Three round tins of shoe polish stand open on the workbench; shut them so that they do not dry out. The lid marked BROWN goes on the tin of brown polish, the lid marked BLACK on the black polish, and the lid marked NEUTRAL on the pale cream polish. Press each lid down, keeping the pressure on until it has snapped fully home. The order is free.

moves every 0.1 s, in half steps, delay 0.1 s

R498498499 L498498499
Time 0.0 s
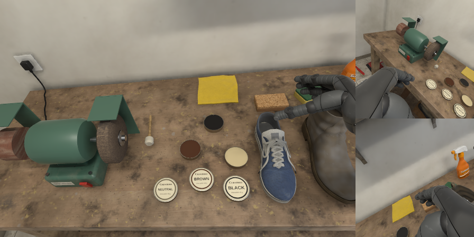C550 R546586325431552550561506579096t515488623i521606624m504606625r487607622l472604602e638584276 L475590231548563561584489446096t515512623i521394624m504394625r487393622l472396602e418599149

Rm500498500
Ri498500500m500481499r500489501l500498501
Ri496500500m500456485r500458494l502476507
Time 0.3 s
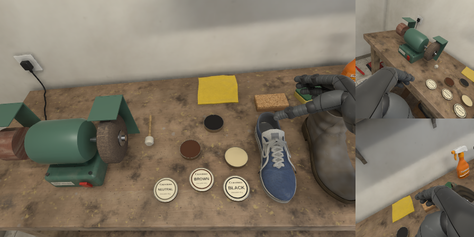C550 R546586325431552550561506579096t515488623i521606624m504605625r487606622l472604602e637584276 L475590231548563561584489446096t515512623i521394624m504394625r487393622l472396602e418599149

Ri495500500m502445462r502437467l506446496
Rm502460457r503450448l507439468
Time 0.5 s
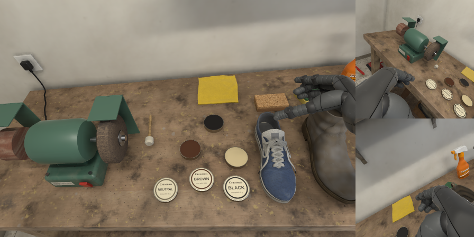C550 R546586325431552550561506579085t515488623i518605624m504571617r487576620l473588608e637584276 L475590231548563561584489446096t515512623i521394624m504394625r487393622l472396602e418599149

Ri498500500m502483470l505462455
Rl501489465
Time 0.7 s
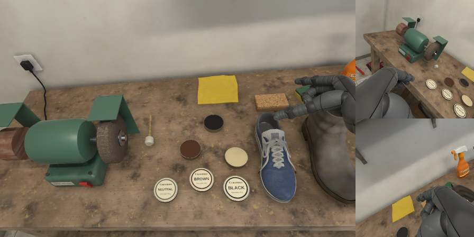C550 R546586325431552550561506579072t515488623i516604624m506545585r490540580l478541586e637584276 L475590231548563561584489446096t515512623i521394624m504394625r487393622l472396602e418599149

Rm500499494l500501487
Ri500499500m500500495r500501495l500502494
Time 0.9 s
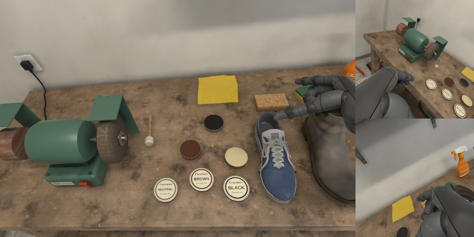C550 R546586325431552550561506579072t515488623i515605624m506543579r490539571l478538564e637584276 L475590231548563561584489446096t515512623i521394624m504394625r487393622l472396602e418599149

R497506498500494497500t500505501i500496501
R492520494501486493500i500495501
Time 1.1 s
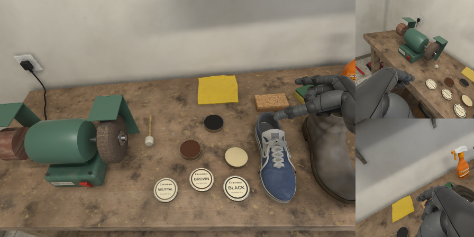C550 R546586325431552550561506579071t515488623i515604624m506543575r490540568l478539561e637584276 L475590231548563561584489446096t515512623i521394624m504394625r487393622l472396602e418599149

R485538490500476487500t500505501
R479552488501468483500
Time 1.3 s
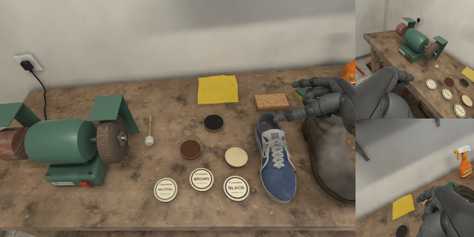C550 R545588325430554546557504582065t515492624i516601625m506544574r490540566l478539560e638586277 L475590231548563561584489446096t515512623i521394624m504394625r487393622l472396602e418599149

R474566484501462480500
R471574482501460480500
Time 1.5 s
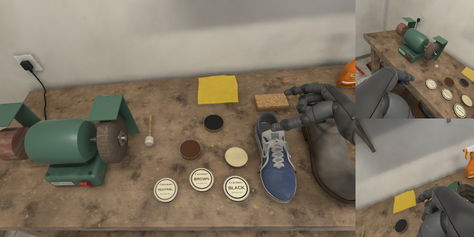C550 R543593323428558538548501588063t515494624i516600625m506544574r490540566l479539560e638591279 L475590231548563561584489446096t515512623i521394624m504394625r487393622l472396602e418599149

R467580481501460480500
R467580481502462478500
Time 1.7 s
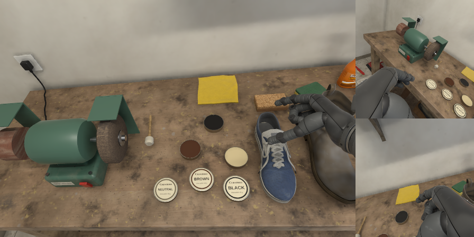C550 R540601321428563529536498593063t515494624i516600625m506544574r490540566l479539560e638600281 L475590231548563561584489446096t515512623i521394624m504394625r487393622l472396602e418599149

R467582481502460478500
R468580479501460480500
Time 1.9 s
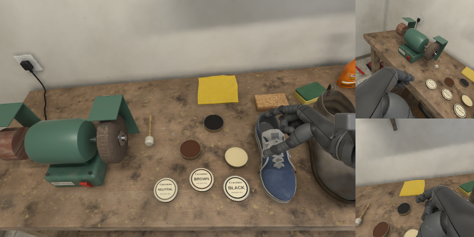C550 R537609319429568521524495597063t515494624i516600625m506544574r490540566l479539560e637609283 L475590231548563561584489446096t515512623i521394624m504394625r487393622l472396602e418599149

R467582481499460479500
R467580481502462478500e497532498
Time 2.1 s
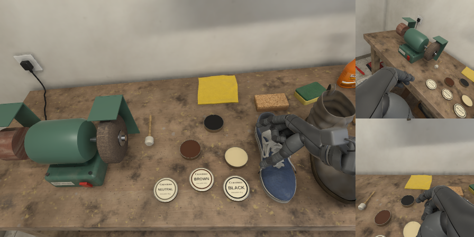C550 R534617317432572511510494599063t515494624i516600625m506544574r490540566l479539560e636618284 L475590231548563561584489446096t515512623i521394624m504394625r487393622l472396602e418599149

R467580481502462478500e500516497
R468582479501460480500e504504495
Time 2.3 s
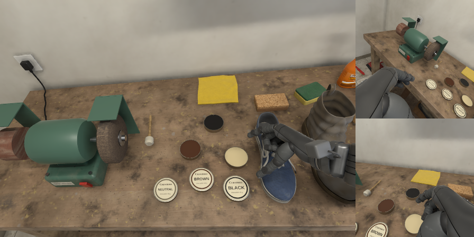C550 R531625315436577504497493600063t515494624i515600625m506544574r490540566l479539560e635622284 L475590231548563561584489446096t515512623i521394624m504394625r487393622l472396602e418599149

R470582484501460480500e504494498
R473584486501462480500e495508503
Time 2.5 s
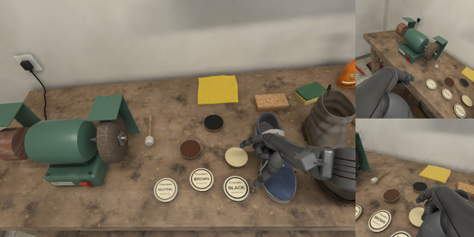C550 R529633313442581496484494598063t515494624i515600625m506544574r490540566l479539560e635623284 L475590231548563561584489446096t515512623i521394624m504394625r487393622l472396602e418599149

R474576487501462480500e481530511
R476568488499462479500e476544514
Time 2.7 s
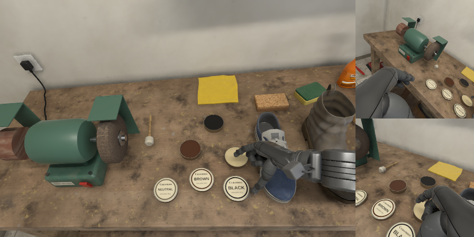C550 R527641312448585489471495596063t515494624i515600625m506544574r490540566l479539560e635622284 L475590231548563561584489446096t515512623i521394624m504394625r487393622l472396602e418599149

R480552489499464482500
R486540492500470484500
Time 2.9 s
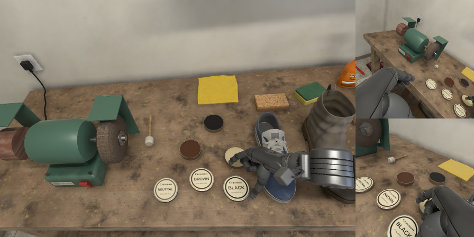C550 R525648311456588483459497591063t515494624i515600625m506544574r490540566l479539560e633626285 L475590231548563561584489446096t515512623i521394624m504394625r487393622l472396602e418599149

R492524494502480488500 L500500497
R497510498502490494500
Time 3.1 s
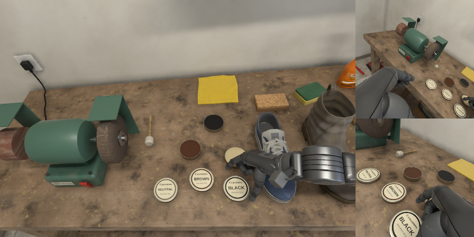C550 R524651310462590479451500587063t515494624i515600625m506544574r490540566l479539560e630629287 L475590231548563561584489446096t515512623i521394624m504394625r487393622l472396602e418599149

hold
hold
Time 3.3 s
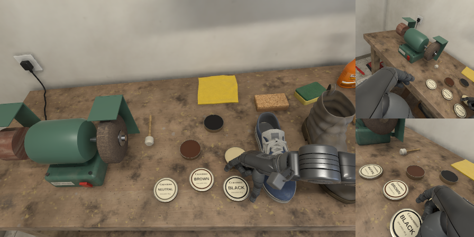C550 R523652310464591478448500585063t515494624i515600625m506544574r490540566l479539560e629631287 L475590231548563561584489446096t515512623i521394624m504394625r487393622l472396602e418599149

hold
hold
hold
R500496497
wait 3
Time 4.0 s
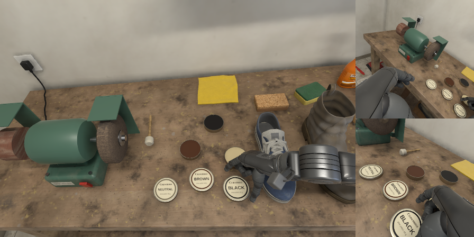C550 R524652310464591479448500586063t515494624i515600625m506544574r490540566l479539560e629630287 L475590231548563561584489446096t515512623i521394624m504394625r487393622l472396602e418599149

R498496499
Re508472503
Re512450504
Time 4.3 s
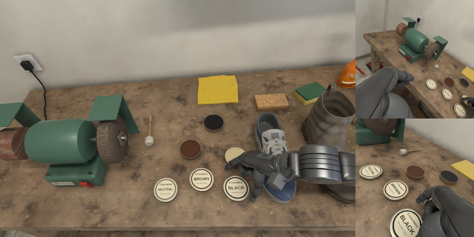C550 R524652310464591479448500586063t515494624i515600625m506544574r490540566l479539560e629630287 L475590231548563561584489446096t515512623i521394624m504394625r487393622l472396602e418599149

Re516440502
Re513454500
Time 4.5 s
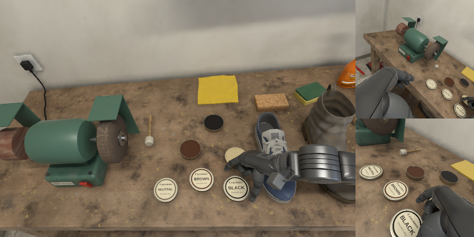C550 R523652310464591479448500586063t515494624i515600625m506544574r490540566l479539560e630626288 L475591231548563561584488446096t515512623i521394624m504394625r487393622l472396602e418599149

R501498498e511464499
Re508470499
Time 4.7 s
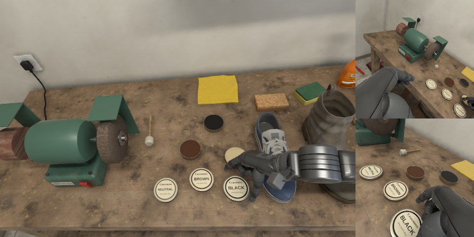C550 R523652310464591479448500586063t515494624i515600625m506544574r490540566l479539560e631622288 L475590231548563561584489446096t515512623i521394624m504394625r487393622l472396602e418599149

Re506476499
hold
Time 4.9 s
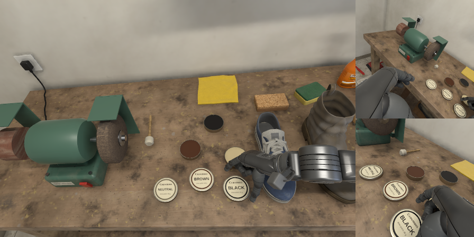C550 R524652310464591479448500586063t515494624i515600625m506544574r490540566l479539560e632619288 L475590231548563561584489446096t515512623i521394624m504394625r487393622l472396602e418599149

Re502480501
hold
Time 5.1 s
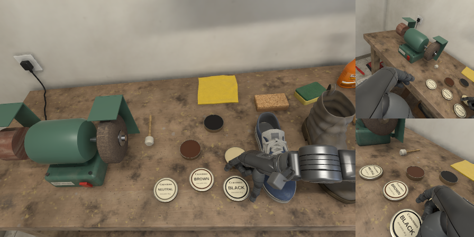C550 R523652310464591479448499586063t515494624i515600625m506544574r490540566l479539560e632617288 L475590231548563561584489446096t515512623i521394624m504394625r487393622l472396602e418599149

Re502482501
hold
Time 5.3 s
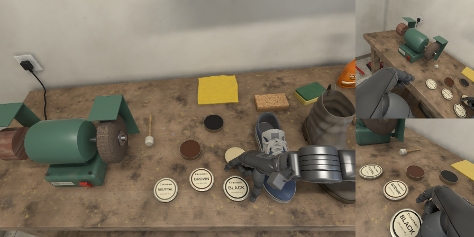C550 R523652310464591479448499586063t515494624i515600625m506544574r490540566l479539560e632615288 L475591231548563561584489446096t515512623i521394624m504394625r487393622l472396602e418599149

Re502486501
hold
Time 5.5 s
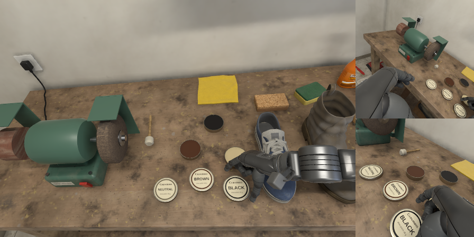C550 R523652310464591479448500586063t515494624i515600625m506544574r490540566l479539560e632614288 L475590231548563561584489446096t515512623i521394624m504394625r487393622l472396602e418599149

hold
Re502492501
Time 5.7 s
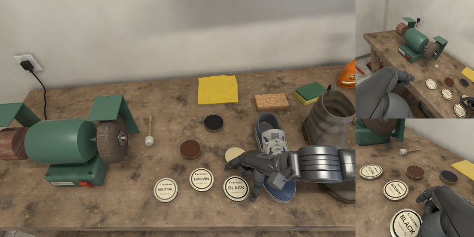C550 R523652310464591479448500586063t515494624i515600625m506544574r490540566l479539560e632613288 L475590231548563561584489446096t515512623i521394624m504394625r487393622l472396602e418599149

hold
Re502490501
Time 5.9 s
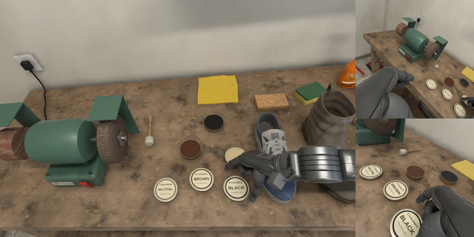C550 R523652310464591478448500586063t515494624i515600625m506544574r490540566l479539560e632613288 L475590231548563561584489446096t515512623i521394624m504394625r487393622l472396602e418599149

Re502492501
Re500486500 Le499500502
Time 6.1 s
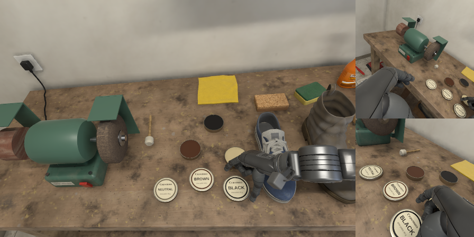C550 R523652310464591479448500586063t515494624i515600625m506544574r490540566l479539560e632612288 L475590231548563561584489446096t515512623i521394624m504394625r487393622l472396602e418599148

hold
hold
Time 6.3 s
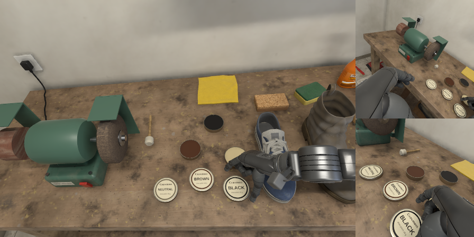C550 R523652310464591479448500586063t515494624i515600625m506544574r490540566l479539560e632611288 L475590231548563561584489446096t515512623i521394624m504394625r487393622l472396602e418599148

hold
hold
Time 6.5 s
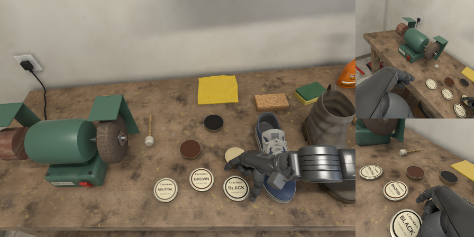C550 R523652310464591479448500586063t515494624i515600625m506544574r490540566l479539560e632610288 L475590231548563561584489446096t515512623i521394624m504394625r487393622l472396602e418599149

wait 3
R495512496
R492524494499500502500
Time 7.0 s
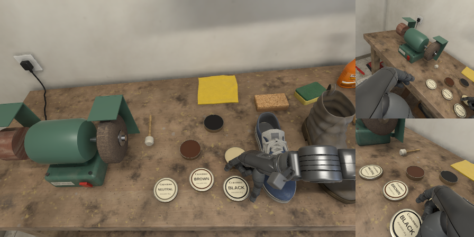C550 R523652310464591479448500586063t515494624i515600625m506544574r490540566l479539560e632610288 L475590231548563561584489446096t515512623i521394624m504394625r487393622l472396602e418599149

R491532493
R492530494
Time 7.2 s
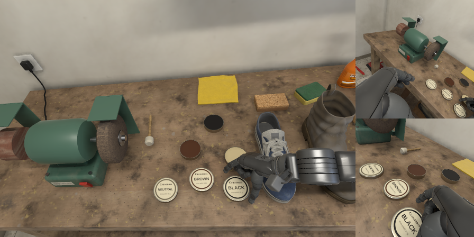C550 R523655309463590478448500586063t515494624i515600625m506544574r490540566l479539560e632610288 L475590231548563561584489446096t515512623i521394624m504394625r487393622l472396602e418599149

R495524496
R497516498
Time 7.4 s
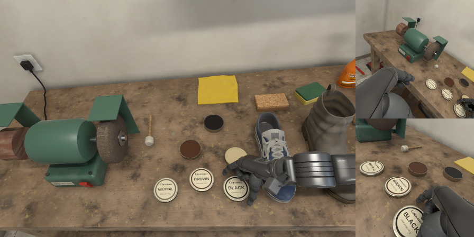C550 R522658309463590478448500586063t515494624i515600625m506544574r490540566l479539560e631611288 L475590231548563561584489446096t515512623i521394624m504394625r487393622l472396602e418599149

hold
R500502497
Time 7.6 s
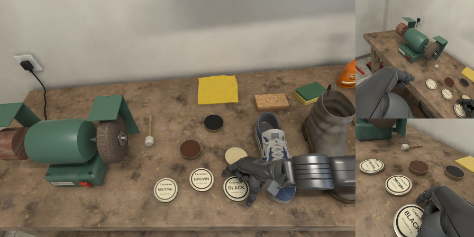C550 R522659309463590478448500586063t515493624i515600625m506544574r490540566l479539560e631611289 L475590231548563561584489446096t515512623i521394624m504394625r487393622l472396602e418599149

R500502497
Rt499504500i499496500
Rt500509500i500490500
Rt500513500i500486500
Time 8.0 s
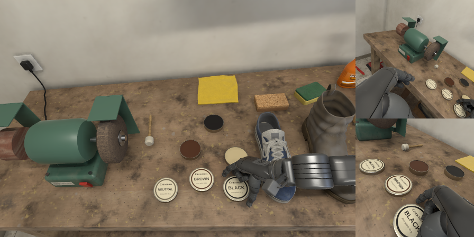C550 R522659309463590478448500586062t515494624i515598625m506544574r490540566l479539560e631611289 L475590231548563561584489446096t515512623i521394624m504394625r487393622l472396602e418599149

Rt500514500i500487500
Rt499507500i500493500
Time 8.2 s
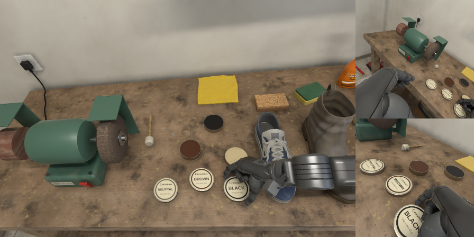C550 R522659309463590478448500586051t516500624i516590625m506544574r490540566l479539560e631611289 L475590231548563561584489446096t515512623i521394624m504394625r487393622l472396602e418599149

R500504500t499505501i500495501
Rt498512501i500488501m500500498r500500498l500500498
Rt499519500i501482500m500500497r500500497l501500497
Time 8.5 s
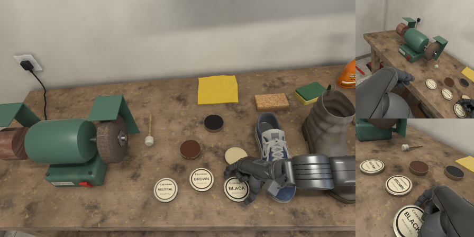C550 R522659309463590478448500586050t517501624i516589625m506544574r490540566l478539560e631611289 L475590231548563561584489446096t515512623i521394624m504394625r487393622l472396602e418599149

Rt499521500i501480499m500500497r500500497
Ri501481499m500500497r500500497l501501497
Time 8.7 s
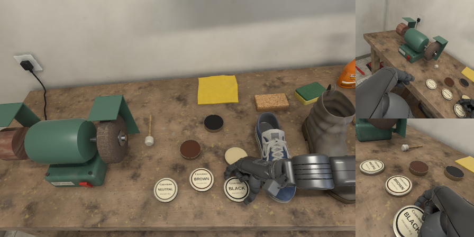C550 R522659309463590478448500586049t517502624i516588626m506544572r490540564l479540558e631611289 L475590231548563561584489446096t515512623i521394624m504394625r487393622l472396602e418599149

Rm500500497r500500497
Rm500500497r500500497l500500498
Rm500500497r500500497l500500498
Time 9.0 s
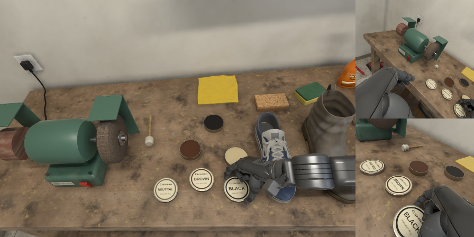C550 R522659309463590478448500586048t517502624i516588625m506544570r490540562l479540556e631611289 L475590231548563561584489446096t515512623i521394624m504394625r487393622l472396602e418599149

hold
R501500498m500500497r500501497l500501498
R501490498
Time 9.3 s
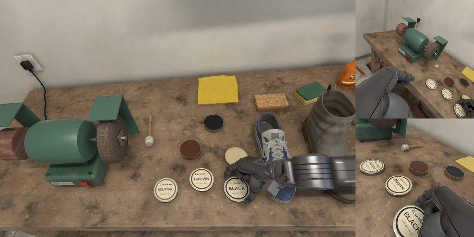C550 R522659309463590478448500586048t517502624i516588625m506544567r490540559l479540554e631611289 L475590231548563561584489446096t515512623i521394624m504394625r487393622l472396602e418599149

R500472500500506500500m500500497l500501498
R499450502500514503500m500501498r499501499
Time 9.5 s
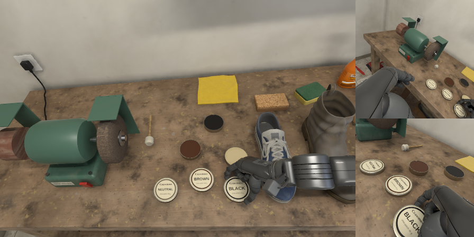C550 R522659309463590478448500586048t516503624i516588625m506544565r490541558l479541553e631611289 L475590231548563561584489446096t515512623i521394624m504394625r487393622l472396602e418599149

R499440517501524506500
R499446546499532507500
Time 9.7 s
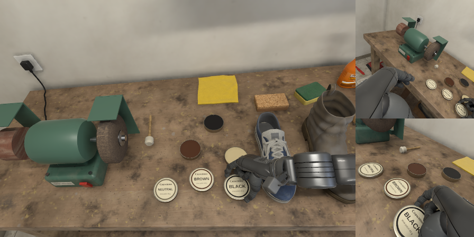C550 R522655309462590479452500587048t515503624i516588625m506544564r490541557l478542552e631611289 L475590231548563561584489446096t515512623i521394624m504394625r487393622l472396602e418599149

R500462574500538510500t502520500m500501499r500501499
R497480590500542510500
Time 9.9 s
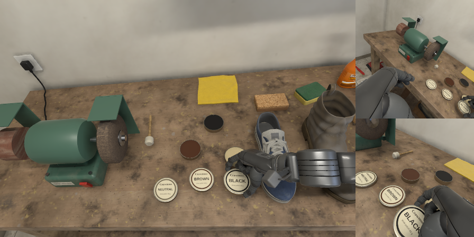C550 R522649312458589483460499592048t515503624i516588625m506545563r490542557l478542551e631610289 L475590231548563561584489446096t515512623i521394624m504394625r487393622l472396602e418599149

R498494596500542510500
R498500596500542510500
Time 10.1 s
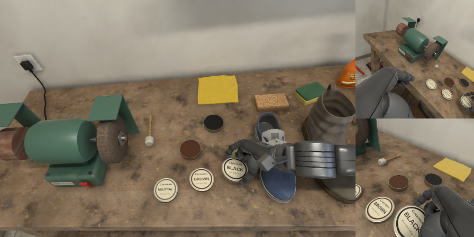C550 R521647321453588489473498596049t515503625i516588625m506545563r490542556l478542551e629610290 L475590231548563561584489446096t515512623i521394624m504394625r487393622l472396602e418599149

R498500598500542510500
R497498597503542510500
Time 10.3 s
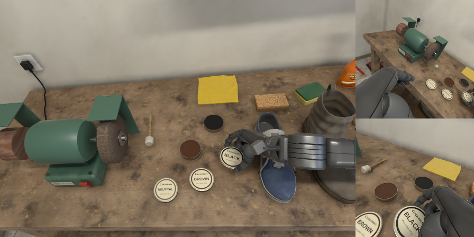C550 R521647330449586494486498599049t516503625i516588625m506546562r490542556l478542551e627611292 L475590231548563561584489446096t515512623i521394624m504394625r487393622l472396602e418599149

R497500597503542510500e457500525
R498504596501542508500e454500525
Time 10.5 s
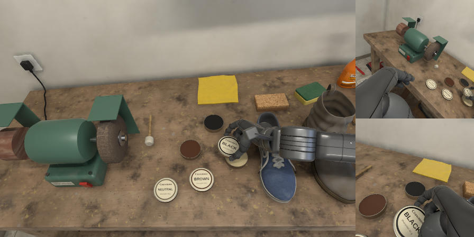C550 R521647340446584501499498600049t516503625i516588625m506546562r490542556l478542551e623611294 L475590231548563561584489446096t515512623i521394624m504394625r487393622l472396602e418599149

R497506587500542510500e456502524
R497510577500542510500e454506522
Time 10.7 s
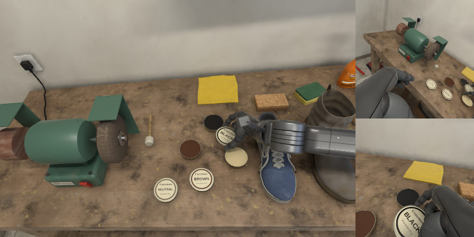C550 R520648350445583509513498599049t516503625i516588625m506546562r490542556l478542551e619611296 L475590231548563561584489446096t515512623i521394624m504394625r487393622l472396602e418599149

R497510562503540510500
R498508544502534507500
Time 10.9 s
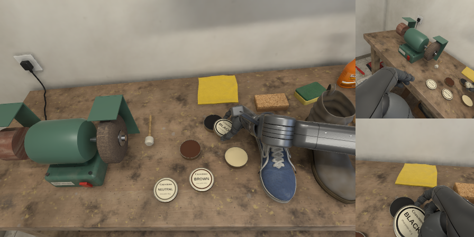C550 R520649358443581516526499597049t516503625i516588625m506546562r490542556l478542551e615612298 L474591231548563561584488446096t515512623i521394624m504394625r487393622l472396602e418599149

R498506524501522506500
R500502510500512503500
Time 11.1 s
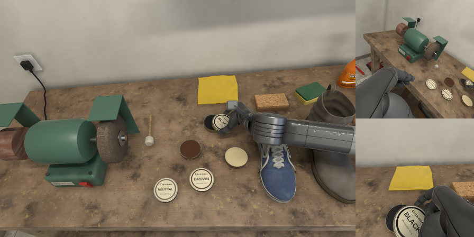C550 R520650363444579523537500593049t516503625i516588625m506546562r490542556l478542551e611612300 L474590231548563561584488446096t515512623i521394624m504394625r487393622l472396602e418599149

hold
hold
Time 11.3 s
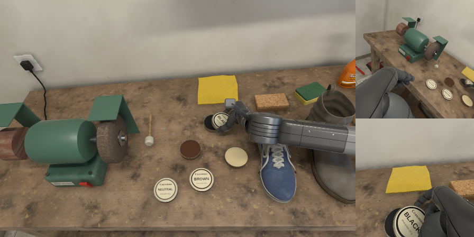C550 R519650365444579525542501591049t516503625i516588625m506546562r490542556l478542551e610613300 L474591231548563561584488446096t515512623i521394624m504394625r487393622l472396602e418599149

hold
hold
hold
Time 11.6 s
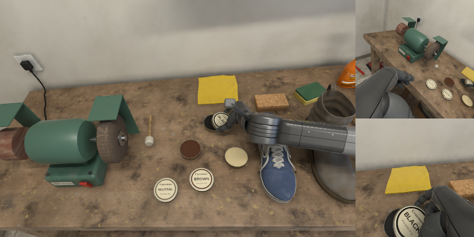C550 R519650365444579526542500591049t516503625i516588625m506546562r490542556l478542551e610613300 L474590231548563561584489446096t515512623i521394624m504394625r487393622l472396602e418599148

R501496496t502520500i500481499r500501499
hold
hold
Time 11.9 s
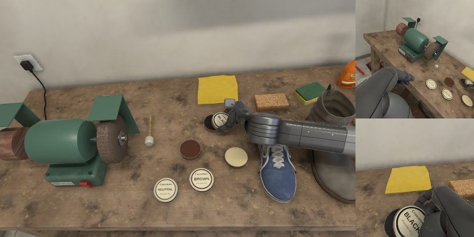C550 R519650365444579526542500591049t516503625i515588625m506546562r490542556l478542551e610613301 L474590231548563561584488446096t515512623i521394624m504394625r487393622l472396602e418599148

R500496497
hold
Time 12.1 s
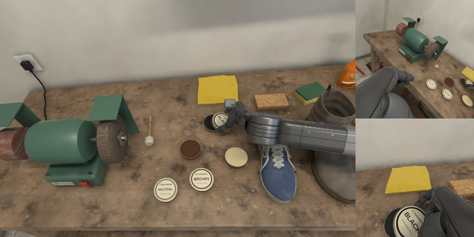C550 R519650365444579526542500591049t517503625i514588625m506546562r490543556l478542551e610613300 L474590231548563561584488446096t515512623i521394624m504394625r487393622l472396602e418599148

hold
R493502505
R486506512502500501500
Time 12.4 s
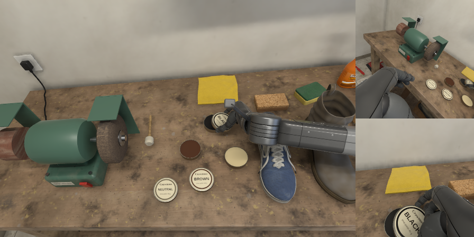C550 R519650365444579526542500591049t517503625i514588625m506546562r490543556l478542551e610613301 L474590231548563561584488446096t515512623i521394624m504394625r487393622l472396602e418599148

R479512514
R478512511
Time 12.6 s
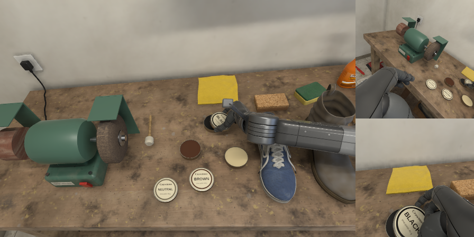C550 R518651366444578526542500591049t517503625i514588625m506546562r490543556l478542551e608613301 L474590231548563561584489446096t515512623i521394624m504394625r487393622l472396602e418599148

R481510508t500520499i502481499
R483506505
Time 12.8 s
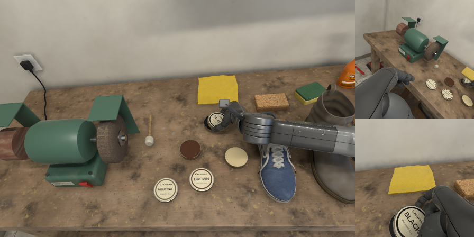C550 R516653367443578526542500591049t517503625i514588625m506546562r490543556l478542551e606614302 L474591231548563561584488446096t515512623i521394624m504394625r487393622l472396602e418599148

R486502504
R488498503
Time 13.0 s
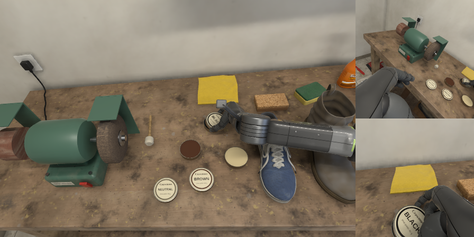C550 R514654368443578526542500591049t516503625i514588625m506546562r490543556l478542551e604614302 L474590231548563561584488446096t515512623i521394624m504394625r487393622l472396602e418599148

R488496503
R490496503500500497500
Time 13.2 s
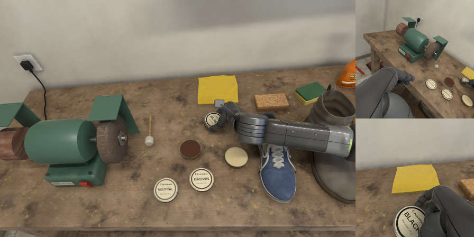C550 R513654369443578526542500591049t516503624i515588625m506546562r490543556l478542551e603615303 L474590231548563561584489446096t515512623i521394624m504394625r487393622l472396602e418599148

R490500503496500489500
R492502501489500478500
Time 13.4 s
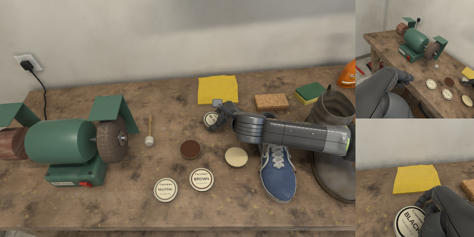C550 R512654369444579526542500591049t516503624i515588625m506546562r490543556l478542551e602615303 L474590231548563561584489446096t515512623i521394624m504394625r487393622l472396602e418599148

R492504501487500472500
R493504499486500469500
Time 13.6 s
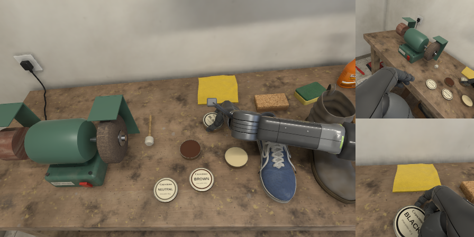C550 R512655369450584523542500591049t516503624i515588625m506546562r490543556l478542551e599614304 L475590231548563561584489446096t515512623i521394624m504394625r487393622l472396602e418599148

R496504499491500480500t500519499
hold
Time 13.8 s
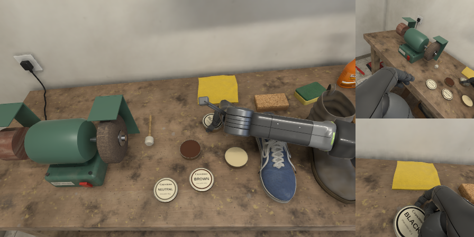C550 R511655369459589519542500591049t516503624i515588625m506546562r490543556l478542551e594613305 L474591231548563561584488446096t515512623i521394624m504394625r487393622l472396602e418599148

hold
R501496498501500498500
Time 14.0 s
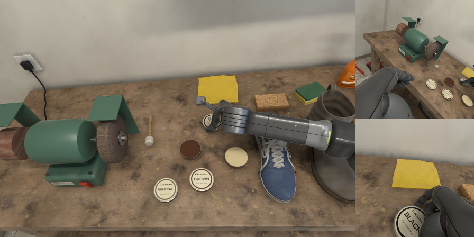C550 R511656369461590518542500591049t516503624i515588625m506546562r490543556l478542551e592613305 L474591231548563561584488446096t515512623i521394624m504394625r487393622l472396602e418599149

R501496498e500492500
hold
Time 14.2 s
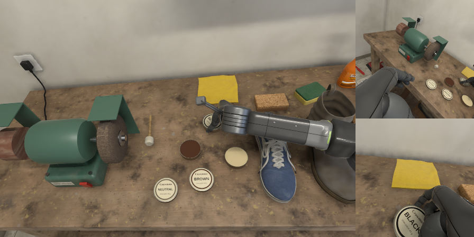C550 R511656369461590518542500591049t516503624i515588625m506546562r490543556l478542551e592613305 L475590231548563561584489446096t515512623i521394624m504394625r487393622l472396602e418599148

hold
hold
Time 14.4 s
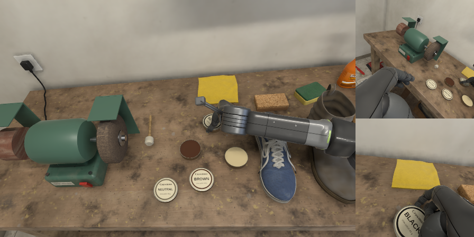C550 R511656369461590518542500591049t516503624i515588625m506546562r490543556l478542551e592612305 L474591231548563561584488446096t515512623i521394624m504394625r487393622l472396602e418599149

R501500498t501529498i503472497m500499501r500500501
R501506498t501537496i503465494
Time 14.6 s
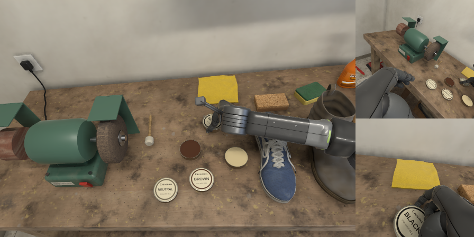C550 R511656369461590518542500591049t516503624i515588625m506545562r490543556l478542551e592612305 L474590231548563561584489446096t515512623i521394624m504394625r487393622l472396602e418599149

R500510497i503464493
R500514497t501538495i503464493r500500499
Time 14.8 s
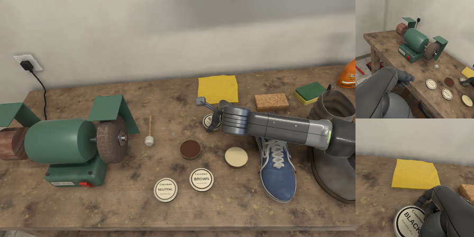C550 R511656369461590519542500591048t516503624i515587625m506545563r490543556l478542551e592612305 L474590231548563561584489446096t515512623i521394624m504394625r487393622l472396602e418599149

R500516497m500501499
R500518497
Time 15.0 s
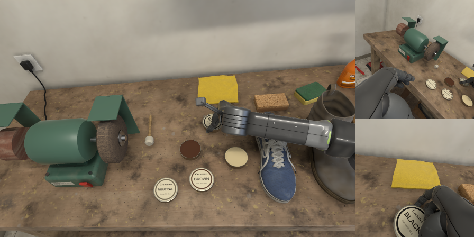C550 R511656369461590519542500591048t516503624i515587625m506545563r490543556l478542551e592612305 L475590231548563561583489446096t515512623i521394624m504394625r487393622l472396602e418599149

R500518497
R501520498
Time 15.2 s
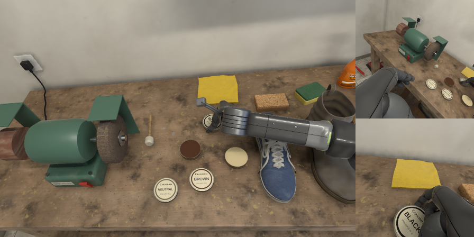C550 R511657369460590519542499591048t516503624i515587625m506545563r490543556l478542551e592612305 L475590231548563561584489446096t515512623i521394624m504394625r487393622l472396602e418599149

hold
R501518498t501536495i503465494
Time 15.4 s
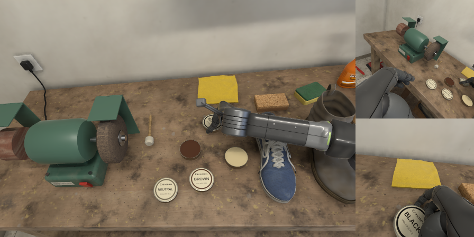C550 R511657369460590519542499591048t516503624i515587625m506546562r490543556l478542551e592613305 L474590230548563561584489446096t515512623i521394624m504394625r487393622l472396602e418599149

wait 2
R500504500498500499500t500518500i501482499
R500506500t499500500i499500500
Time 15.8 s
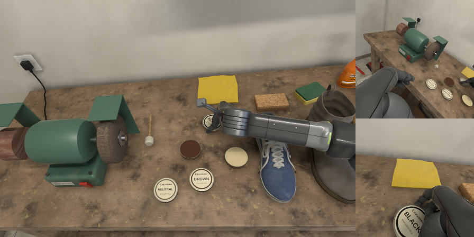C550 R511657369460590519542499591048t517503624i515587625m506546562r490543556l478542551e592613305 L475590230548563561584489446096t515512623i521394624m504394625r487393622l472396602e418599149

R500504500t500499500i500501500
R500502497t500499500i500502500
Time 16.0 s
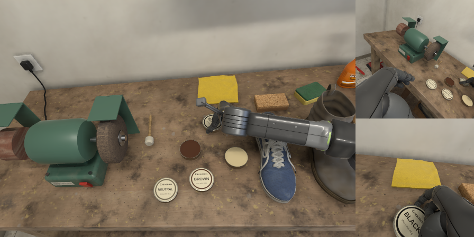C550 R511657369460590518542500591051t516501624i515588625m506546562r490543556l478542551e592613305 L474591231548563561584489446096t515512623i521394624m504394625r487393622l472396602e418599149

Rt500499500i500502500
R500492497t500499500i500502500
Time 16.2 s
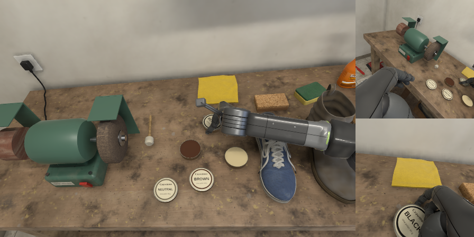C550 R511658370461590518542500591053t517500624i515590625m506546562r490543556l478542551e592613305 L474591231548563561584488446096t515512623i521394624m504394625r487393622l472396602e418599149

R500482497t499493500i500508500m500499504r500500503l500499501
R501470496i500509500m500499506r500499504l500498505
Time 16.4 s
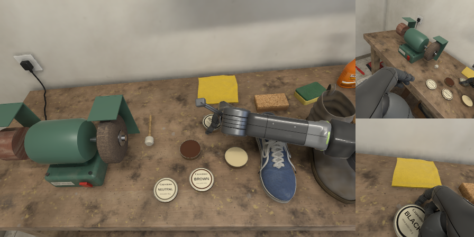C550 R511657369461590518542500591054t516499624i515591625m506545563r490543556l478542551e592613305 L474590231548563561584489446096t515512623i521394624m504394625r487393622l472396602e418599149

R498458486500496500500t499496500m500500506r500498507l500499504
R495452471502492501500m500500506l500499503
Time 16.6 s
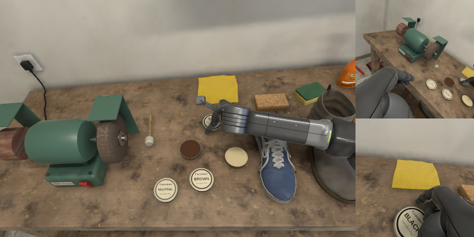C550 R511654369461590518542500591063t516493624i515599625m506544567r490542559l478540554e592612305 L474590231548563561584489446096t515512623i521394624m504394625r487393622l472396602e418599149

R489460440500488503500m500499505r499501503l500500502
R483476412502488504500m500499504r500500502
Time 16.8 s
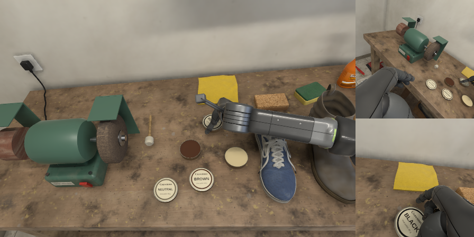C550 R510650366460590518539500592064t515493624i515600625m506544571r490541563l478540556e593611305 L474590231548563561584489446096t515512623i521394624m504394625r487393622l472396602e418599149

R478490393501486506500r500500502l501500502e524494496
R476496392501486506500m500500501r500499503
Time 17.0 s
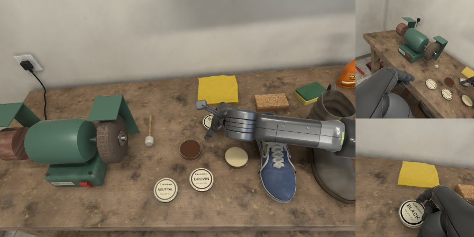C550 R509648357458589516536500593063t515494624i515600625m506544573r490541564l478540557e596610304 L475590231548563561583489446096t515512623i521394624m504394625r487393622l472396602e418599149

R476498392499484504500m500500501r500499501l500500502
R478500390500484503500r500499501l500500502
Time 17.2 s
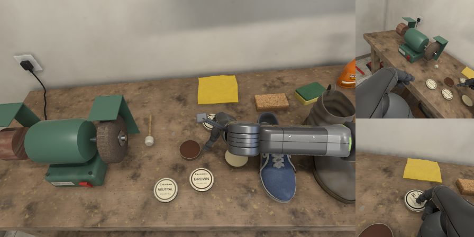C550 R506648347455588515531500595063t515494624i515600625m506544574r490541566l479540558e598610304 L474590231548563561584489446096t515512623i521394624m504394625r487393622l472396602e418599149

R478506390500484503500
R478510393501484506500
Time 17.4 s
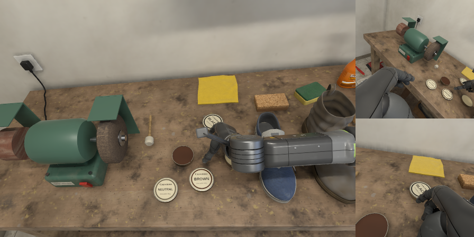C550 R504648337454588512526500596063t515494624i515600625m506544574r490540566l478540559e599610304 L474590231548563561584489446096t515512623i521394624m504394625r487393622l472396602e418599149

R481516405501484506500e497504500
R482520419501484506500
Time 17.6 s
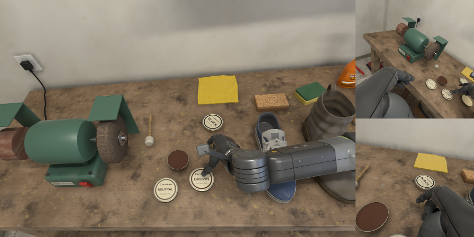C550 R502649327452587511521500598063t515494624i515600625m506544574r490540566l478540560e599611304 L474590231548563561584489446096t515512623i521394624m504394625r487393622l472396602e418599149

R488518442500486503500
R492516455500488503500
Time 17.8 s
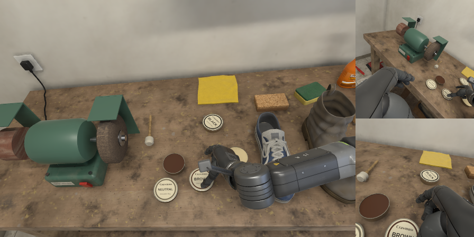C550 R500651320450586509517500599063t515494624i515600625m506544574r490540566l478540560e598611304 L474590231548563561583488446096t515512623i521394624m504394625r487393622l472396602e418599149

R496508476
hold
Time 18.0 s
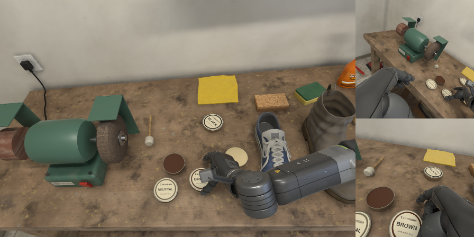C550 R500653317449586507513500599063t515494624i515600625m506544574r490540566l478540560e598612304 L474591231548563561584488446096t515512623i521394624m504394625r487393622l472396602e418599149

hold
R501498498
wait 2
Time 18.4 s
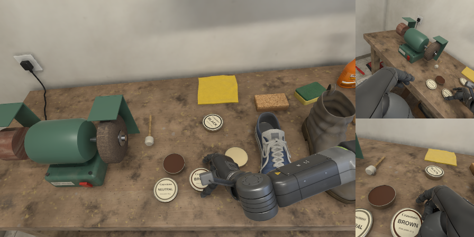C550 R500653316449586507513500599063t515494624i515600625m506544574r490540566l478540560e598613304 L474590231548563561584488446096t515512623i521394624m504394625r487393622l472396602e418599149

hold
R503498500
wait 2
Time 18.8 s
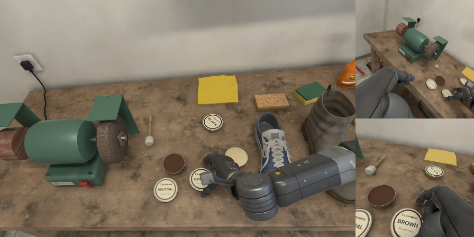C550 R500653316449586507513500599063t515494624i515600625m506544574r490540566l478540560e598613304 L474590231548563561584488446096t515512623i521394624m504394625r487393622l472396602e418599149

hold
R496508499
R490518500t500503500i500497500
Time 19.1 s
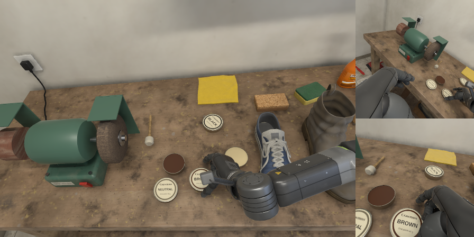C550 R500653316449586507513500599063t515494624i515600625m506544574r490540566l478540560e598613304 L474590231548563561584488446096t515512623i521394624m504394625r487393622l472396602e418599149

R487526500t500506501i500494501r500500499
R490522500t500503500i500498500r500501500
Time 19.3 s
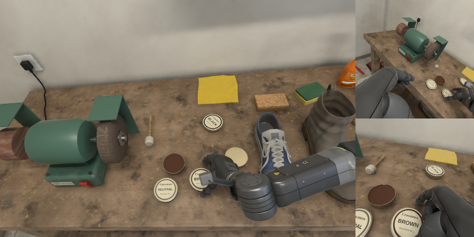C550 R499655316449586506513500599062t515494624i515599625m506544574r490540566l478540560e598614304 L474590231548563561584489446096t515512623i521394624m504394625r487393622l472396602e418599149

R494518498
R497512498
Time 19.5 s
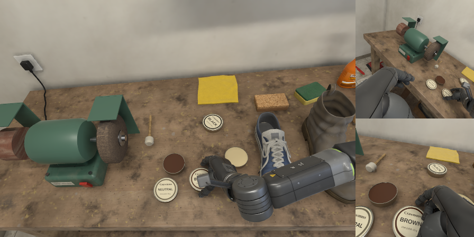C550 R498658316449586506513500599056t515498625i515595626m506544574r490540566l478540560e596615304 L474591231548563561584488446096t515512623i521394624m504394625r487393622l472396602e418599149

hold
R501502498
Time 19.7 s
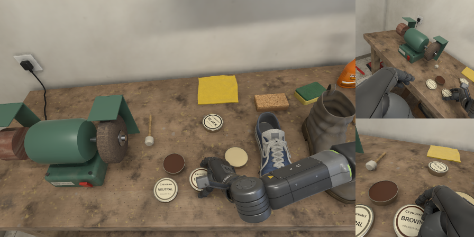C550 R497659316449586507513500599058t516497624i515596625m506544574r490541566l478540560e596615304 L474590231548563561584488446096t515512623i521394624m504394625r487393622l472396602e418599149

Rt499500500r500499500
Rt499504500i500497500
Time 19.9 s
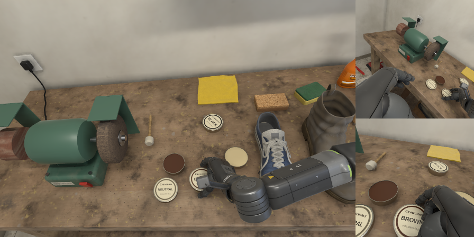C550 R497659317449586506513500599058t516497624i515597625m506544574r490541566l478540560e596615304 L474590231548563561584489446096t515512623i521394624m504394625r487393622l472396602e418599149

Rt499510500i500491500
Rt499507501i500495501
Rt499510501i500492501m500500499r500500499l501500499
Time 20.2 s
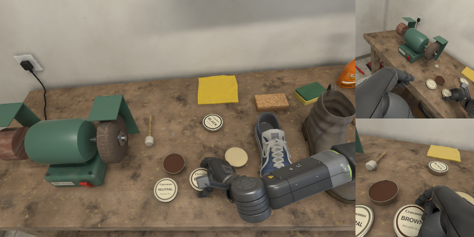C550 R497659317449586506513500599054t516500624i515594625m506544574r490540566l478540560e596615304 L474590231548563561584489446096t515512623i521394624m504394625r487393622l472396602e418599149

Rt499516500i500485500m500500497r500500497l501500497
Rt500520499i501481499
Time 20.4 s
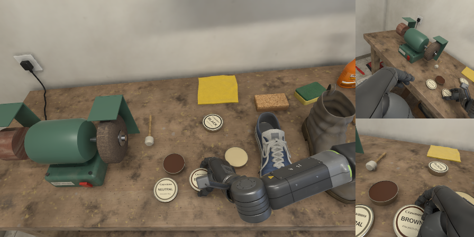C550 R497659316449585507513500599050t516502625i515591626m506544574r490540566l479540560e596615304 L474590231548563561584489446096t515512623i521394624m504394625r487393622l472396602e418599149

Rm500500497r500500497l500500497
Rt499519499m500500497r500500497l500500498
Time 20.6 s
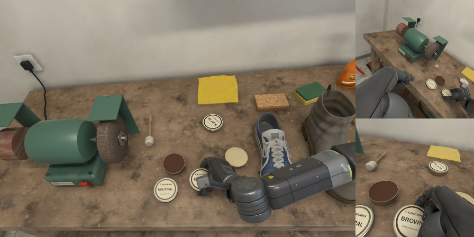C550 R497659316449585507513500599048t517504625i515589626m506544572r490540564l479540557e596615304 L474590231548563561584489446096t515512623i521394624m504394625r487393622l472396602e418599149

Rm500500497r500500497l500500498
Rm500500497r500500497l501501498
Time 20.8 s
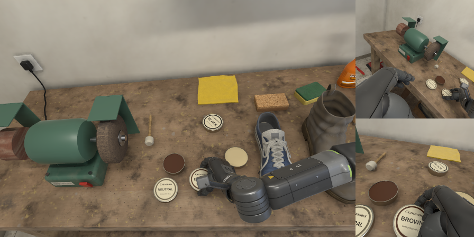C550 R497659317449585507513500599047t517504624i515589625m506544570r490540562l479540556e596615304 L474590231548563561584489446096t515512623i521394624m504394625r487393622l472396602e418599149

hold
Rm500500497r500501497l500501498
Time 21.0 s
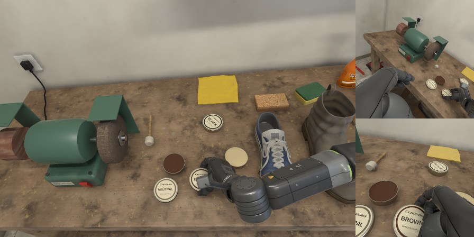C550 R497659316449585507513500599047t517504624i515589625m506544567r490540560l479540554e596615304 L474590231548563561584489446096t515512623i521394624m504394625r487393622l472396602e418599149

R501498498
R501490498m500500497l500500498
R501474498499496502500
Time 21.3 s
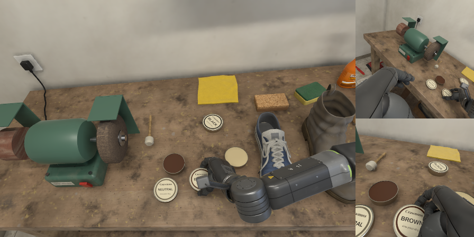C550 R497659316449586507513500599047t517504624i515589625m506544566r490540558l479541553e596615304 L474590231548563561584489446096t515512623i521394624m504394625r487393622l472396602e418599149

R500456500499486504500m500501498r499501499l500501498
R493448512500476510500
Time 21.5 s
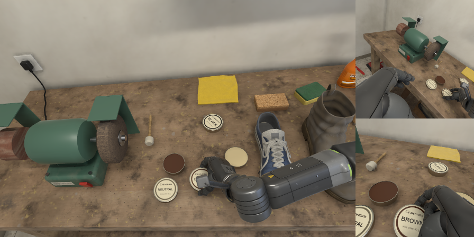C550 R497658316449586506512500599047t515504624i515589625m506544564r490540557l479541552e596615304 L474591231548563561584488446096t515512623i521394624m504394625r487393622l472396602e418599149

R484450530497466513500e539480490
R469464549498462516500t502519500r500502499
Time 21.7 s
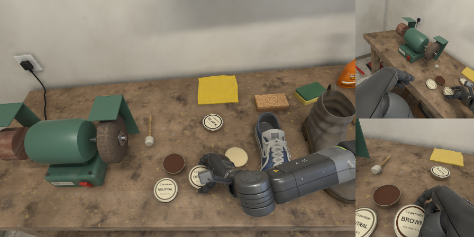C550 R497653317446584502505501600048t515504624i515589625m506545563r490541557l478542551e599614304 L474590231548563561584488446096t515512623i521394624m504394625r487393622l472396602e418599149

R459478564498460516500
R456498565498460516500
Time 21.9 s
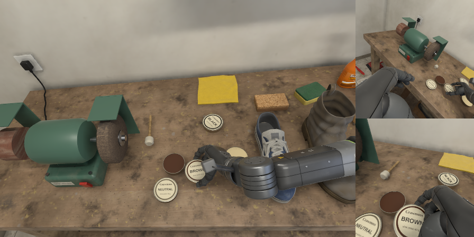C550 R494649321443582494493502600048t515504624i515589625m506545563r490542556l478542551e602612303 L475590231548563561584489446096t515512623i521394624m504394625r487393622l472396602e418599149

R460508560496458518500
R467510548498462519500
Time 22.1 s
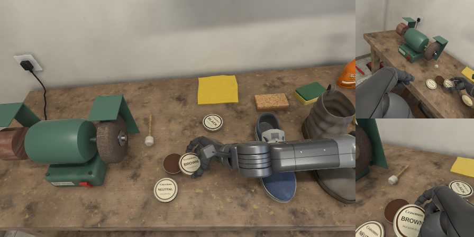C550 R489648327440579486480502598048t516504625i515589625m506545563r490543556l478542551e602612303 L474591231548563561584488446096t515512623i521394624m504394625r487393622l472396602e418599148

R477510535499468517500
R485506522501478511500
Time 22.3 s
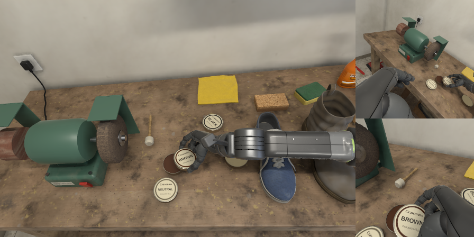C550 R486649332438575477467502594048t516504625i515589625m506545563r490543556l478542550e602614303 L474591231548563561584488446096t515512623i521394624m504394625r487393622l472396602e418599148

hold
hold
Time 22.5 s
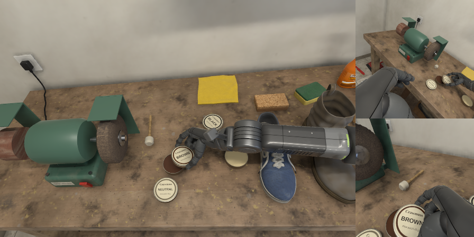C550 R484650334437572472459500591048t516504625i515589625m506545563r490543556l478542550e601615303 L474590231548563561584488446096t515512623i521394624m504394625r487393622l472396602e418599148

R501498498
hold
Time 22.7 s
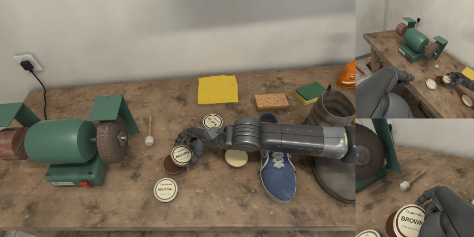C550 R484650334437572471458500591048t516504625i515589625m506545563r490543556l478542550e601615303 L474590231548563561584489446096t515512623i521394624m504394625r487393622l472396602e418599148

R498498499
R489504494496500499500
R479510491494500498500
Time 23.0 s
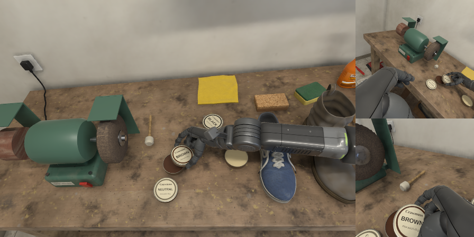C550 R484650334437572471458500591048t516504625i515589625m506545563r490543556l478542550e601615303 L474590231548563561584489446096t515512623i521394624m504394625r487393622l472396602e418599148

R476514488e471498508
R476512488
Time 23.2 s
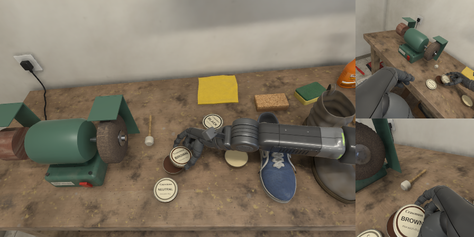C550 R482651334438572469458502591048t516505625i515589625m506545563r490543556l478542550e599615304 L475590231548563561584489446096t515512623i521394624m504394625r487393622l472396602e418599148

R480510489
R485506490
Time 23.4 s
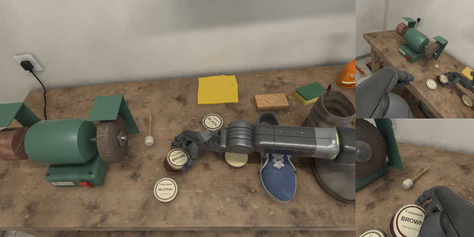C550 R480653333438572469458503591048t516505625i515589625m506545563r490543556l478542550e597615304 L474591231548563561584488446096t515512623i521394624m504394625r487393622l472396602e418599149

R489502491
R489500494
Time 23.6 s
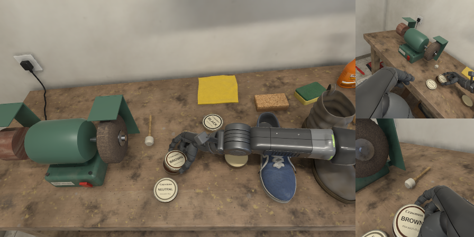C550 R478654332438572469458503591048t516505625i515589625m506545563r490543556l478542550e595615304 L474590231548563561584489446096t515512623i521394624m504394625r487393622l472396602e418599149

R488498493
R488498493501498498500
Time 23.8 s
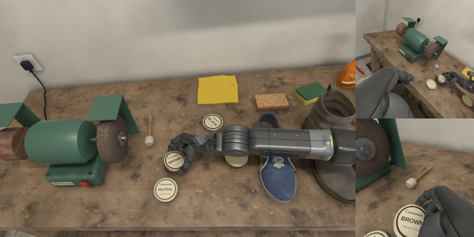C550 R477654332438572469458503591048t516505625i515589625m506545563r490543556l478542550e594615305 L474590231548563561584489446096t515512623i521394624m504394625r487393622l472396602e418599149

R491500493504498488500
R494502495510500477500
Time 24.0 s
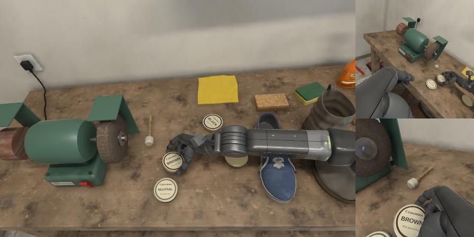C550 R476654331438572469458503591047t516505625i515589625m506545563r490543556l478542550e593616305 L474590231548563561584489446096t515512623i521394624m504394625r487393622l472396602e418599149

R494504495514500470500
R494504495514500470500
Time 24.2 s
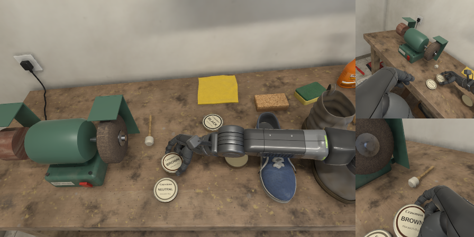C550 R476655331443577471458503590047t516505625i515589625m506545563r490543556l478542550e591614305 L474590231548563561584489446096t515512623i521394624m504394625r487393622l472396602e418599149

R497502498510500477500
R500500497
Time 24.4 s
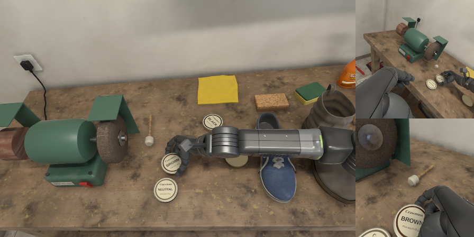C550 R475656331451583474458503591047t516505625i515589625m506545563r490543556l478542550e587613306 L474590231548563561584488446096t515512623i521394624m504394625r487393622l472396602e418599149

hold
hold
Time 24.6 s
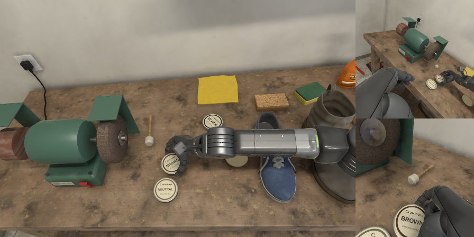C550 R475656331455586476458503591047t516505625i515589625m506545563r490543556l478542550e586612306 L474591231548563561584488446096t515512623i521394624m504394625r487393622l472396602e418599149

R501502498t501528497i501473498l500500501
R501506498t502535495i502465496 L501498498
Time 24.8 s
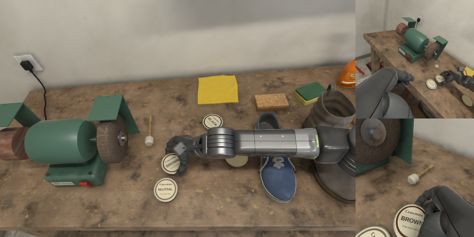C550 R475656331455586476458503591047t517505625i515589625m506545563r490543556l478542550e586612306 L474590231548563561584489446096t515512623i521394624m504394625r487393622l472396602e418599149

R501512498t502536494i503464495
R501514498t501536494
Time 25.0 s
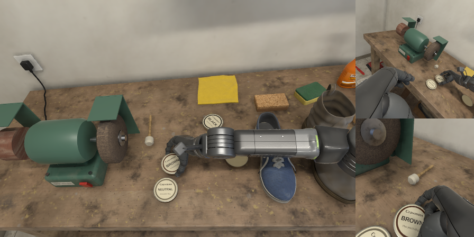C550 R475656331455586476458503591047t517505625i515589625m506545563r490543556l478542551e586612306 L474590231548563561584489446096t515512623i521394624m504394625r487393622l472396602e418599149

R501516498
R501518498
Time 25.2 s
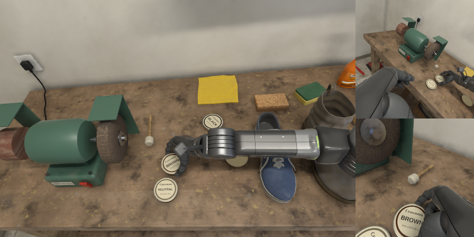C550 R475657331454586476458503591047t518505625i516589625m506545563r490543556l478542551e586612306 L475590231548563561584489446096t515512623i521394624m504394625r487393622l472396602e418599149

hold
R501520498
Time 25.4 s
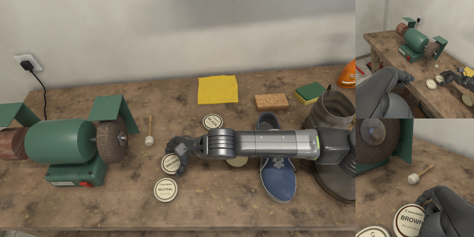C550 R475657331454586476458502591047t518505625i516589626m506545563r490543556l478542551e586613306 L475590231548563561584489446096t515512623i521394624m504394625r487393622l472396602e418599149

hold
R500520497
Rt498535495i502465495
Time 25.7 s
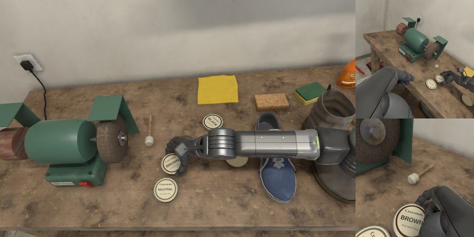C550 R475657331454585476458502591047t519505624i516589626m506545563r490543556l478542551e586613306 L475590231548563561584489446096t515512623i521394624m504394625r487393622l472396602e418599149

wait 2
R500502500500500500500t499518499i501482499
R501506498500500497500t500501500i500500501
R500504497t500499500i500501500
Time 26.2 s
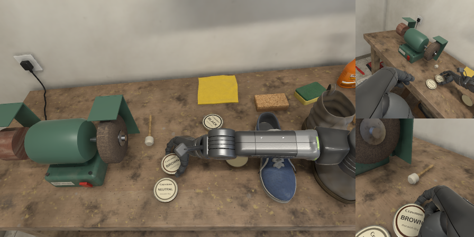C550 R475657331454585476458502591047t519505624i516589625m506545563r490543556l478542551e586613306 L475590231548563561584489446096t515512623i521394624m504394625r487393622l472396602e418599149

R500502497t500499500i500502500
R500496497t500499500i500501500
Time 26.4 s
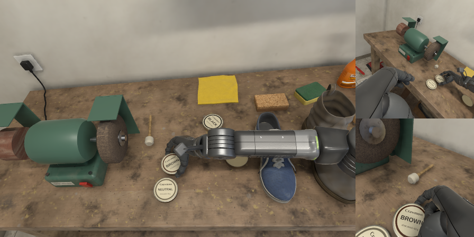C550 R475657331455586476458503591050t519503624i516591626m506545563r490543556l478542551e586613306 L474591231548563561584488446096t515512623i521394624m504394625r487393622l472396602e418599149

R501492498t500498500i500502500
R501484498t499491500i500507500m500499504r500499504l501498502
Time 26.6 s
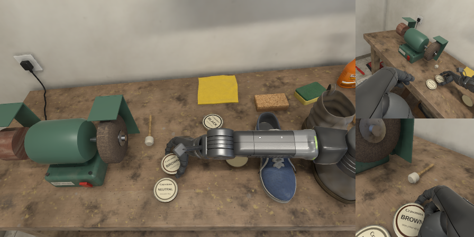C550 R475658331455586476458503591051t519502624i516592626m506545563r490543556l478542551e586613306 L474590231548563561584488446096t515512623i521394624m504394625r487393622l472396602e418599149

R501476496t497491500i499508500m500498507l500499503
R498468486505496494500t497495500i499505500m500498507r500498507l501498505
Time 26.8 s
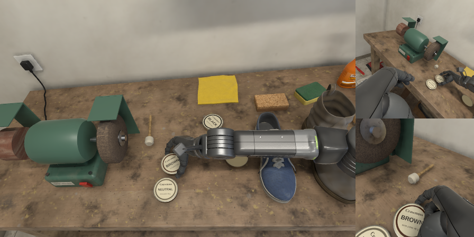C550 R475657331455586476458503591056t518499624i516595626m506544564r490543557l478541552e586613306 L474590231548563561584489446096t515512623i521394624m504394625r487393622l472396602e418599149

R494464472508492486500m500500506
R487470446516488477500i500499500m500501504r500501503l500500502
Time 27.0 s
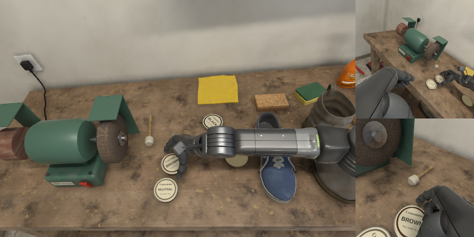C550 R475654330456587477458503591063t516493624i515601625m506543569r490541561l478540555e586612306 L474590231548563561584489446096t515512623i521394624m504394625r487393622l472396602e418599149

R482484427518486471500m500501503r500500502l500500502
R481498421521484468500r500500502e443468498
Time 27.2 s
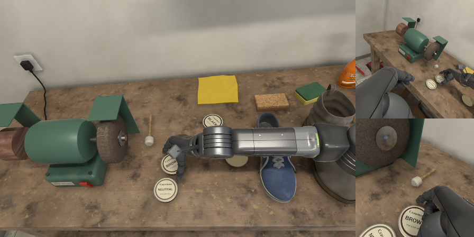C550 R474651326462590479455502589063t516494624i515600626m506543572r490541563l478540557e583609306 L475590231548563561584489446096t515512623i521394624m504394625r487393622l472396602e418599149

R482504432519484469500r500499502
R487506449518486474500l500500501
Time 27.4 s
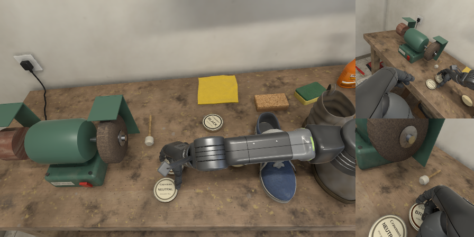C550 R473651319473595483450501587063t516494624i515599625m506544574r490541565l478540558e578606306 L474590231548563561584488446096t515512623i521394624m504394625r487393622l472396602e418599149

R491508463515490478500
R496504479508494486500l501500501
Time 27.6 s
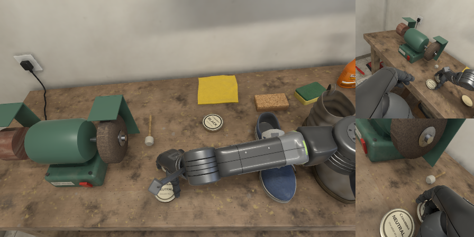C550 R472652314482598488446500584063t516494624i515599625m506544574r490541566l478539558e573604305 L474590231548563561584488446096t515512623i521394624m504394625r487393622l472396602e418599149

hold
hold
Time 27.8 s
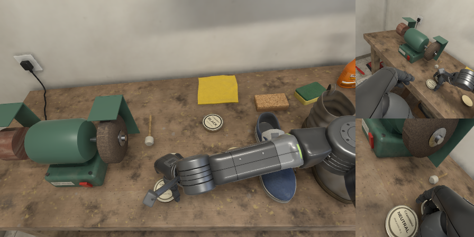C550 R471653312488599492444500583063t516494624i515600625m506544574r490541566l478539559e570603305 L474591231548563561584488446096t515512623i521394624m504394625r487393622l472396602e418599149

hold
R497508498
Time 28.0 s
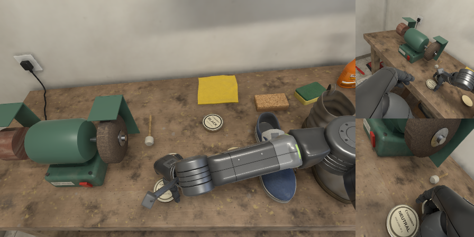C550 R471653311489599492444501583063t516494624i515600625m506544574r490541566l479539559e570603305 L474590231548563561584488446096t515512623i521394624m504394625r487393622l472396602e418599149

R492520494t500503500i500497500
R489526491t500504501i500496501
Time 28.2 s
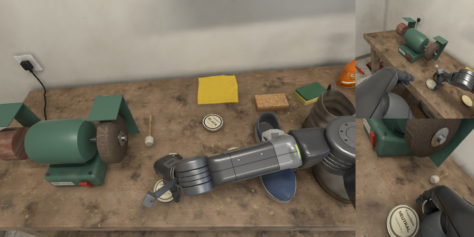C550 R471654311488599491444501583062t516494624i515599625m506544574r490541566l479539559e570603305 L474590231548563561584489446096t515512623i521394624m504394625r487393622l472396602e418599149

R492524494t500509502i500491502m500500498r500500498l500500499
R495518496t499501500i500498500m500500501r500499500l500500501
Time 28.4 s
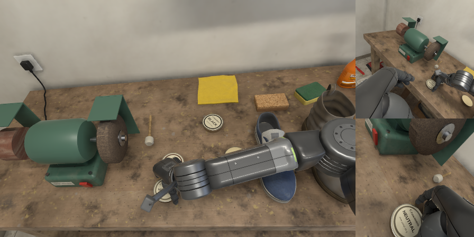C550 R470656311489599491444501583058t516497625i515596626m506544574r490541566l479539559e569605305 L474590231548563561584488446096t515512623i521394624m504394625r487393622l472396602e418599149

R500514497t499506500i500494500m500500499r500500499l500500499
Rt500511500i500489500m500500497r500500497l500500497
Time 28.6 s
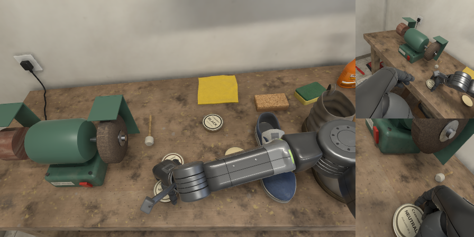C550 R469658310489599491444501583053t515500626i515593627m506544574r490540565l479539559e568606305 L474590231548563561584488446096t515512623i521394624m504394625r487393622l472396602e418599149

Rt500497499i500504499m500500501r500500501l500500501
Rt500494499i500506499m500500502l500500502
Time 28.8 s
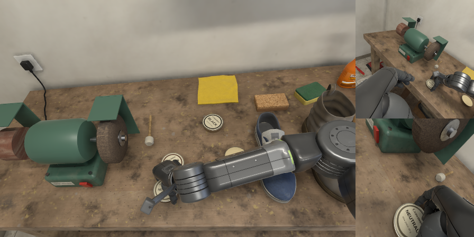C550 R469659310488599492444500583050t515503625i515591626m506544571r490540563l479539557e568606305 L474590231548563561584489446096t515512623i521394624m504394625r487393622l472396602e418599149

Rt500502500i500498500m500500502r500500502l500500502
R501500498t500512501i500488501m500500497r500501498l500500498
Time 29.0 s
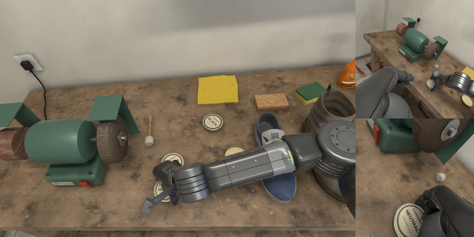C550 R469659310488599492444501583056t515499625i515595626m506544574r490540566l479539559e568606305 L474590231548563561584489446096t515512623i521394624m504394625r487393622l472396602e418599149

Rt501519501i501481501r500500497
Ri501484500m500500497r500500497l501500497
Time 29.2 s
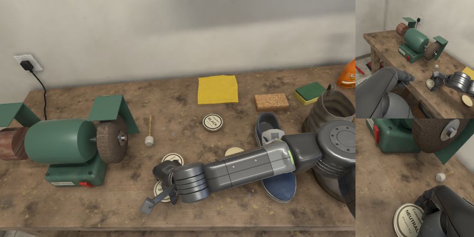C550 R469659310488599492444500583049t515503625i515591626m506544572r490540564l478539558e568606305 L474590231548563561584489446096t515512623i521394624m504394625r487393622l472396602e418599149

Rm500500497r500500497l501501497
Rt501515500i501485500m500500497r500500497
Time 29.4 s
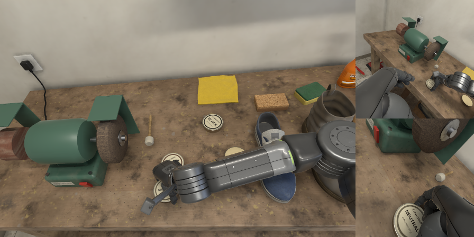C550 R469659310488599492444500583048t515503625i515590626m506544570r490540563l479539557e568606305 L474590231548563561584489446096t515512623i521394624m504394625r487393622l472396602e418599149

Rt501516500m500500497r500500497l500500498
Rm500500497r500500497l500500498
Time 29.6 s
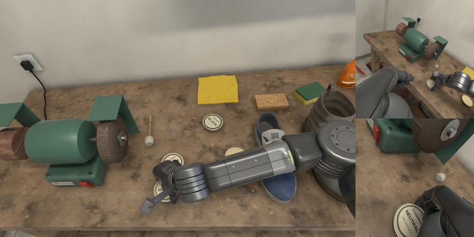C550 R469659310488599492444501583048t515503625i515590626m506544568r490540561l479540555e568606305 L474590231548563561584488446096t515512623i521394624m504394625r487393622l472396602e418599149

hold
R501500498i501485500m500500497r500501498l500501498
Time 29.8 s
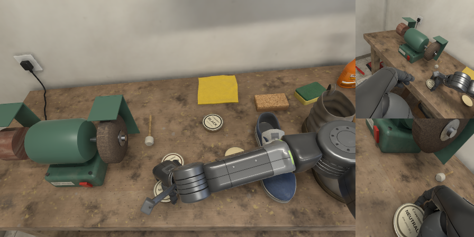C550 R469659310488599492444501583048t515503625i515590626m506544566r490540559l479540554e568606305 L474590231548563561584488446096t515512623i521394624m504394625r487393622l472396602e418599149

R501490498
R501474498
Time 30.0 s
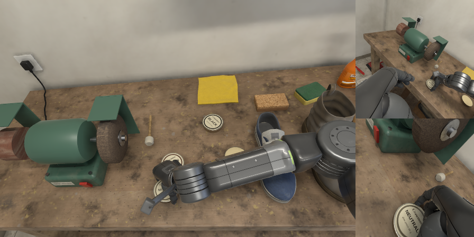C550 R469659310488599491444501583048t515503625i515590626m506544565r490541558l479541553e568606305 L474590231548563561584488446096t515512623i521394624m504394625r487393622l472396602e418599149

R504450501500500503500m500501498r499501499l500501499e506474499
R513434503499502504500e520468501
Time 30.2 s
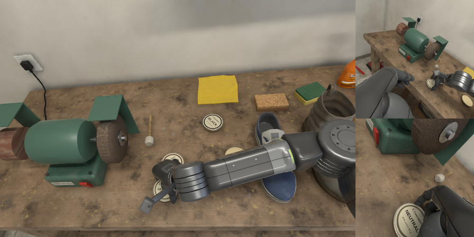C550 R469656310489599491444501583048t515503625i516590626m506544564r490541557l478541552e568605305 L474591231548563561584488446096t515512623i521394624m504394625r487393622l472396602e418599149

R543438516498502506500e553476504
R573452530495502506500r500501499l500500499e583488505
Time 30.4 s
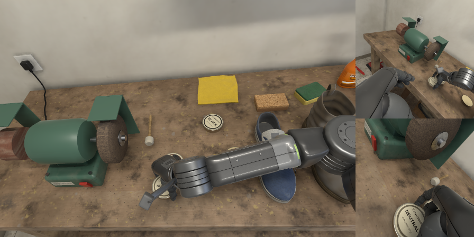C550 R470650311487599491444500583049t515503625i516590626m506545563r490542557l478542552e569602305 L474590231548563561584489446096t515512623i521394624m504394625r487393622l472396602e418599149

R599472543494502508500
R606486546494502508500
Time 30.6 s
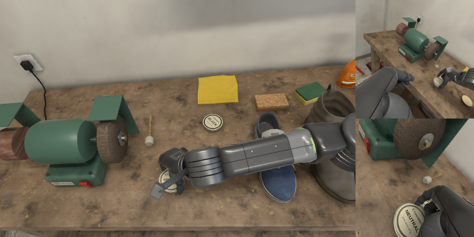C550 R478646314485598490445500583049t515503625i516590626m506545562r490542556l478542551e576601305 L474590231548562561583488446096t515512623i521394624m504394625r487393622l472396602e418599149

R611498547494504508500
R609500546494504508500
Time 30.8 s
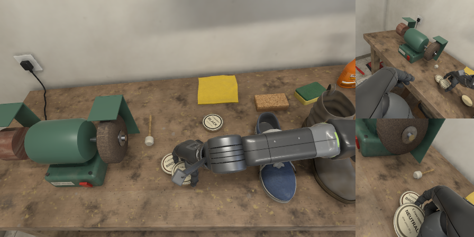C550 R488645318482598488446500584049t515503625i516590626m506545562r490542556l478542551e587602305 L475590231548563561583489446096t515512623i521394624m504394625r487393622l472396602e418599149

R609500546494502508500
R608500545495502509500
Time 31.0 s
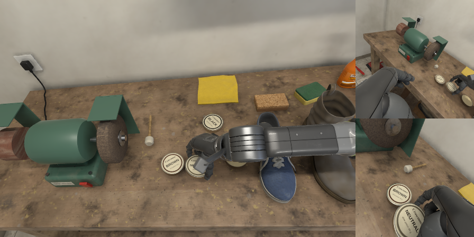C550 R498646323479597487447500585049t515503625i516590626m506545562r490542556l478542551e598604304 L475590231548563561583488446096t515512623i521394624m504394625r487393622l472396602e418599149

R609500546495502509500
R608504545494504508500
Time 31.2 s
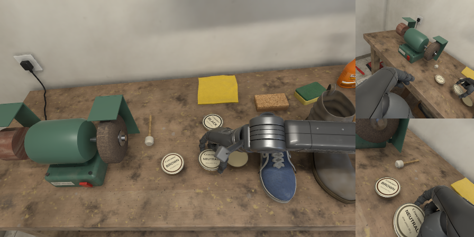C550 R508646327476596485447500585049t515503625i516590626m506545562r490542556l478542551e608606301 L474590231548563561583488446096t515512623i521394624m504394625r487393622l472396602e418599149

R596508540495504506500
R581510534495502506500
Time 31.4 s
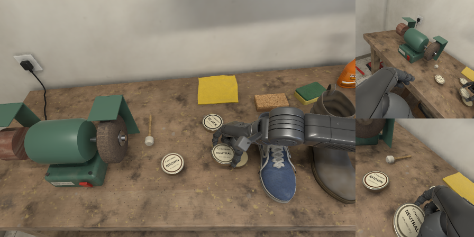C550 R518646332473595484448500586049t515503625i516590626m506545562r490542556l478542551e617607297 L475590231548563561583489446096t515512623i521394624m504394625r487393622l472396602e418599149

R560510525495502506500
R543508516496502505500
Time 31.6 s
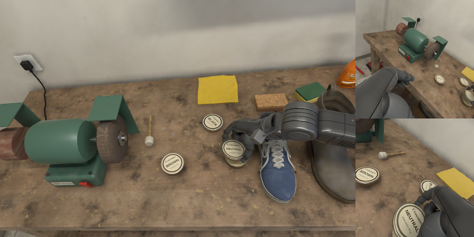C550 R525647335471594482449500586049t515503625i516590626m506545562r490542556l478542551e624609294 L475590231548563561584489446096t515512623i521394624m504394625r487393622l472396602e418599149

R522504507
R509500502
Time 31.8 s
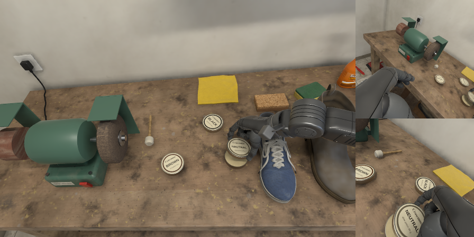C550 R529648337470593482450501586049t515503625i516590626m506545562r490542556l478542551e627609291 L475590231548563561584489446096t515512623i521394624m504394625r487393622l472396602e418599149

hold
hold
hold
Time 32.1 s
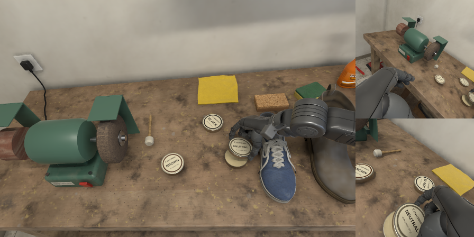C550 R529648337470593481450501586049t515503625i516590626m506545562r490542556l478542551e628609291 L475590231548563561584489446096t515512623i521394624m504394625r487393622l472396602e418599149

R500498497502500501500
R497498498
hold
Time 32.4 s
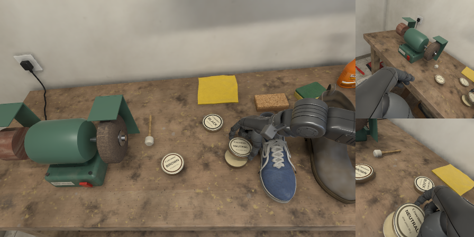C550 R529648337469593482450500586049t515503625i516590626m506545562r490542556l478542551e628609291 L475590231548563561584489446096t515512623i521394624m504394625r487393622l472396602e418599149

hold
hold
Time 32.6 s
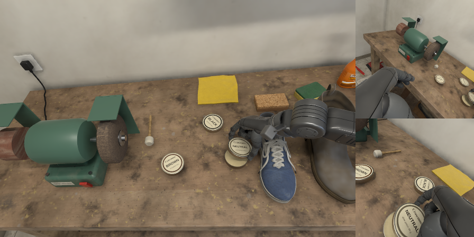C550 R529649337469593482450500586049t515503625i516590626m506545562r490542556l478542551e628609291 L475590231548563561584489446096t515512623i521394624m504394625r487393622l472396602e418599149

R496506492
R494514488
R492522484
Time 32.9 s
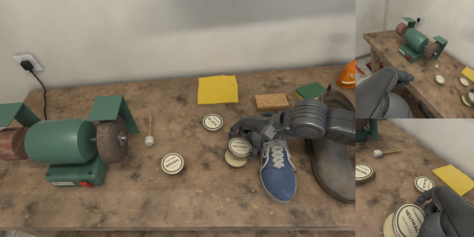C550 R529649337469593482450500586049t515503625i516590626m506545562r490542556l478542551e628609291 L475590231548563561584489446096t515512623i521394624m504394625r487393622l472396602e418599149

R494520485
R496516489
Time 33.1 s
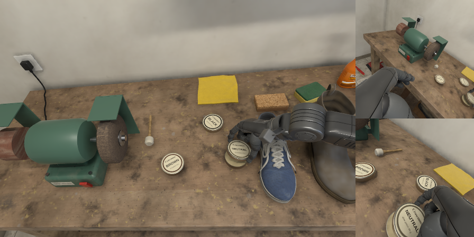C550 R528651335469593482450500586049t515503625i516590626m506545562r490542556l478542551e628610291 L475590231548563561584489446096t515512623i521394624m504394625r487393622l472396602e418599149

R496510492
R492504494
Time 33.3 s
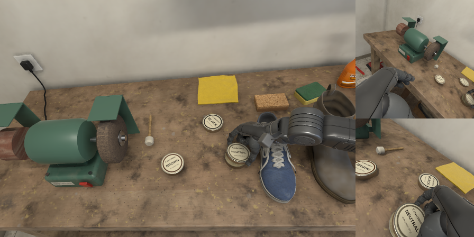C550 R528653334469593482450500586049t515503625i516590626m506545562r490542556l478542551e628610291 L475590231548563561584489446096t515512623i521394624m504394625r487393622l472396602e418599149

R491500493
R491498493
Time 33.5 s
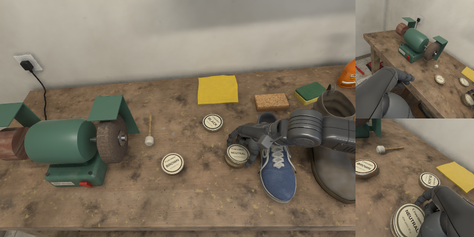C550 R527654334469593482450500586049t515503625i516590626m506545562r490542556l478542551e628610291 L475590231548563561584489446096t515512623i521394624m504394625r487393622l472396602e418599149

R491498493500500497500
R491500493507500488500e483490512
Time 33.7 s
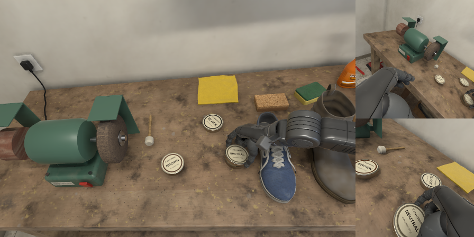C550 R526654333469593482450500586049t515503625i516590626m506545562r490542556l478542551e627610291 L475590231548563561584489446096t515512623i521394624m504394625r487393622l472396602e418599149

R491502493513500477500
R492504494517500472500t502515500i500484500r500501500
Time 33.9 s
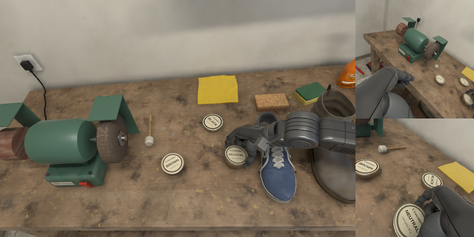C550 R526654333471594483450501586049t515503625i516590626m506545562r490542556l478542551e626610292 L475590231548563561584489446096t515512623i521394624m504394625r487393622l472396602e418599149

R492508494515500471500
R495506496511500480500
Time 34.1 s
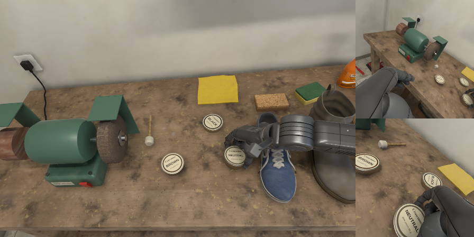C550 R525655333480597488450500586049t515503625i515590626m506545562r490543556l478542551e623608294 L475590231548563561584489446096t515512623i521394624m504394625r487393622l472396602e418599149

hold
hold
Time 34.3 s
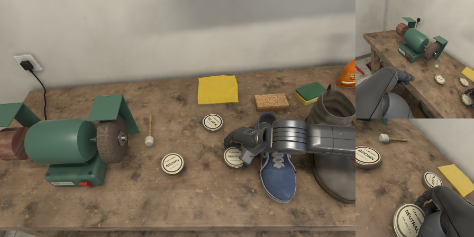C550 R525656333488599492450501586049t516503625i515589626m506545562r490543556l478542551e620608296 L474590231548563561584488446096t515512623i521394624m504394625r487393622l472396602e418599149

hold
hold
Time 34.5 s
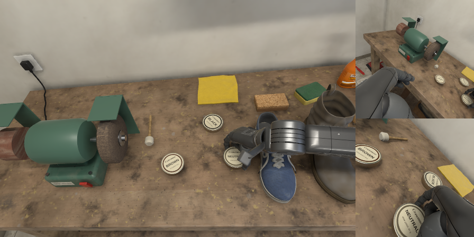C550 R525656333488599492450501586049t516503625i515589626m506545562r490543556l478542551e620608296 L475590231548563561584489446096t515512623i521394624m504394625r487393622l472396602e418599149

Rt500520499i501481499
R500502497t500532497i502469497m500500501l501500501
R501508498t501534496i503467496
R501514498t501535495i503466495
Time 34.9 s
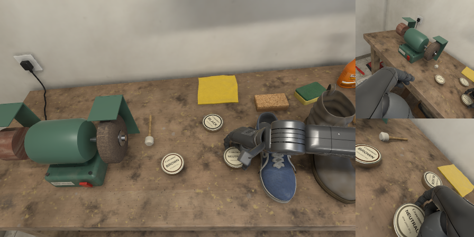C550 R525656333488599492450501586048t516504625i514589626m506545563r490543556l478542551e620608296 L475590231548563561584489446096t515512623i521394624m504394625r487393622l472396602e418599149

R501516498
R501516498m500500499
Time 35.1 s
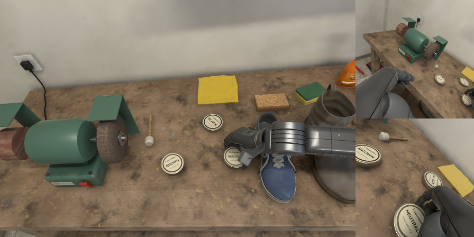C550 R525656333488599493450500586048t516504625i515589626m506545563r490543556l478542551e620608296 L475590231548563561584489446096t515512623i521394624m504394625r487393622l472396602e418599149

R501516498
R501518498
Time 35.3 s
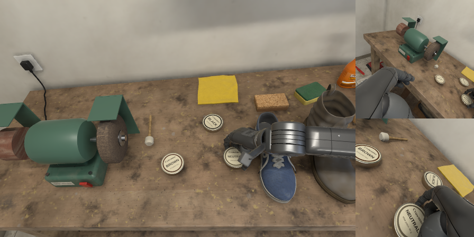C550 R525657333488599493450500586048t516504625i514588626m506545563r490543556l478542551e620608296 L475590230548563561584489446096t515512623i521394624m504394625r487393622l472396602e418599149

hold
hold
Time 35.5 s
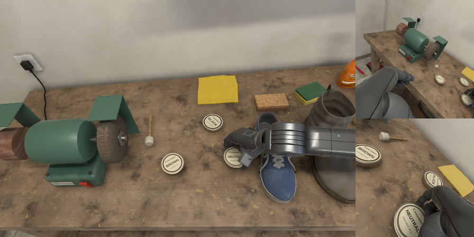C550 R525657333488599493450500586048t516504625i514588626m506545562r490543556l478542551e620609296 L475590230548563561584489446096t515512623i521394624m504394625r487393622l472396602e418599149

R501518498
hold
Rt500536496l500500499
hold
R502518497500500497500
hold
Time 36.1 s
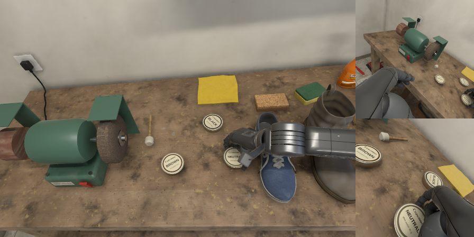C550 R525657333488599493450500586048t516504625i514588626m506545562r490543556l478542551e620609296 L475590230548563561584489446096t515512623i521394624m504394625r487393622l472396602e418599149

hold
hold
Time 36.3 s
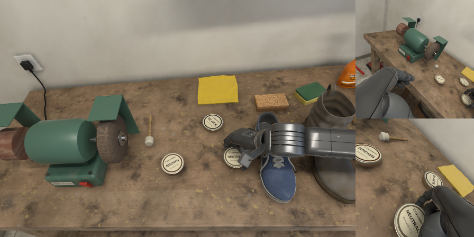C550 R525657333488599494450499586048t516504625i514588625m506545562r490543556l478542550e620609296 L475590230548563561584489446096t515512623i521394624m504394625r487393622l472396602e418599149

R500502500498500499500t500518500i502483500
R503502500t500501500i500500501
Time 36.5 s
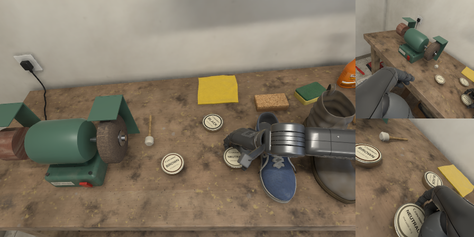C550 R525657333488599494450499586048t516504625i514588625m506545562r490543556l478542550e620609296 L475590230548563561584489446096t515512623i521394624m504394625r487393622l472396602e418599149

R501500498t500499500i500501500
R502498497t500499500i500501500
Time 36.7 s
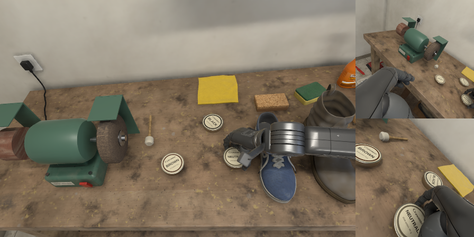C550 R525657333488599493450500587050t516502624i514590626m506545562r490543556l478542550e620609296 L475590231548563561584489446096t515512623i521394624m504394625r487393622l472396602e418599149

R501494498t500498500i500501500
R501492498t500498500i500502500
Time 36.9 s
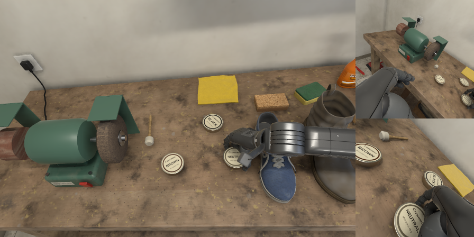C550 R525657333488599493450500586052t516501624i514591626m506545562r490543556l478542550e620609296 L475590231548563561584489446096t515512623i521394624m504394625r487393622l472396602e418599149

R500484497t500493500i500508500m500499504r500498503l500499503
R500472497t499494500m500499506r500499503
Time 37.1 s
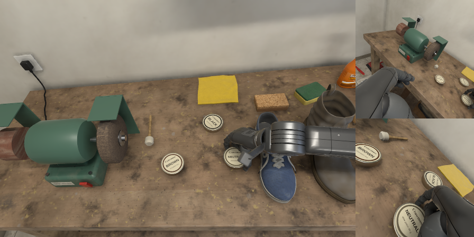C550 R525657333488599493450500586054t516500624i514593626m506545562r490543556l478542551e620609296 L475590231548563561584489446096t515512623i521394624m504394625r487393622l472396602e418599149

R500452497m500501507r500498506l501498506
R500436497m500500506r500499504l500499503
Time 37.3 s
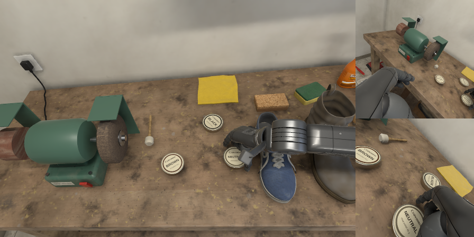C550 R525654333488599493450500586062t515495624i514599626m506544567r490542559l478541553e620608296 L475590231548563561584489446096t515512623i521394624m504394625r487393622l472396602e418599149

R502416494i501500500m500500505r500500504
R504406488m500499504r500500502l500500502
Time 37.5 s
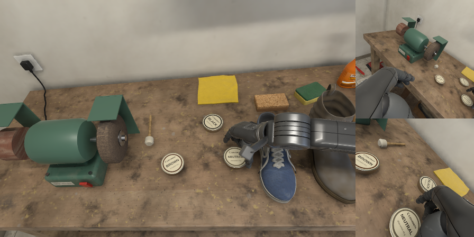C550 R525647333488599493450500586063t515494624i514599626m506544571r490541562l478540556e620607296 L475590231548563561584489446096t515512623i521394624m504394625r487393622l472396602e418599149

R510410477r500500502
R515426468r500500502
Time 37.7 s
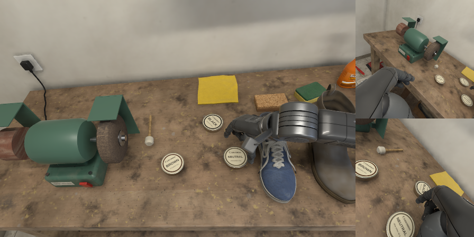C550 R526639332488599493450500586062t515494624i515599626m506544573r490541564l478540557e620606296 L475590231548563561584489446096t515512623i521394624m504394625r487393622l472396602e418599149

R516448467r500500502l501500502
R512464472r500499501
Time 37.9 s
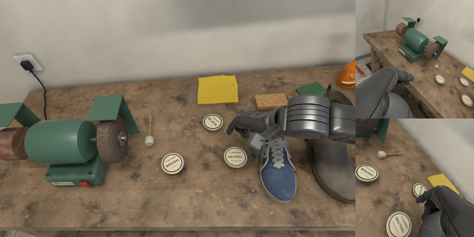C550 R527632329488599493450500586062t515494624i515599626m506543574r490541565l478540558e620604295 L475590231548563561584489446096t515512623i521394624m504394625r487393622l472396602e418599149

R507480482r500499501
hold
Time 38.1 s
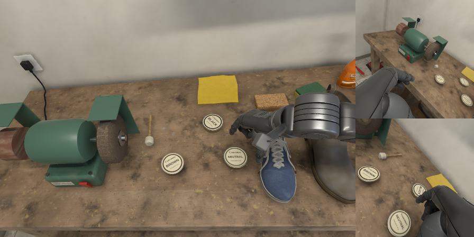C550 R528629326488599493450500587062t515494624i515599626m506543574r490541566l479539559e621604295 L475590231548563561584489446096t515512623i521394624m504394625r487393622l472396602e418599149

hold
hold
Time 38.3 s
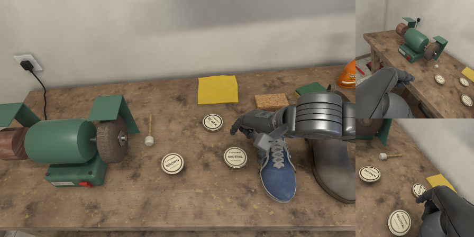C550 R528629326488599493450500586062t515494624i515599626m506543574r490540566l479539559e621603295 L475590231548563561584489446096t515512623i521394624m504394625r487393622l472396602e418599149

hold
hold
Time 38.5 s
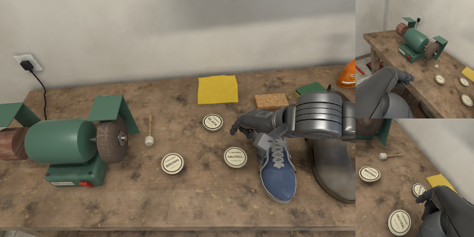C550 R528629326488599493450500586062t515494624i515599626m506543574r490540566l479539559e621603295 L475590231548563561584489446096t515512623i521394624m504394625r487393622l472396602e418599149

hold
hold
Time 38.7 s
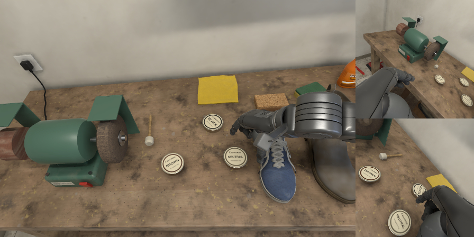C550 R528629326488599493450500586062t515494624i515599626m506543574r490540566l479539559e621603295 L475590231548563561584489446096t515512623i521394624m504394625r487393622l472396602e418599149

hold
hold
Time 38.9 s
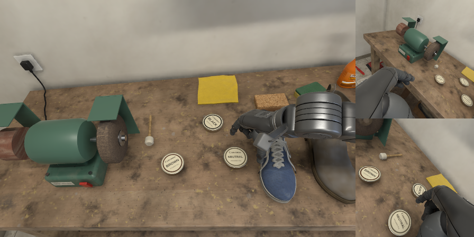C550 R528629326488599493450500586062t515494624i515599626m506543574r490540566l479539559e621603295 L475590231548563561584489446096t515512623i521394624m504394625r487393622l472396602e418599149

done
